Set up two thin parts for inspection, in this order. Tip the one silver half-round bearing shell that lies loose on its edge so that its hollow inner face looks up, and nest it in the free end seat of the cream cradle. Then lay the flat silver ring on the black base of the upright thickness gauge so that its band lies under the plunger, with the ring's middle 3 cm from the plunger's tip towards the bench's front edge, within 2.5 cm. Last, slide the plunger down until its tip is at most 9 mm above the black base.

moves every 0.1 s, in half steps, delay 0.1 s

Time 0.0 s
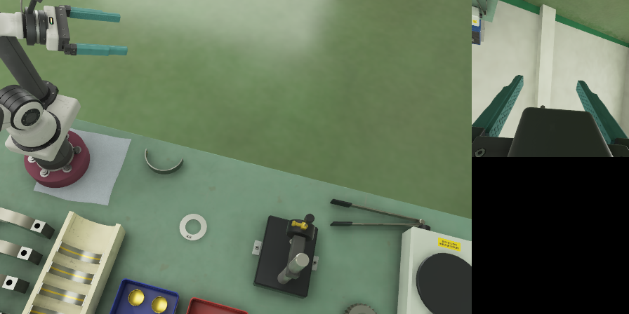C563 R452664402590535527472498596080

hold
R501504498500502503500
R505512496501506506500
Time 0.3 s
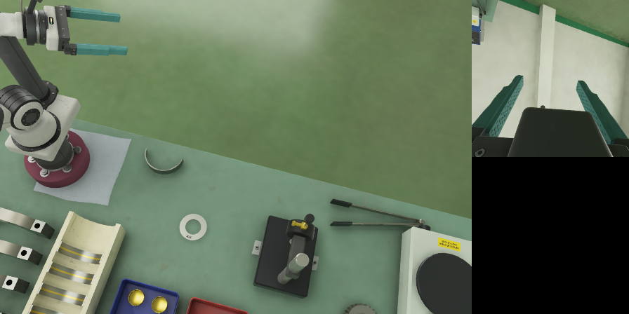C563 R453664402590535527472498596080

R509524494502512511500
R513536492504516518488
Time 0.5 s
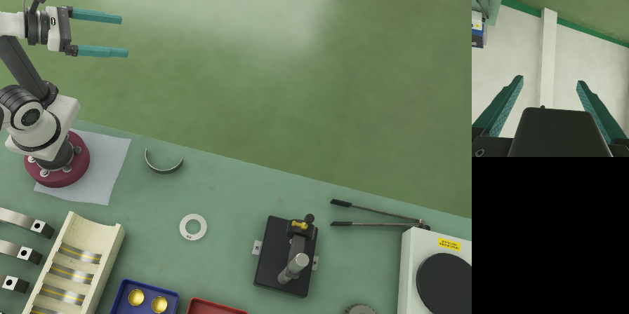C563 R453665401589538524475496597080

R514544491503520522500
R517550488502526524500
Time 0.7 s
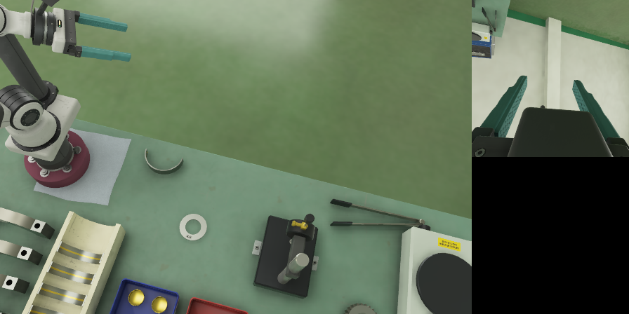C563 R455670400588544519482493598068

R517550488502528524500
R515550486502528524489
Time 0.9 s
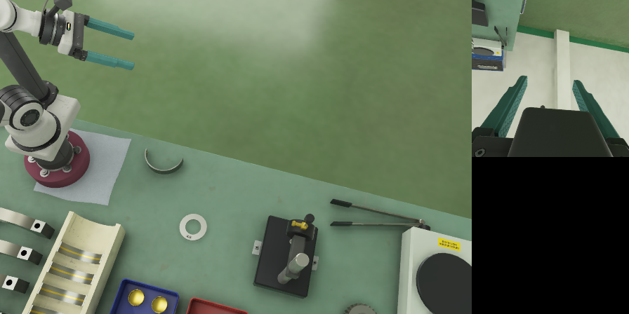C563 R457676399585552510493491599068

R515550486502528524500
R514548488500530523500
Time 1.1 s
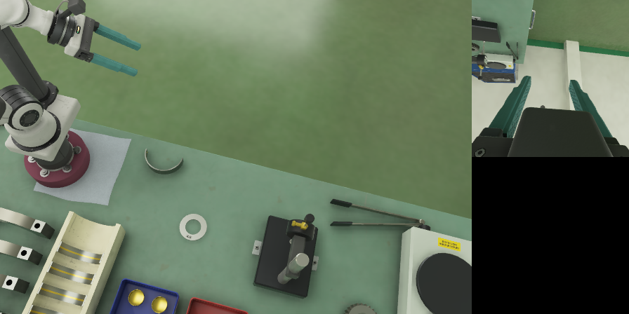C563 R458681398580560502505490599057

R514548488500530520500
R514548488498530519490
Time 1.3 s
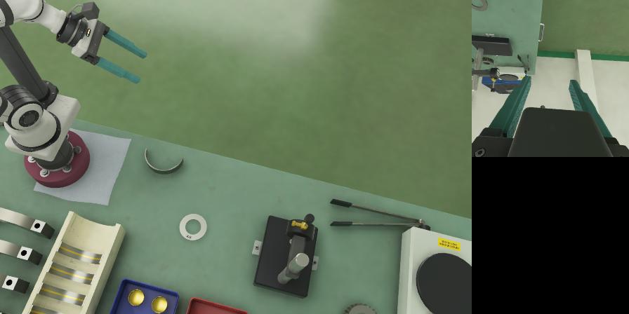C563 R460686396575566493517491598057

R512548487498532519500
R511546488497532518500
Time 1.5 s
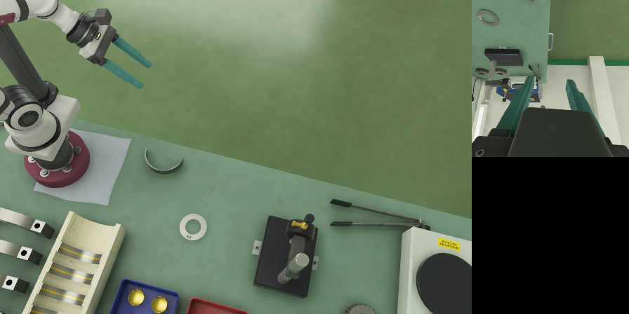C563 R462692395568571484529493595047

R512546487498532516500
R514544488496532515492
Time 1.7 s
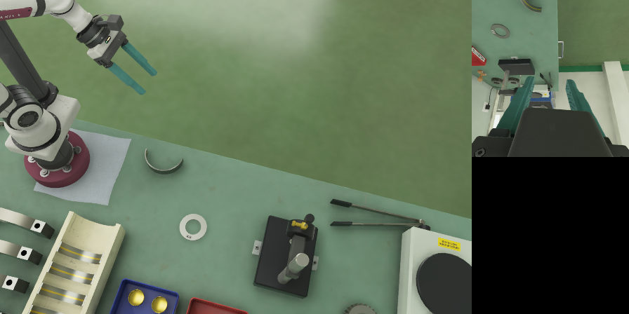C563 R463697394561576475541497591047

R513544490496532515500
R511546488496534512500
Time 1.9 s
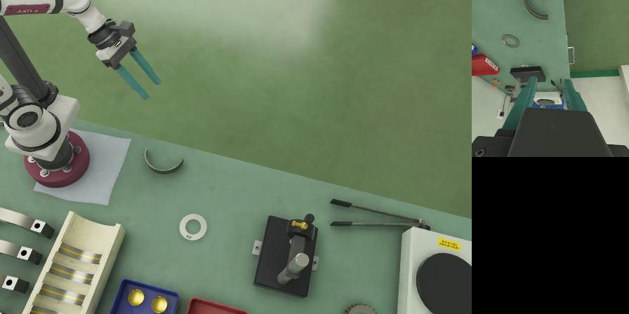C563 R464702392552579467552501585039

R511544488497534510500
R513544490496534509491
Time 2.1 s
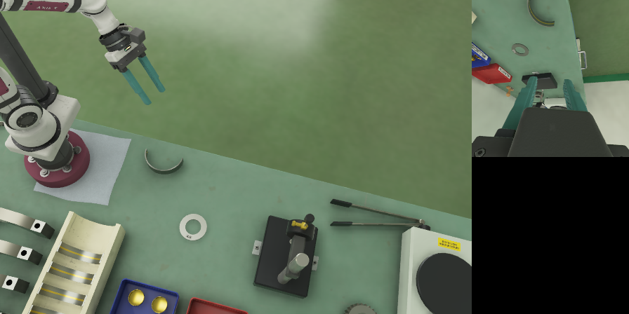C563 R466707391544580460563505577039

R513544490495536506500
R513544490495536506500
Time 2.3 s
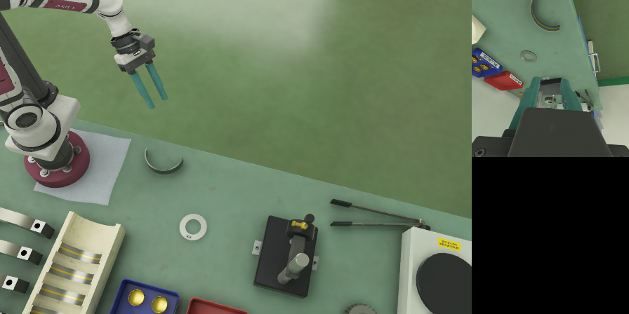C563 R467712390535581453573508568030

R513546490496534505500
R513546490496534502500
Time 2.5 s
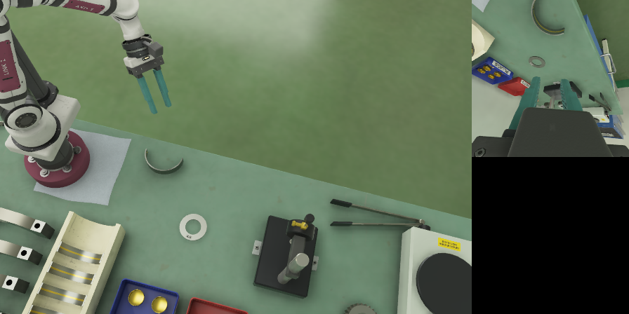C563 R469717388526581447581511557030

R513544492496536502500
R513544492496536502500
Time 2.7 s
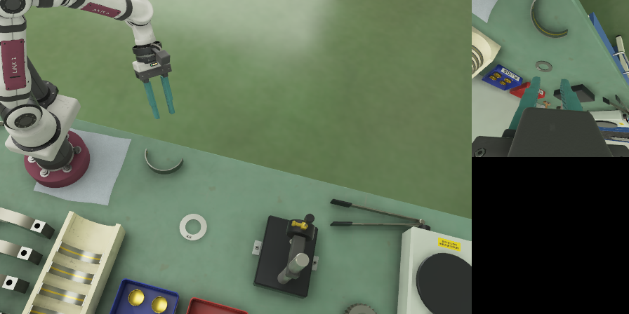C563 R470722387517580443588513545030

R514546491496534499500
R514546491494534498500
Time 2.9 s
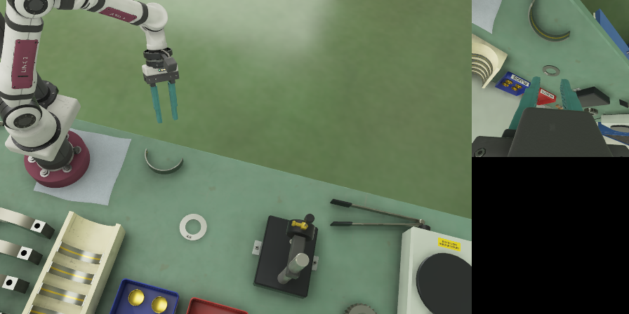C563 R472727386508579439594515532030

R513544492495536496500
R515544494495536494500
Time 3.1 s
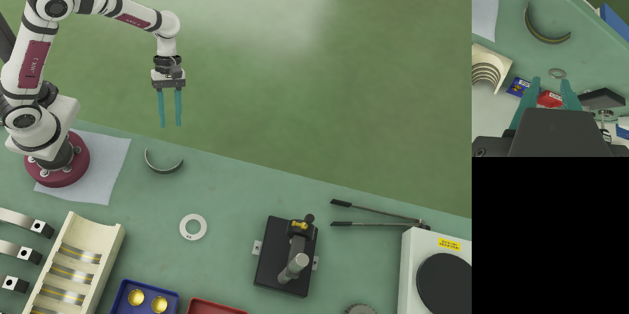C563 R473732385500577437597515518030

R515546494495534494500
R516546492495534494500
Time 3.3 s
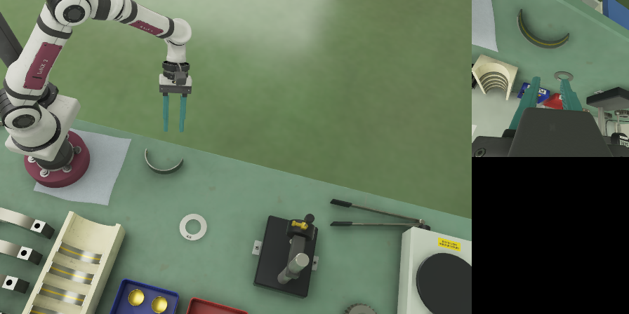C563 R475737385493576435599513504030

R516546492493534492500
R515546494494534491500
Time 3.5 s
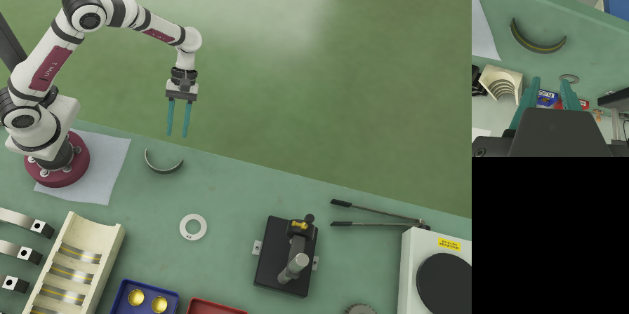C563 R476742384485575435599511490030

R515546494494534491500
R516546495494534491500
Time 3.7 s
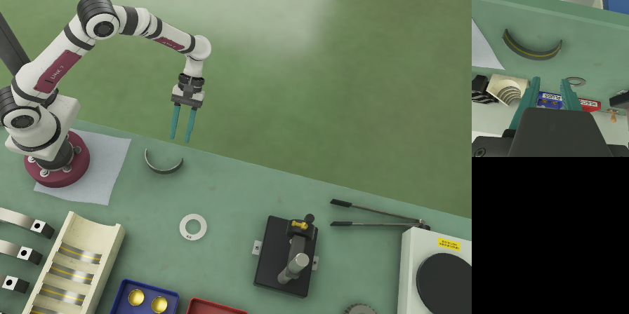C563 R478748383479574436597507477030

R512546494494532491500
R509546492493528492500
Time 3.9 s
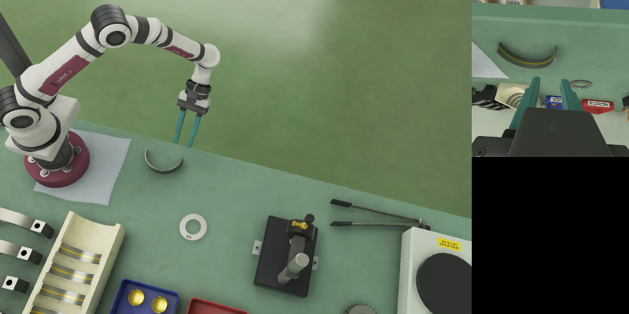C563 R480753382473573437593504464030

R504542491494520495500
R499534492497514498500
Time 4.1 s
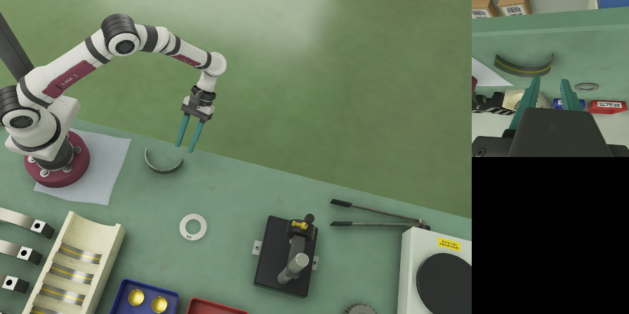C563 R480758381468571438589501455030

R496520495
R500508497500502500500
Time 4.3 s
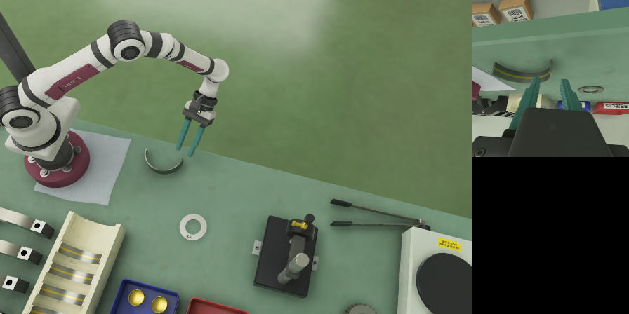C563 R480761381465571438587500451030

hold
hold
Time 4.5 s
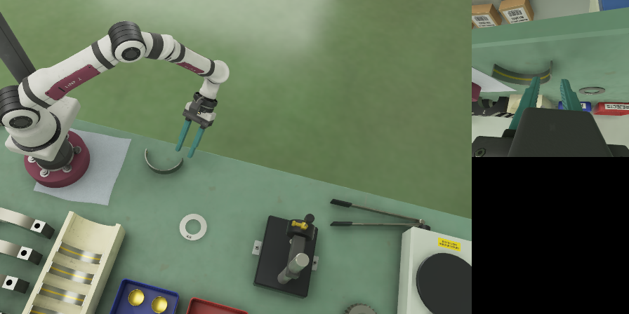C563 R480762380465571439587500450030

hold
R497508498500498500500
R496518495
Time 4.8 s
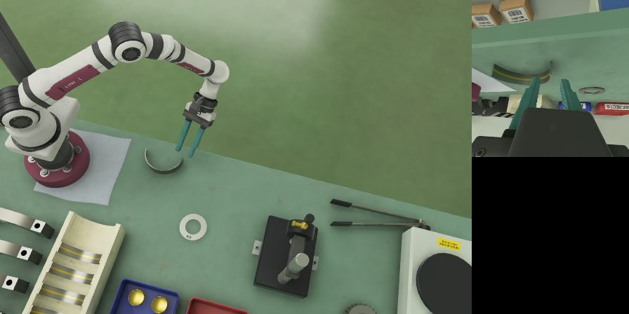C563 R480762380465571438587500451030

R495528494500498500500
R495530494500496500500
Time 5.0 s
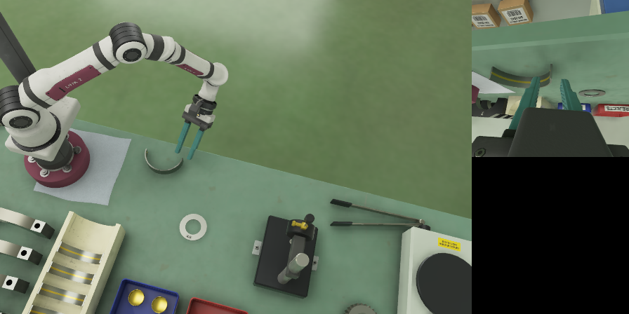C563 R479764380465571438587500451030

R496526495
R498520496
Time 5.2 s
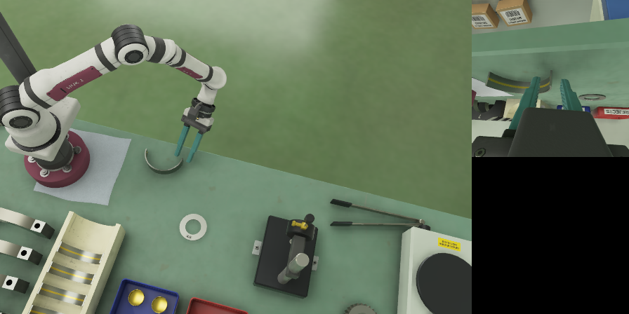C563 R479768379466570437588500453030

hold
R500502500
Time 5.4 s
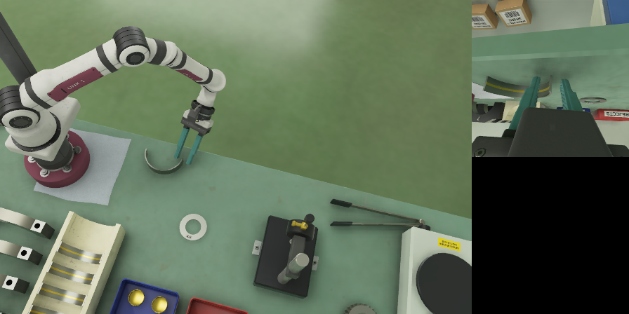C563 R479769379466570437588500453030

hold
R500500500500500500470
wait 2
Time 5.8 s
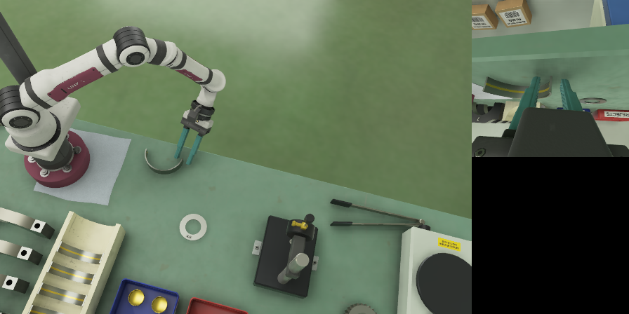C563 R479770379466570438588500453030

hold
hold
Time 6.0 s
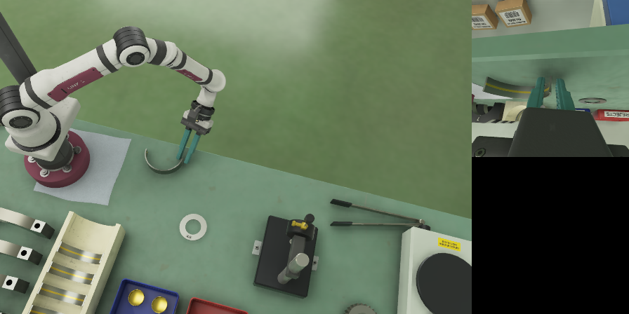C563 R479770379466570438588500453009

hold
hold
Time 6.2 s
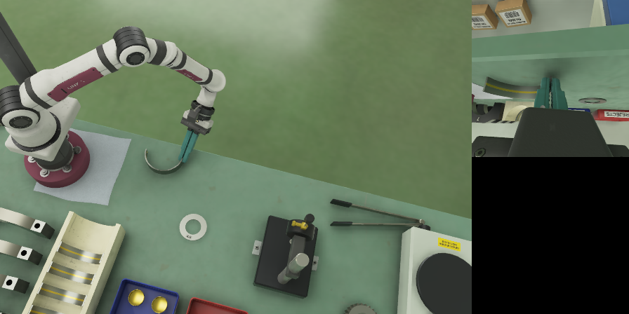C563 R479770379466570438588500453003

hold
R501488498500496497500
R503472500500490493500
R506450499501484488500
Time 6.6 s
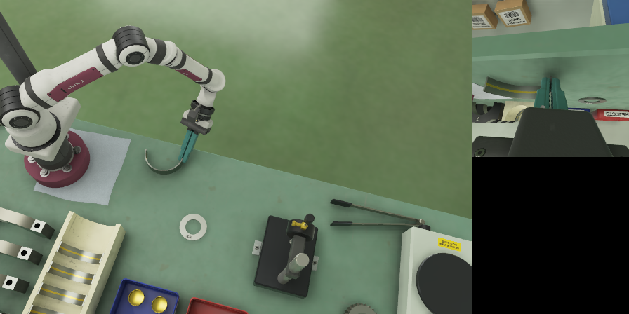C563 R479769378468571437589499454002

R505436496501478486500
R506436489502474484500
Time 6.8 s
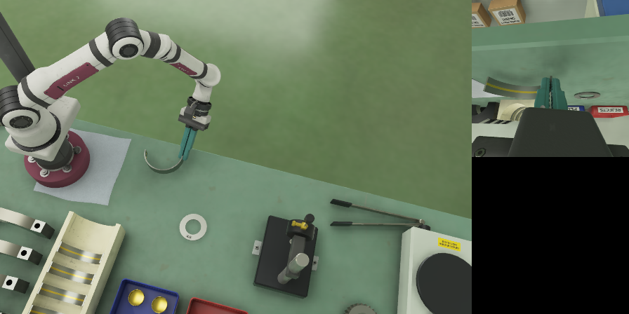C563 R479764378475573436591495459002

R504442478502472484500
R503450470504472481500
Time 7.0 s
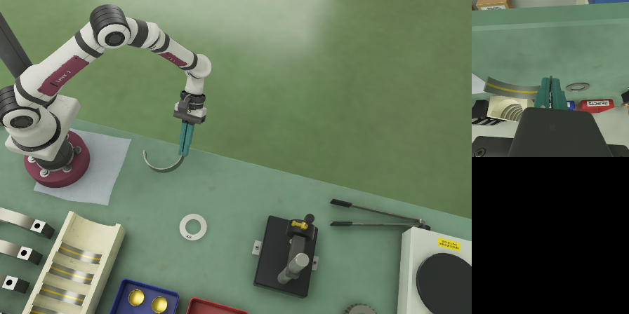C563 R480757377487575435594489469002

R501458463509474479500
R500464457511478478500
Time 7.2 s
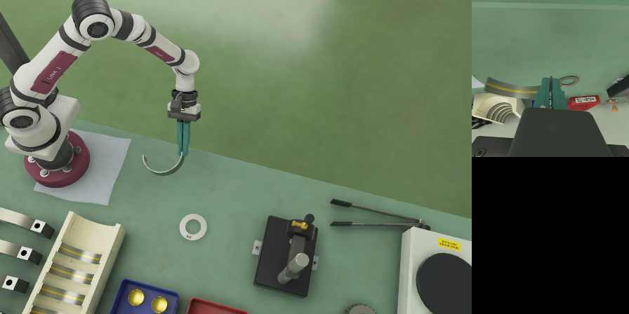C563 R480751374500577436596482479002

R498466456516482479500
R497470455520486477500
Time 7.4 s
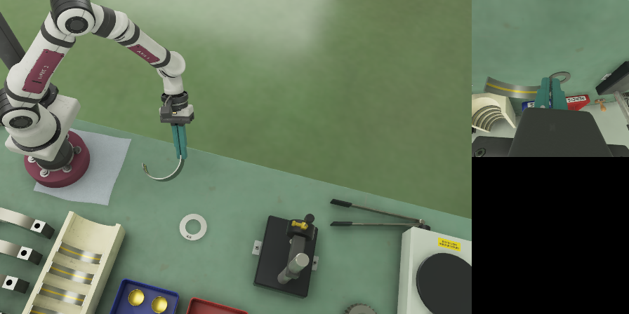C563 R480747369513579441596475487002

R496472452524492475500
R493474452525496477500
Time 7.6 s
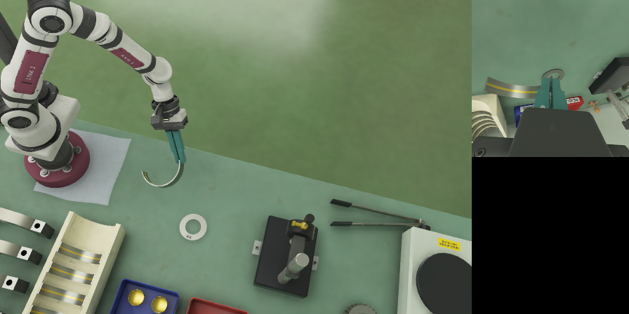C563 R480744364523582448594467490002

R491476453524500478500
R491476453524504478500
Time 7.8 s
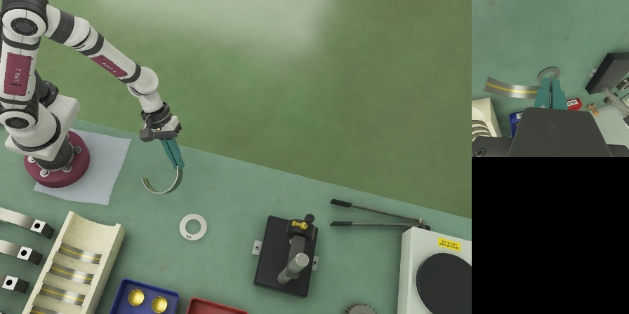C563 R479741359532585458591459488002

R486476452527506478500
R482478454527506481500
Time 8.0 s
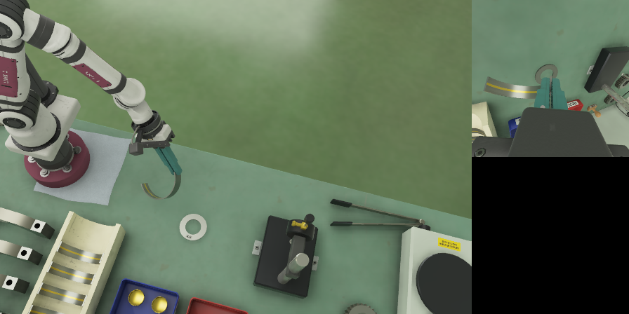C563 R478739354539585466587453483002

R479480454526508482500
R476480452528510483500
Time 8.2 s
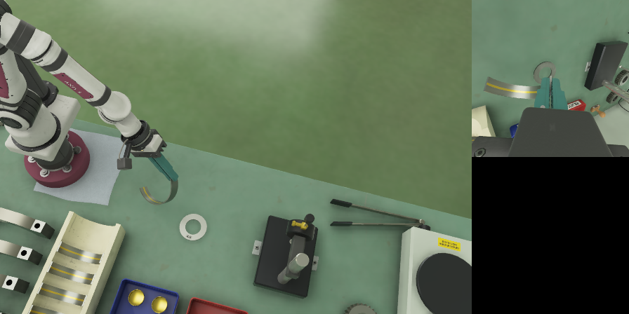C563 R476736349546585475582449475002

R469480451529510485500
R463482452531510489500
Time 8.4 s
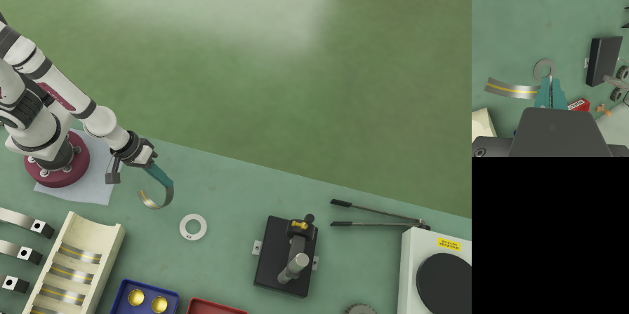C563 R474734344551584483577446467002

R458486453532510491500
R454488455534508495500
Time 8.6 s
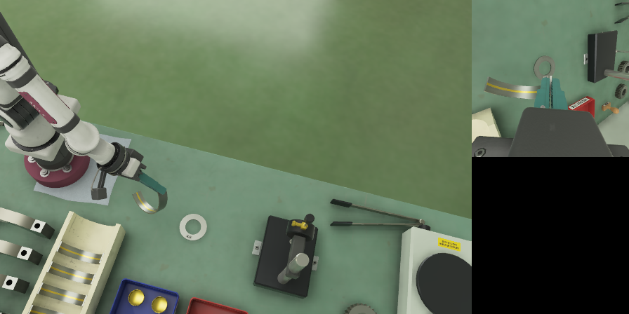C563 R470732339555583492573447457002

R451488455534504498500
R447492457533500503500
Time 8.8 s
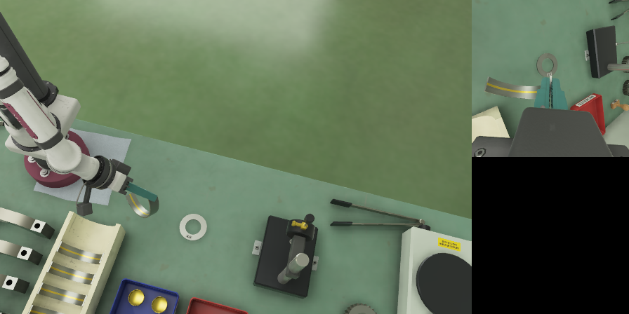C563 R464730334558582502570451448002

R445494461534494505500
R447498465531488509500
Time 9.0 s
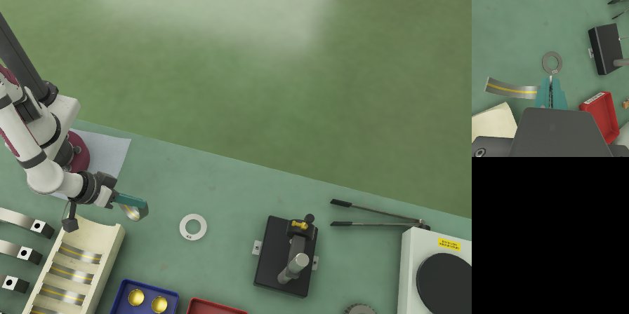C563 R458729329558581512570459442002

R450502470529482512500
R457508475525478514500
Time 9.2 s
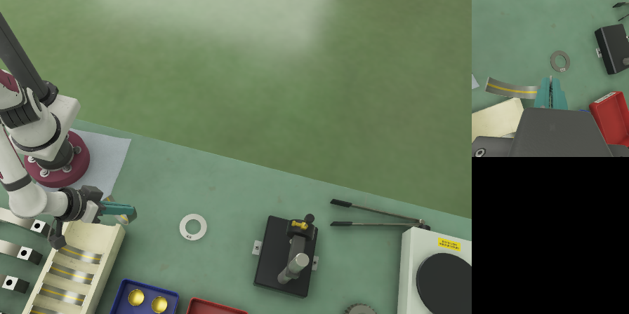C563 R452728325555580525574468441002

R460512477521476516500
R467518480520474517500
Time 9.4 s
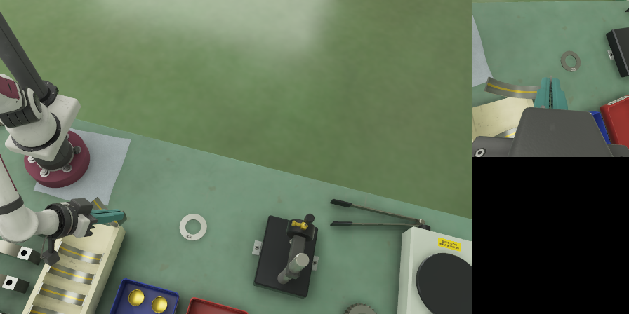C563 R447729323548579537580478444002

R474526485518472516500
R480536493518472516500
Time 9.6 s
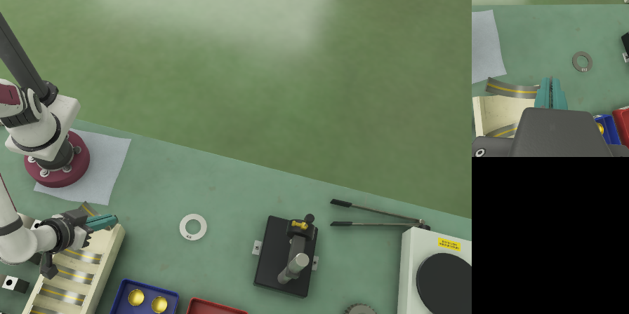C563 R442730321539579548586487451002

R487546498518474516500
R492552501516478515500
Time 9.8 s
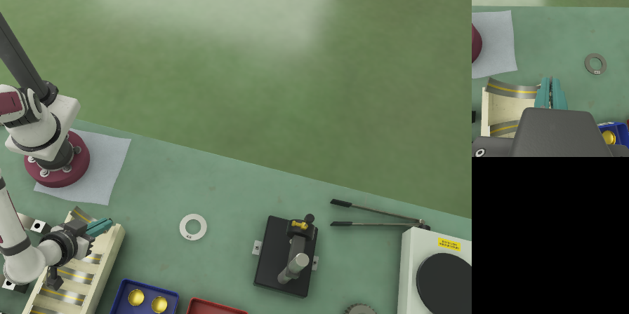C563 R440734320529577557591496460002

R496550502515480514500
R499536502510486510500
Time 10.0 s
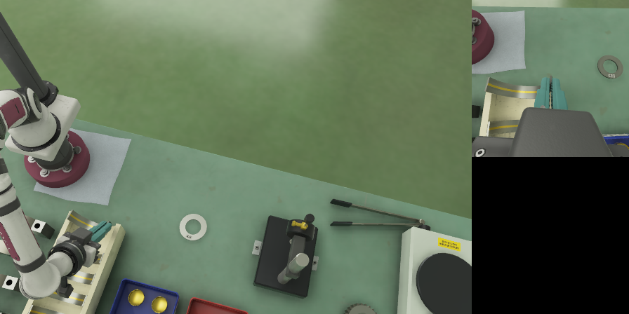C563 R438740320519574565595504468002

R500524503505492506500
hold
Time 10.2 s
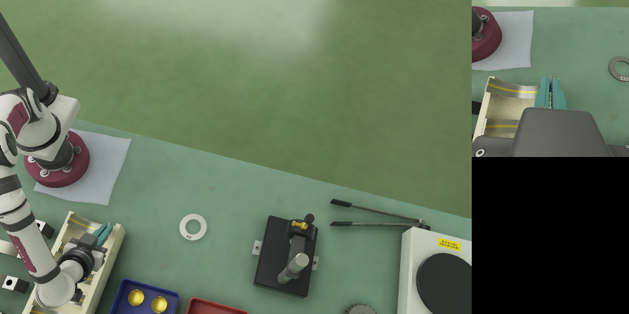C563 R438744320512571569596509474003

R500502500500498500500
R500500500
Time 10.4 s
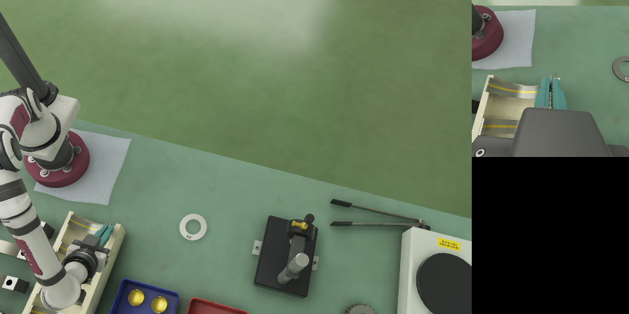C563 R438746320510571570596511476002

hold
R500502500502500501500
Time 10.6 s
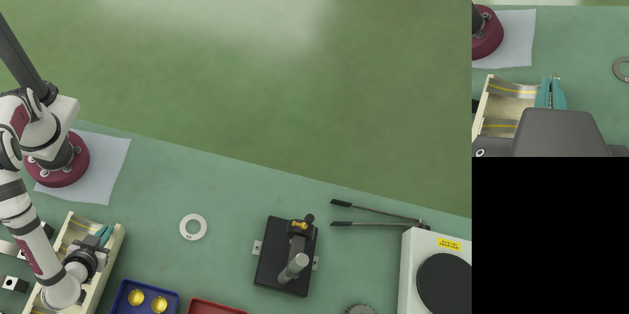C563 R438746320510571570597510476002

R500508500500500503500
R502516501502500504500
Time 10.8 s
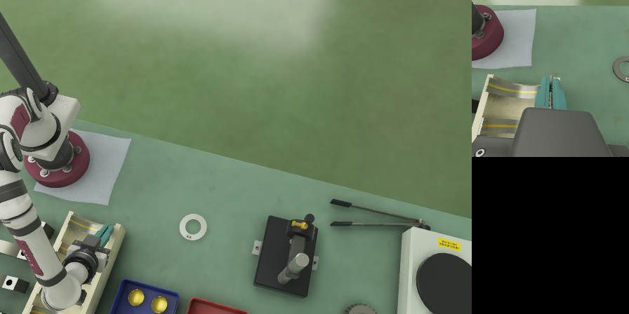C563 R438746320509571570596511476002

R502522501502498504500
R502522501499498504500
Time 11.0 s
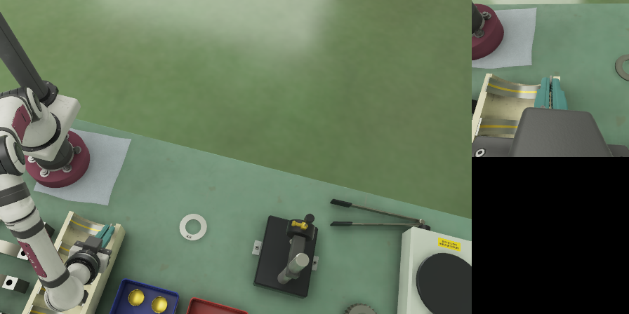C563 R438748320508570571596513477002

R500518500
R500512500500500500514
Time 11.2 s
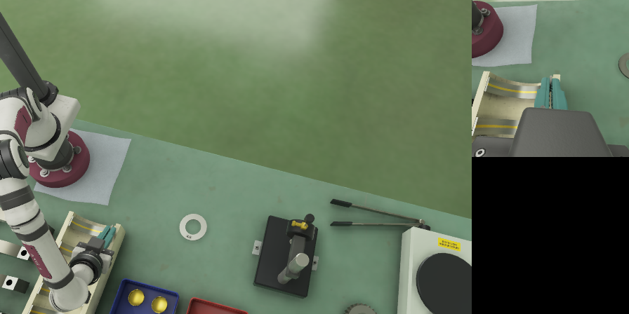C563 R438751320506571571596514477002

R500506500
hold
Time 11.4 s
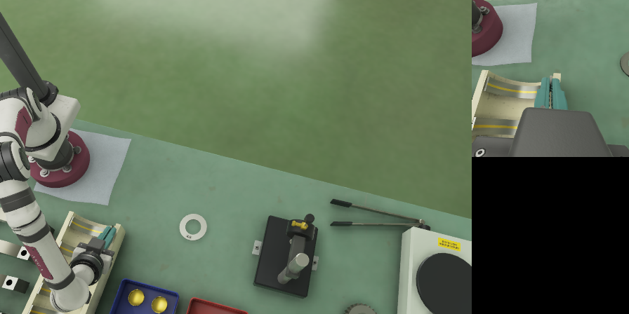C563 R438752320507570571596514477006

hold
hold
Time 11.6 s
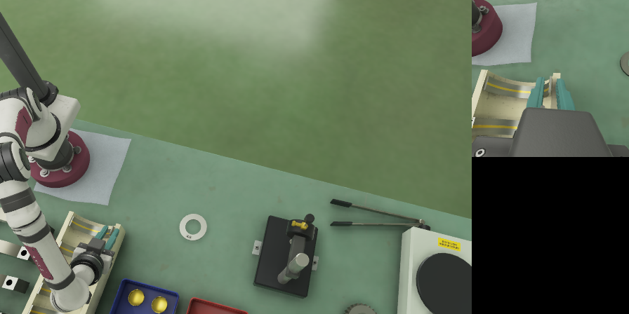C563 R438752321507570571596514477016

hold
R499490502498502496500
R498480503497502490500
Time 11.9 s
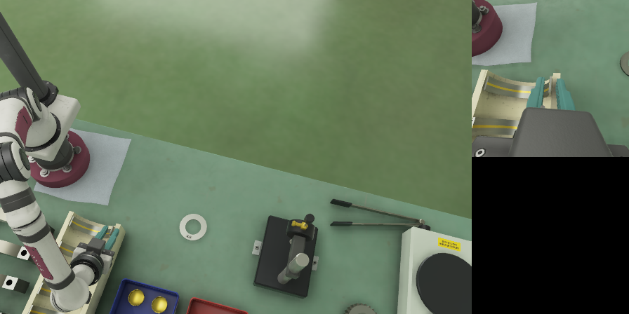C563 R438752321507571571596513477016

R492480504498502486500
R486486505498500483500
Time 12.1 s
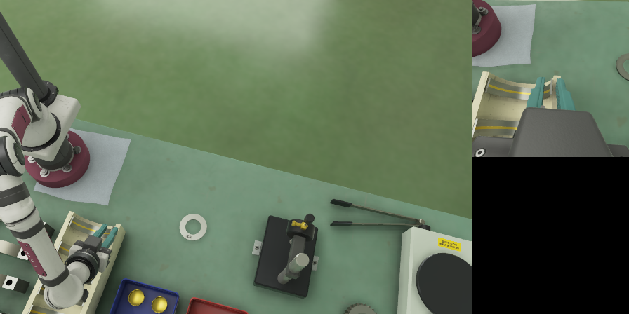C563 R438749321511571569597509476016

R489498504498500486500
R493510502499500492500
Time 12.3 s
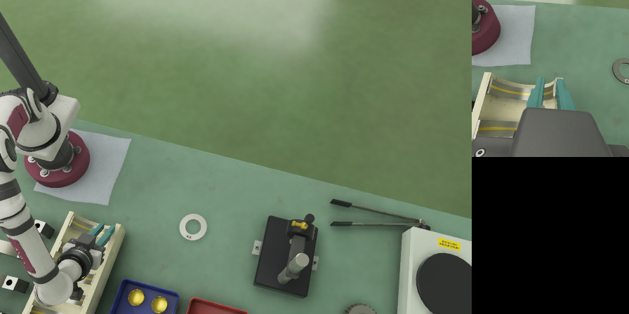C563 R436748322516571569597502476016

R496516502
R499516502
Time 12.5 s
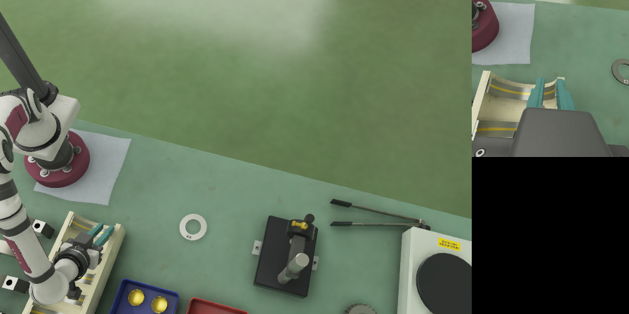C563 R436750322517571568597500476016

R500516500
R501514498
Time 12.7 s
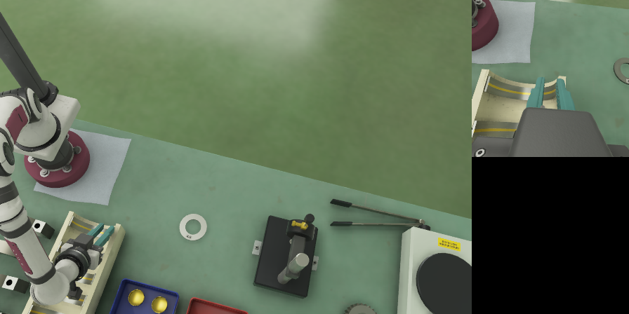C563 R436751322517571569597500476016

hold
R500502500
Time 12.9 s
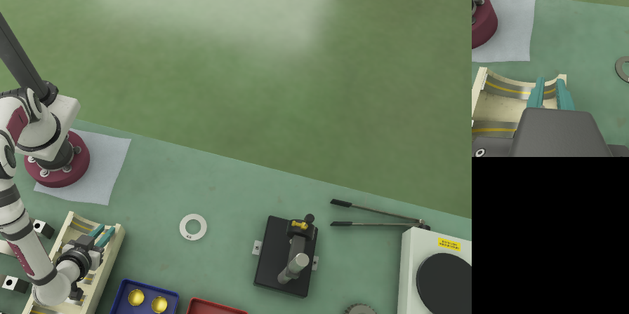C563 R436753322517571569597500476016

hold
hold
R502490501498506499500
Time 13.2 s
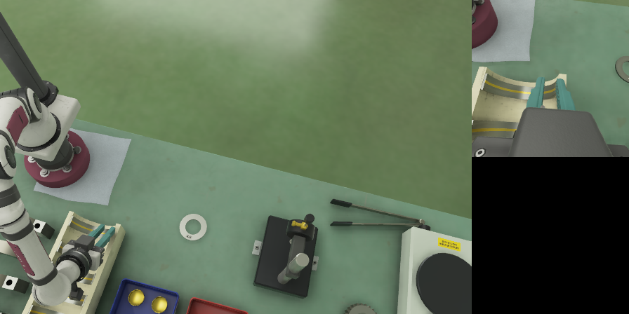C563 R436753322517571568597500476017

R503478500497512498500
R511474498496520495500
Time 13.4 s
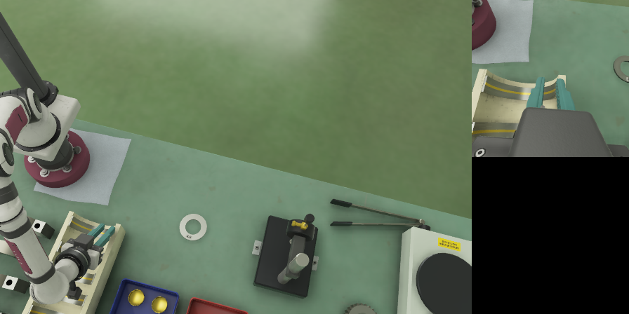C563 R436751322520571567596499473016

R519474502498526493500
R528482506500532493500
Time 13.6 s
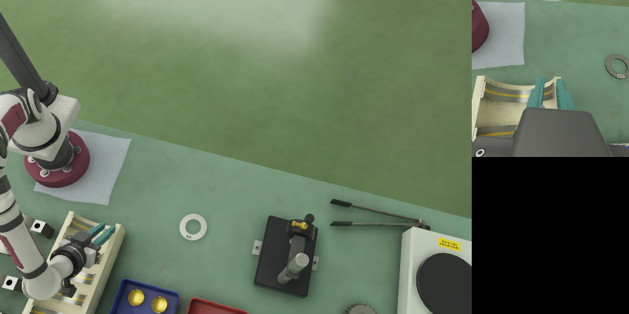C563 R438748322527572564594496465016

R534492508503536492500
R540500510505538494500
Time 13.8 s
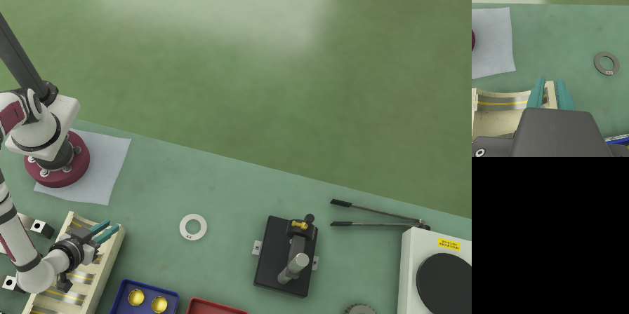C563 R441747323537571560588494453016

R543506510506536495514
R547508511507536498500
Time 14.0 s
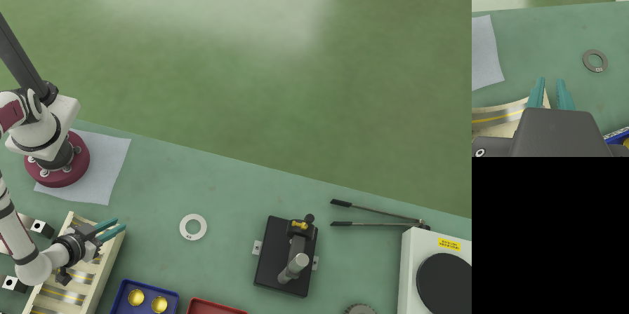C563 R445747324546569556580493441016

R549510512507538500500
R550512513506538502500
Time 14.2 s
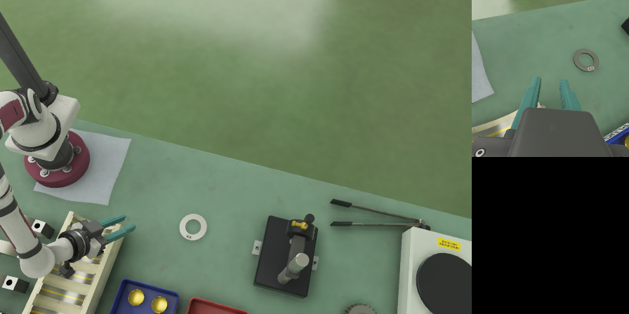C563 R451748325554567551572495430030

R555512514505538504500
R561514516502538507500
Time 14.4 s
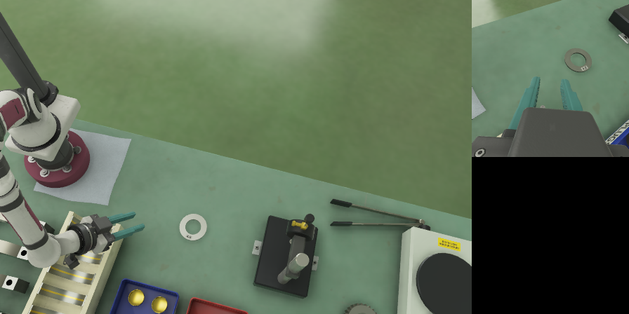C563 R456750326560567544561497421030

R564518518500536510500
R568520519496534512500
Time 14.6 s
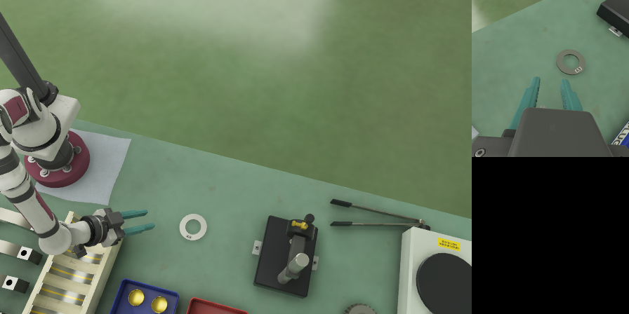C563 R463751328563569536549500413030

R574520521495534514500
R577522524494534515500
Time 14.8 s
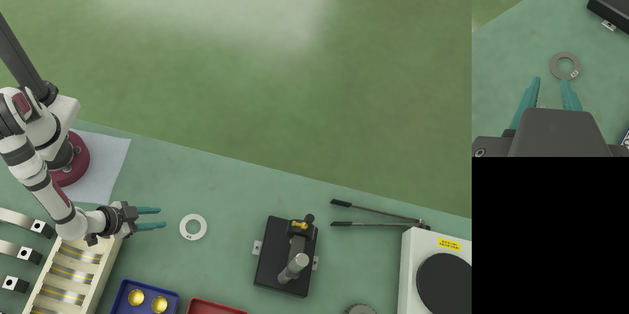C563 R471754330563573526538501407030

R579524525491534516500
R570526523492530514500
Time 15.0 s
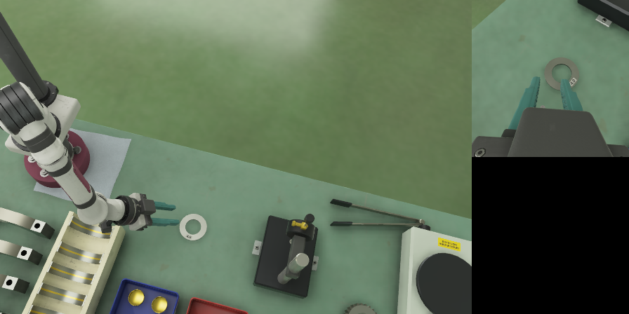C563 R480757333561577516525500403030

R556528519496526512500
R534530511500518510500
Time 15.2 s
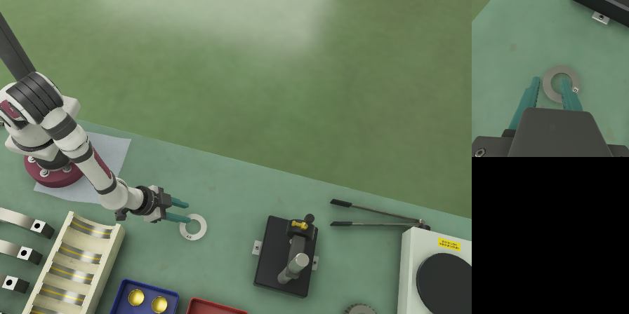C563 R487760335558581508515499401030

R514530505501510508500
R504518501
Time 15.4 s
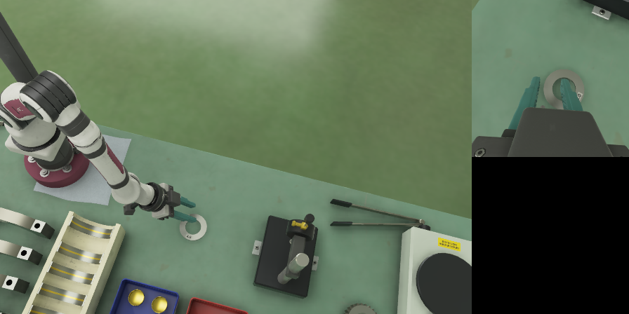C563 R489763336555583505509500400030

hold
R500500500
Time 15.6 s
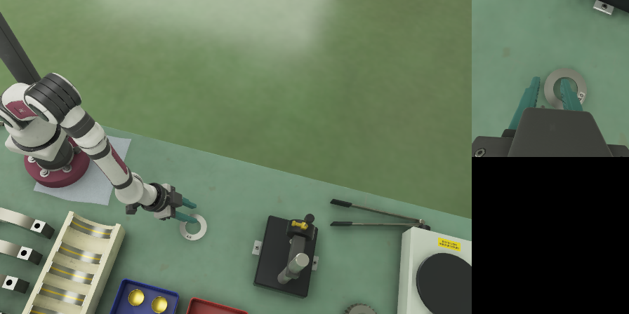C563 R490765336554584504508500400030

hold
hold
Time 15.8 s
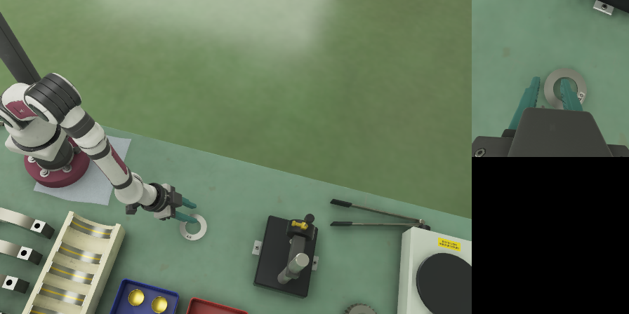C563 R490765336554584504508500400030

R502510501
R503520500
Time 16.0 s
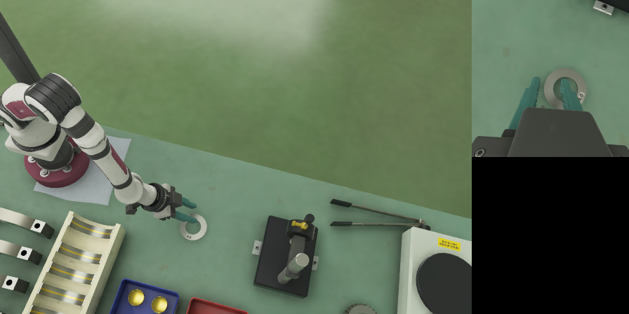C563 R490765336554584504508500400030

R503524500
R500524500
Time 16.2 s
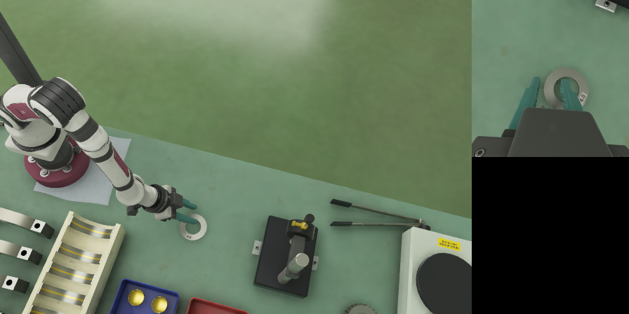C563 R490767336554584504508500400030

R500518500
R500512500
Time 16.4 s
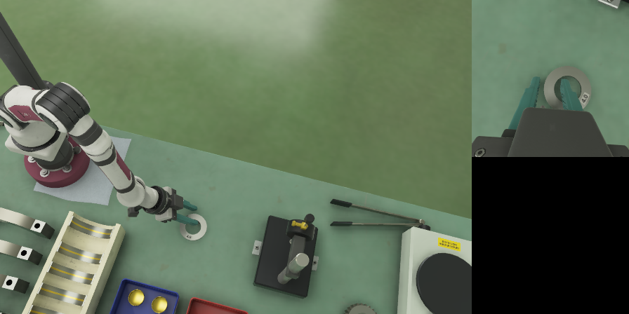C563 R490770336554584504508500400030

hold
hold
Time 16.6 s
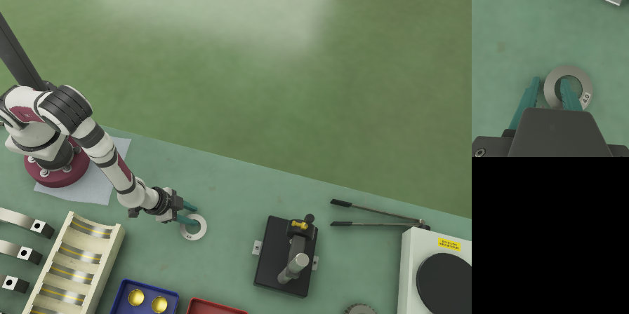C563 R490771336554584504508500400030

hold
R500500500500500500470
hold
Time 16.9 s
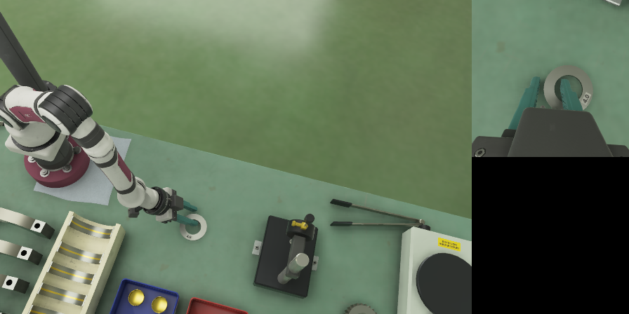C563 R490771336554584504508500400030

hold
hold
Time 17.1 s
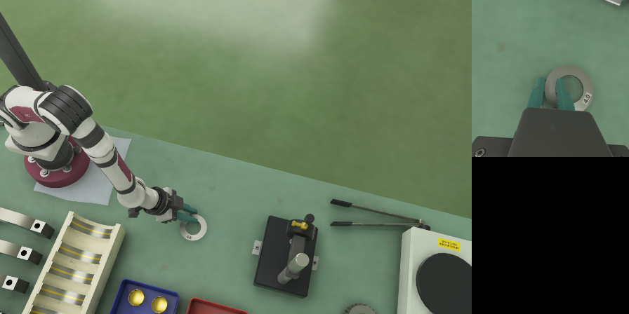C563 R490771336555584504508500400015

hold
hold
R500486500497502500500
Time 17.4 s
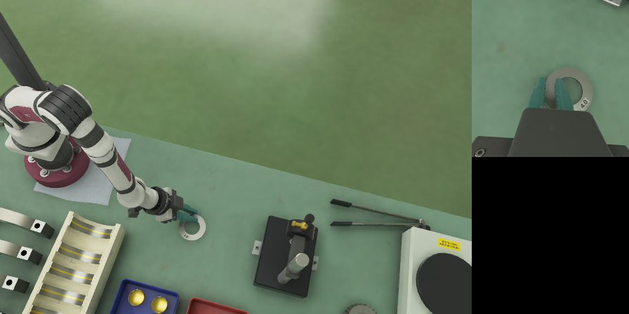C563 R490771336555584504508500400013

R506468499496502499500
R524448498490504497500
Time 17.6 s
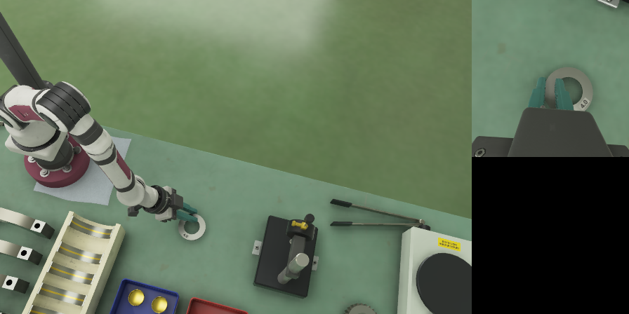C563 R490769336555584503507499400013

R544434498484506498500
R562426497484510498500
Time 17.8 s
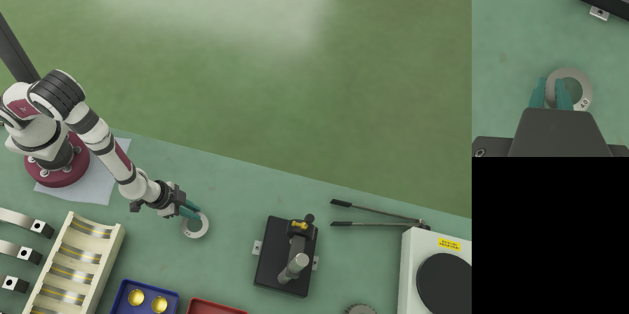C563 R493762336555583498505494400013

R574424496485514496500
R582428497490518497500
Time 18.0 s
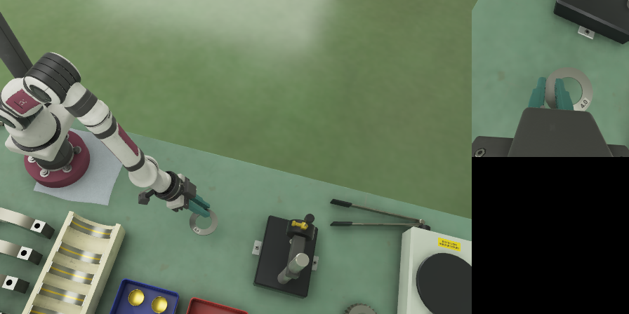C563 R501754335555583490501488401013

R587436498494522498500
R595458497497526500500
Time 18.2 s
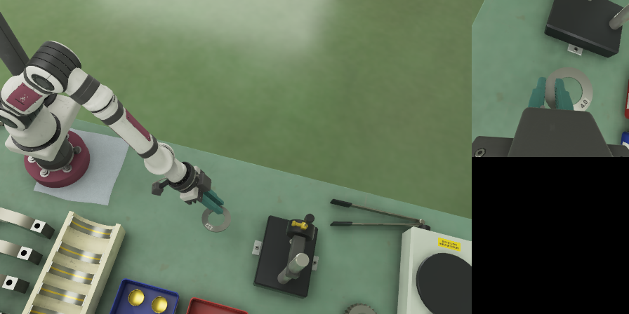C563 R510747335554582483493484401013

R602484497505528504500
R601514499509528504500
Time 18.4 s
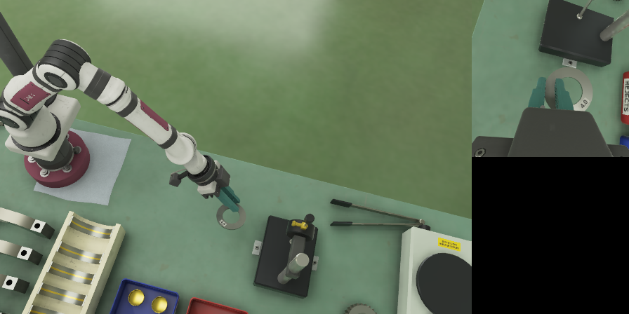C563 R520744335551583477483484403013

R595538497510528503500
R592548494513526500500
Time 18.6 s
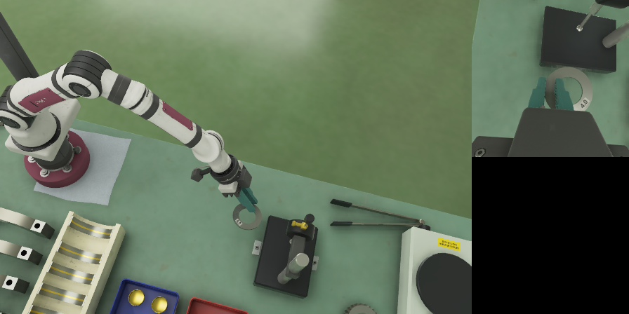C563 R531747335546586476473488405013

R589546492514522495500
R582536482510518490500
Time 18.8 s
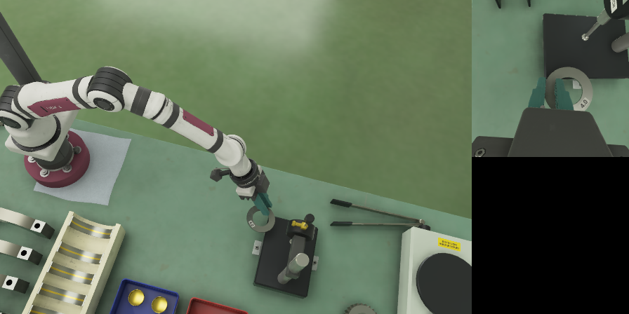C563 R541752335543587476464493407013

R572524474505514486500
R554514475502510487500
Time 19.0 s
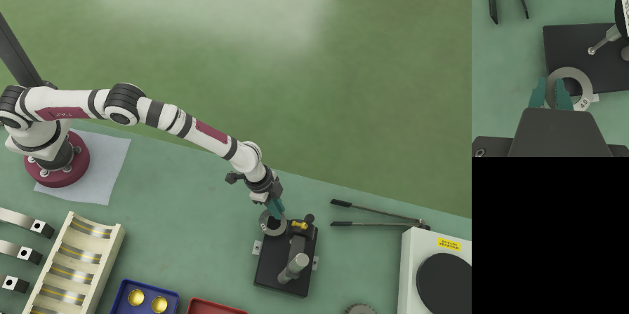C563 R550755333544587477457497410013

R534506481500506490500
R518502486498502493500
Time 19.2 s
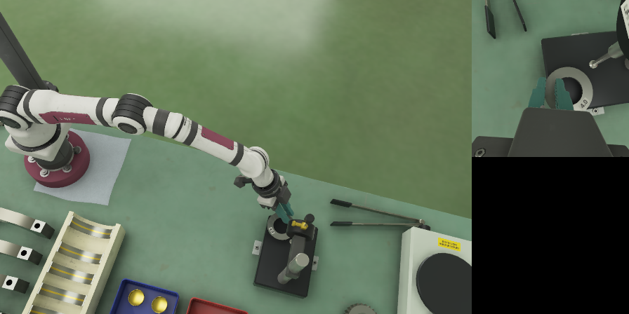C563 R555756331547585476454500411013

R506502492
hold
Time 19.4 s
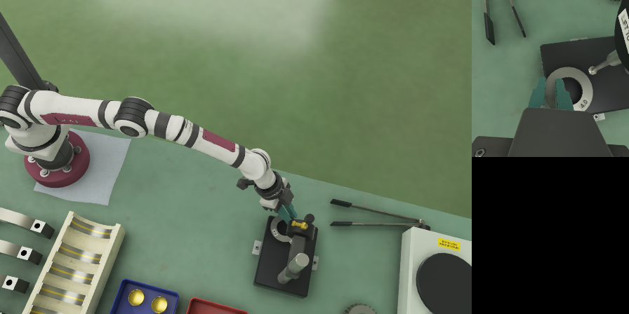C563 R556756330548584475454500411013

hold
R504502495
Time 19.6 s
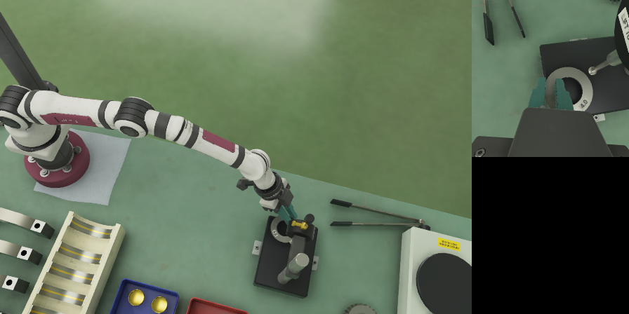C563 R556757330548584475454500411013

R510504493
R517506490
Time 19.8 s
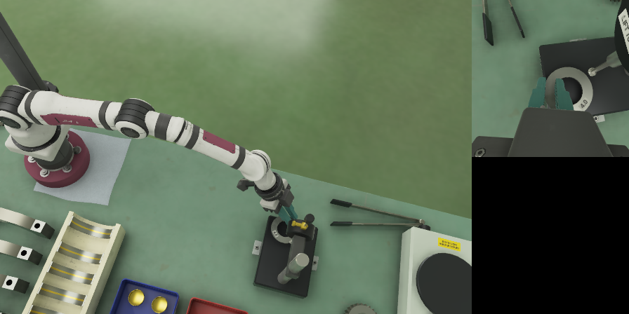C563 R557757329548584475454500411013

R519508492
R516510492
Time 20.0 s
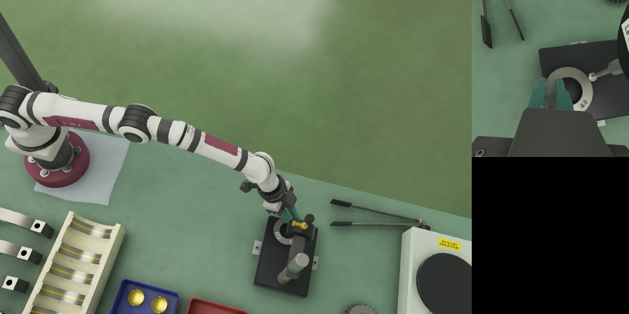C563 R559758328548584475454500411013

R513510492
R508510496
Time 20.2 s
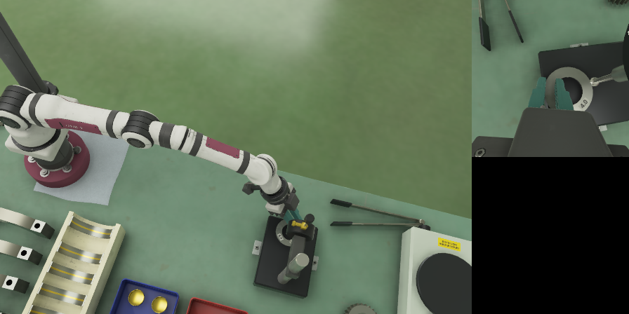C563 R560759328548584475454500411013

R502510497500500500512
R501506498
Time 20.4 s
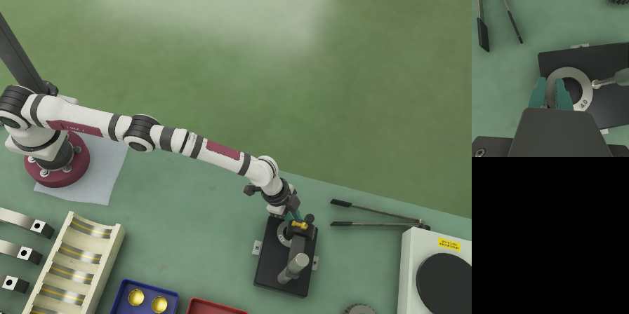C563 R561760327548584475454500411013

R500502500
hold
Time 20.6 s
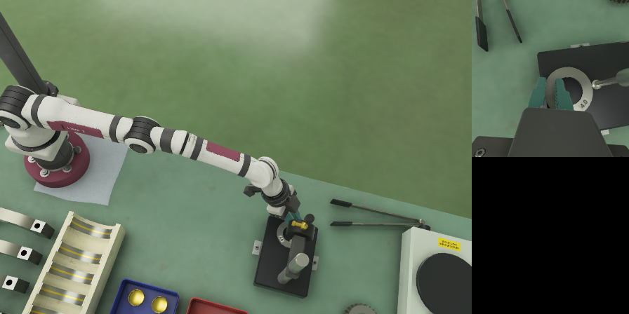C563 R561761327548584475454500411020

hold
hold
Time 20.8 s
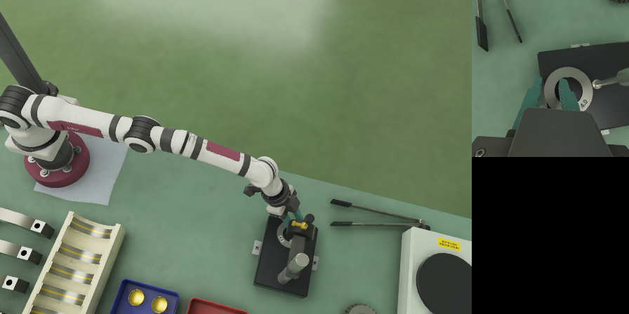C563 R561761327548584475454500411025

R492488507500498503500
R482474514501498506500
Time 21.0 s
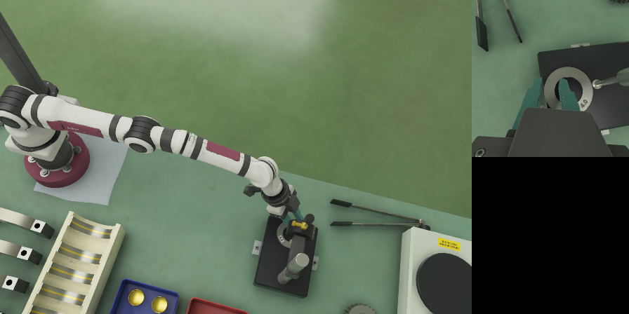C563 R561761327548584475454500411025

R465454516503498510500
R448440516504498515507
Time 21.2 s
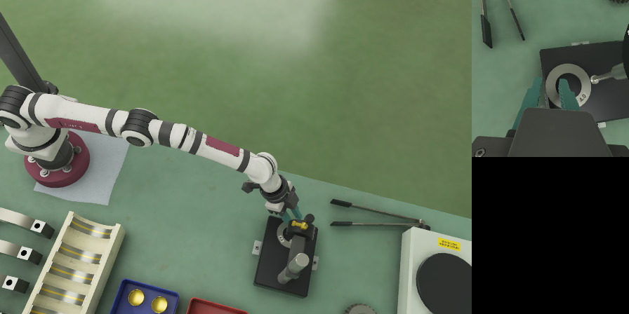C563 R558757329546585476455499411025

R433428512504498515500
R428422506503498512515
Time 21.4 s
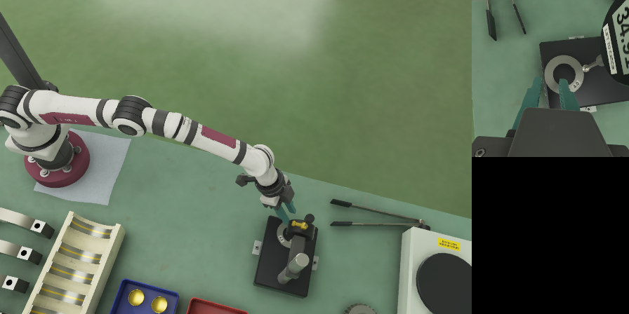C563 R552750331542588477456498410031

R427416500501500508500
R435412493
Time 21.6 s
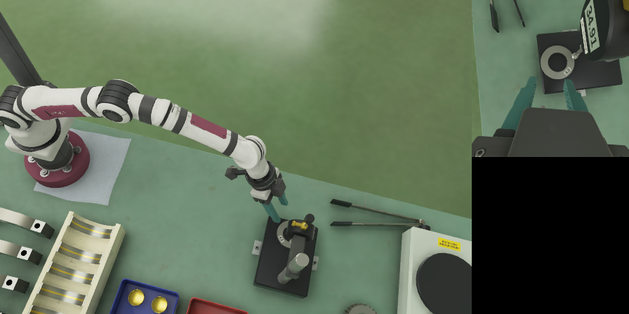C563 R544741331540589478457497410040

R456404485498502499500
R480400477496502492500
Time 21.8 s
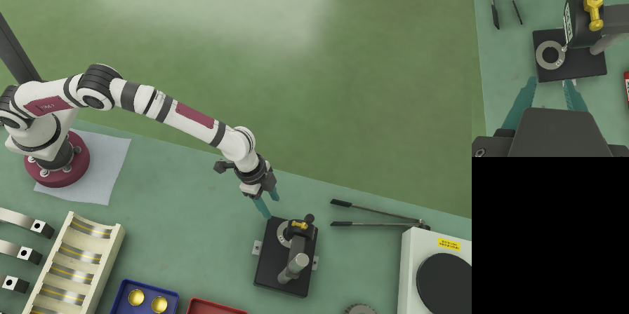C563 R538731330540589478456497410040

R507398468494502485500
R532402461493502480500
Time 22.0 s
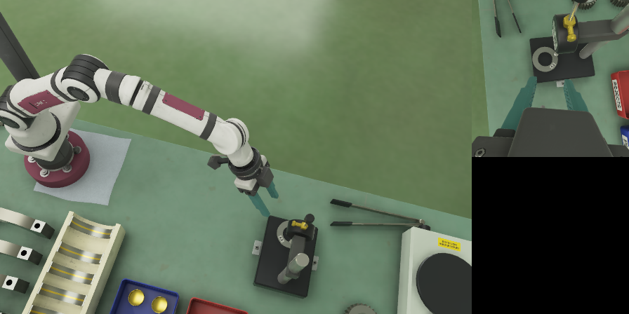C563 R537719327544587476456497410040

R546416459493500480500
R550432460493500480500
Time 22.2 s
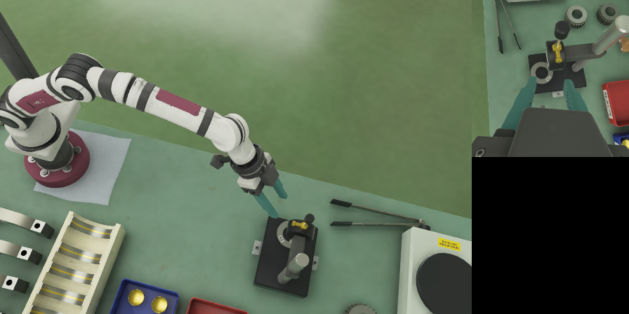C563 R541709323550582473455499411040

R552460464492502481500
R551488469494502485500
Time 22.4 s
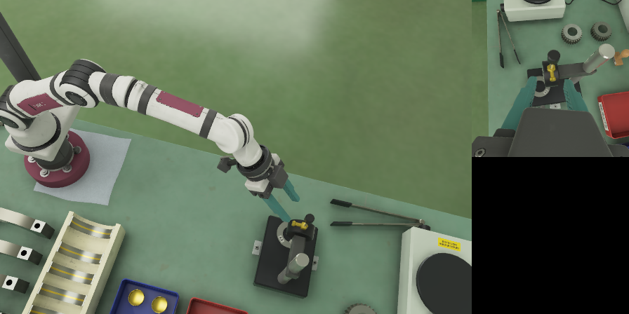C563 R546703319556578471455499411040

R544506475496500489500
R532512484496500492500
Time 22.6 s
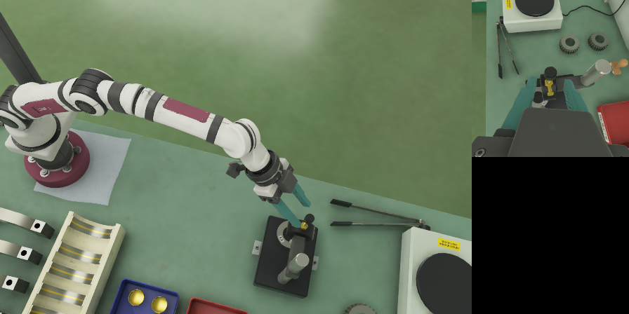C563 R551702316559575470454500411040

R519508492
hold
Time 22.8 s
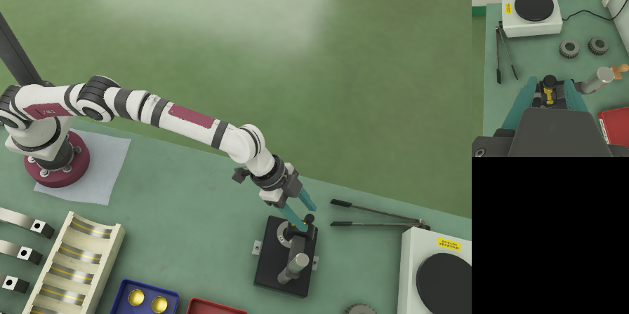C563 R554704314560574469454500411040

hold
R500500500501500498460
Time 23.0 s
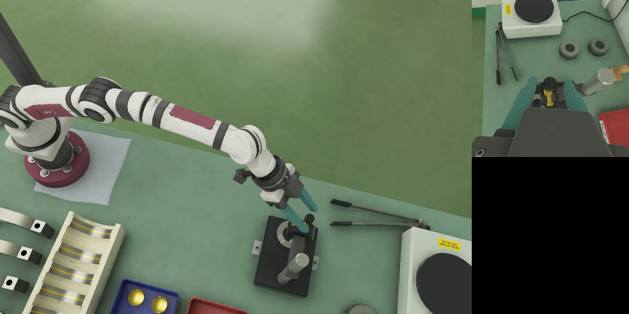C563 R555704314560573469454500411040

hold
hold
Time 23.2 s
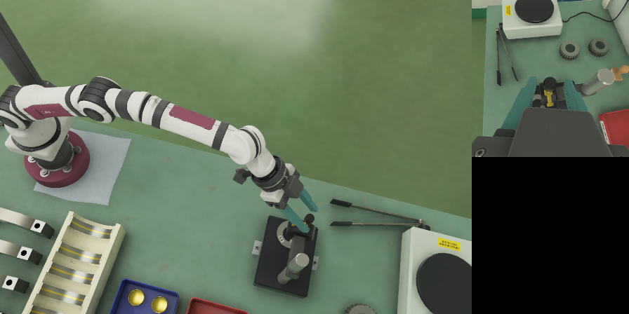C563 R555704314561573469454500411040

hold
hold
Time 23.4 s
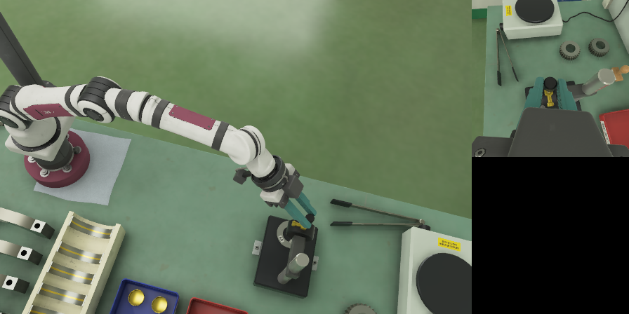C563 R555704314561573469454500411019

hold
hold
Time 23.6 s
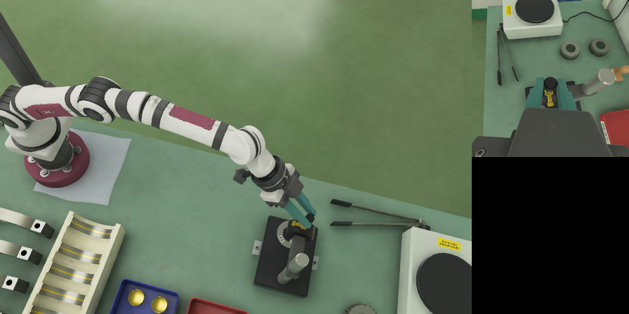C563 R555704314561573469454500411019

hold
R501512498
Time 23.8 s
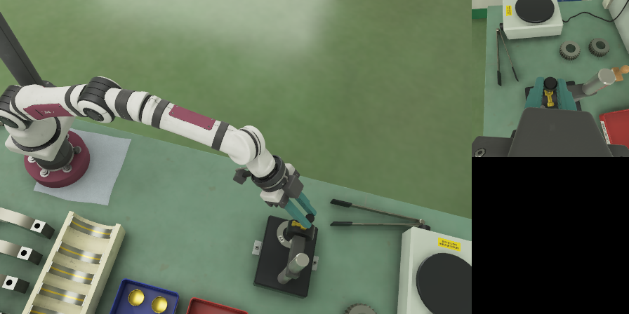C563 R555704314561573469454500411019

R501524498
R501528498
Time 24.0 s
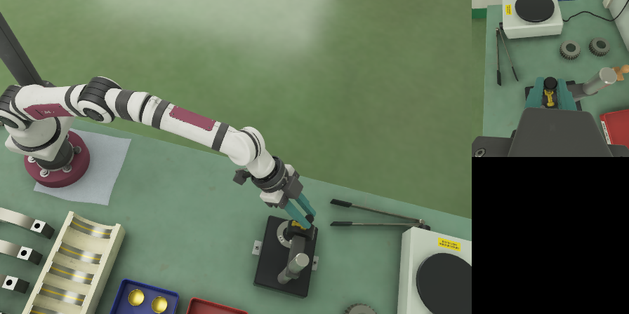C563 R555706314561573469454500411019

R501526498
R501522498
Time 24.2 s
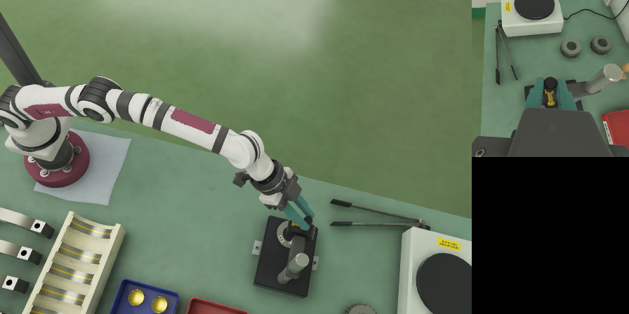C563 R555709314561573469454500411019

R501516498499500502517
R501508498
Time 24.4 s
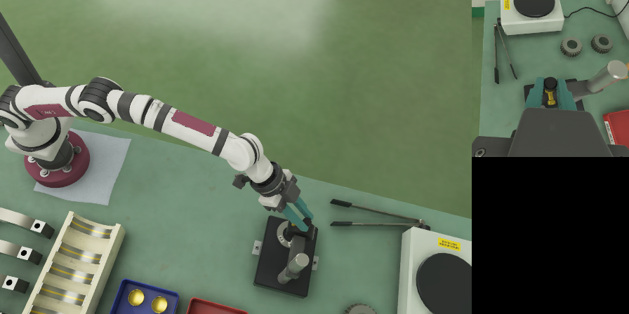C563 R555711314561573469454500411019

hold
hold
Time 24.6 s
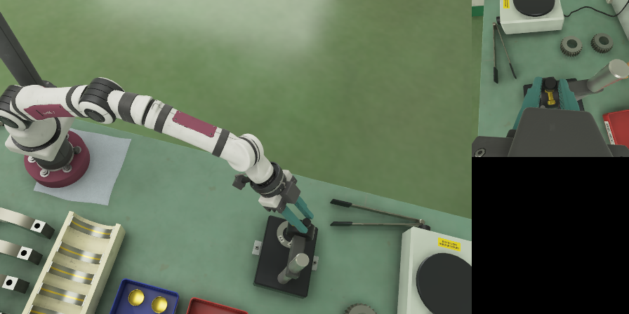C563 R555711314560573469454500411032

hold
hold
R489490504
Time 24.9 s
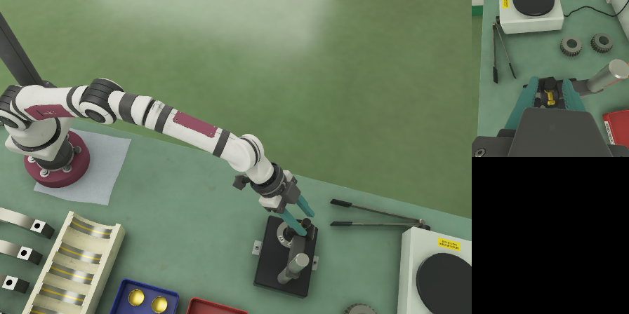C563 R555712314560573469454500411036

R479480511
R465472523
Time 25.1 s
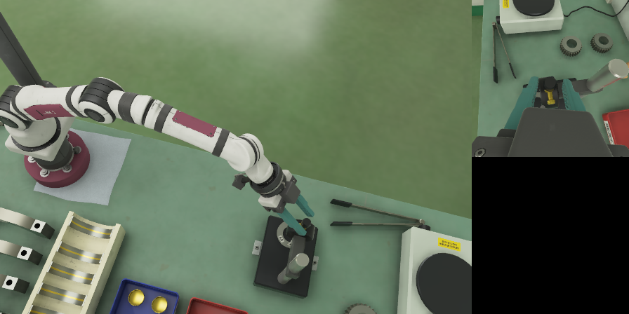C563 R554711314561573469454500411036

R452464534502500501524
R442460547500502503500
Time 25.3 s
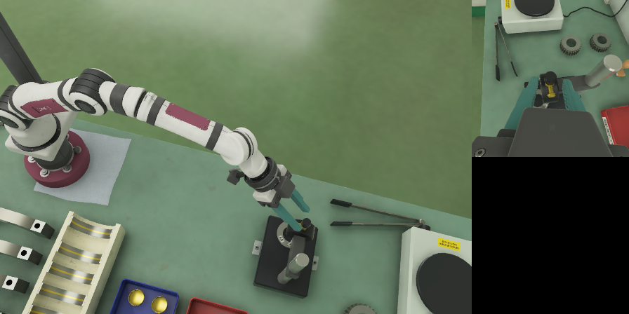C563 R550708317561573469454500411036

R438462558500502503540
R441470558502500501527
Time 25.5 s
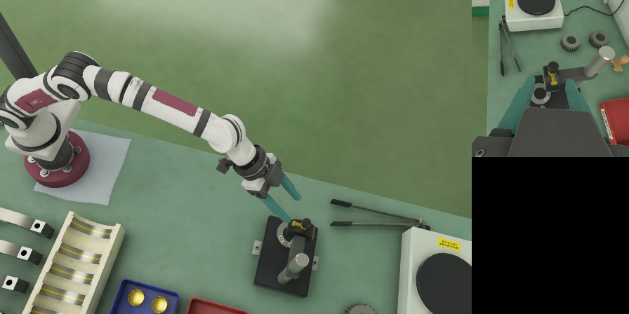C563 R544703322561573468454500411053

R450474553
R465482536
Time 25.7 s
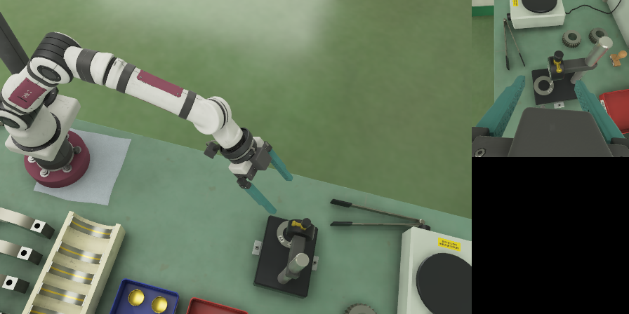C563 R538699328561573468454500411080

R477490523
R489496512
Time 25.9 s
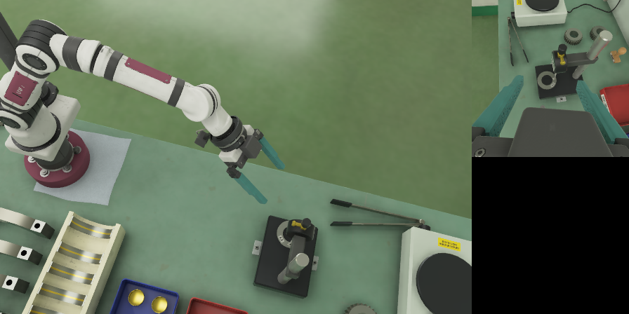C563 R534697332561573468454500411080

R496498505
R499500502500500500500
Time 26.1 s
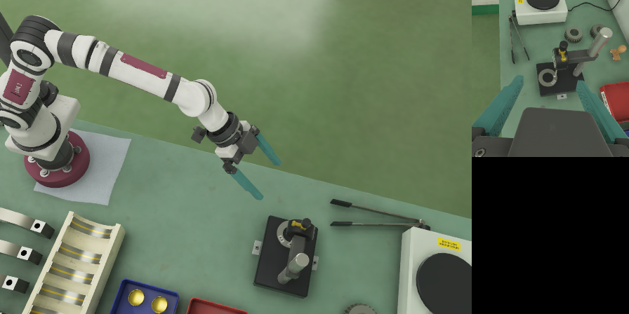C563 R532697334561573469454500411080

hold
hold
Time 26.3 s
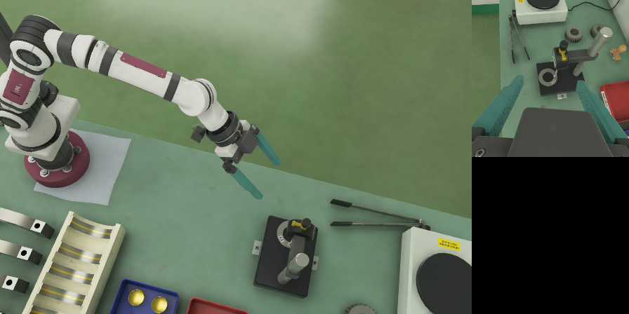C563 R532697334561573469454500411080

hold
hold
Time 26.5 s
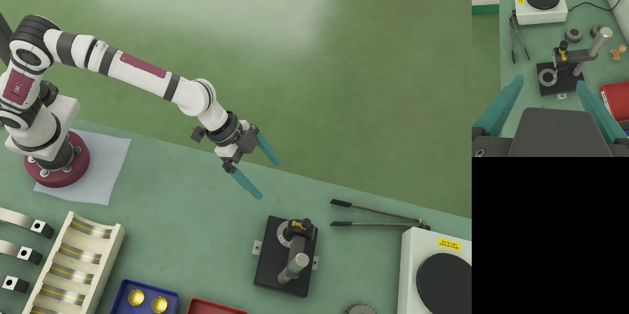C563 R532697334561573469454500411080

hold
hold
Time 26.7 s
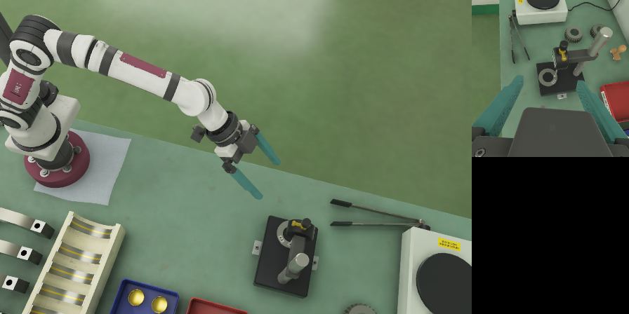C563 R532697334561573469454500411080

hold
hold
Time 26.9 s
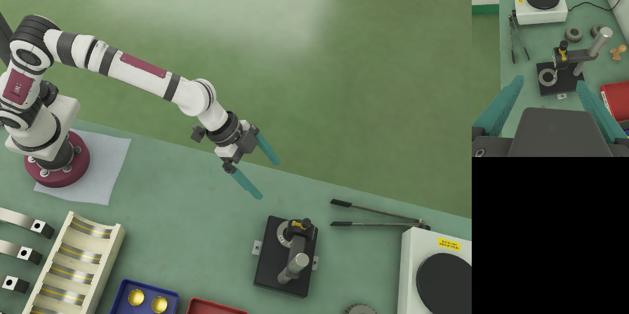C563 R532697334561573469454500411080

hold
hold
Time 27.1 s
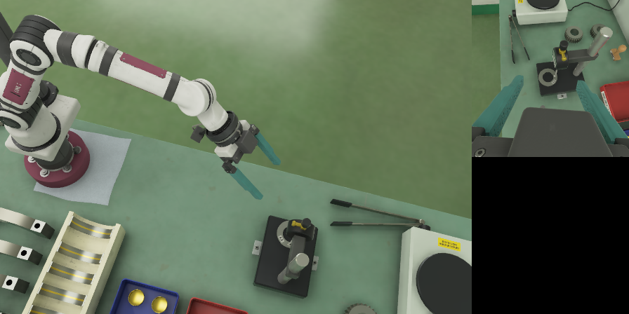C563 R532697334561573469454500411080

done
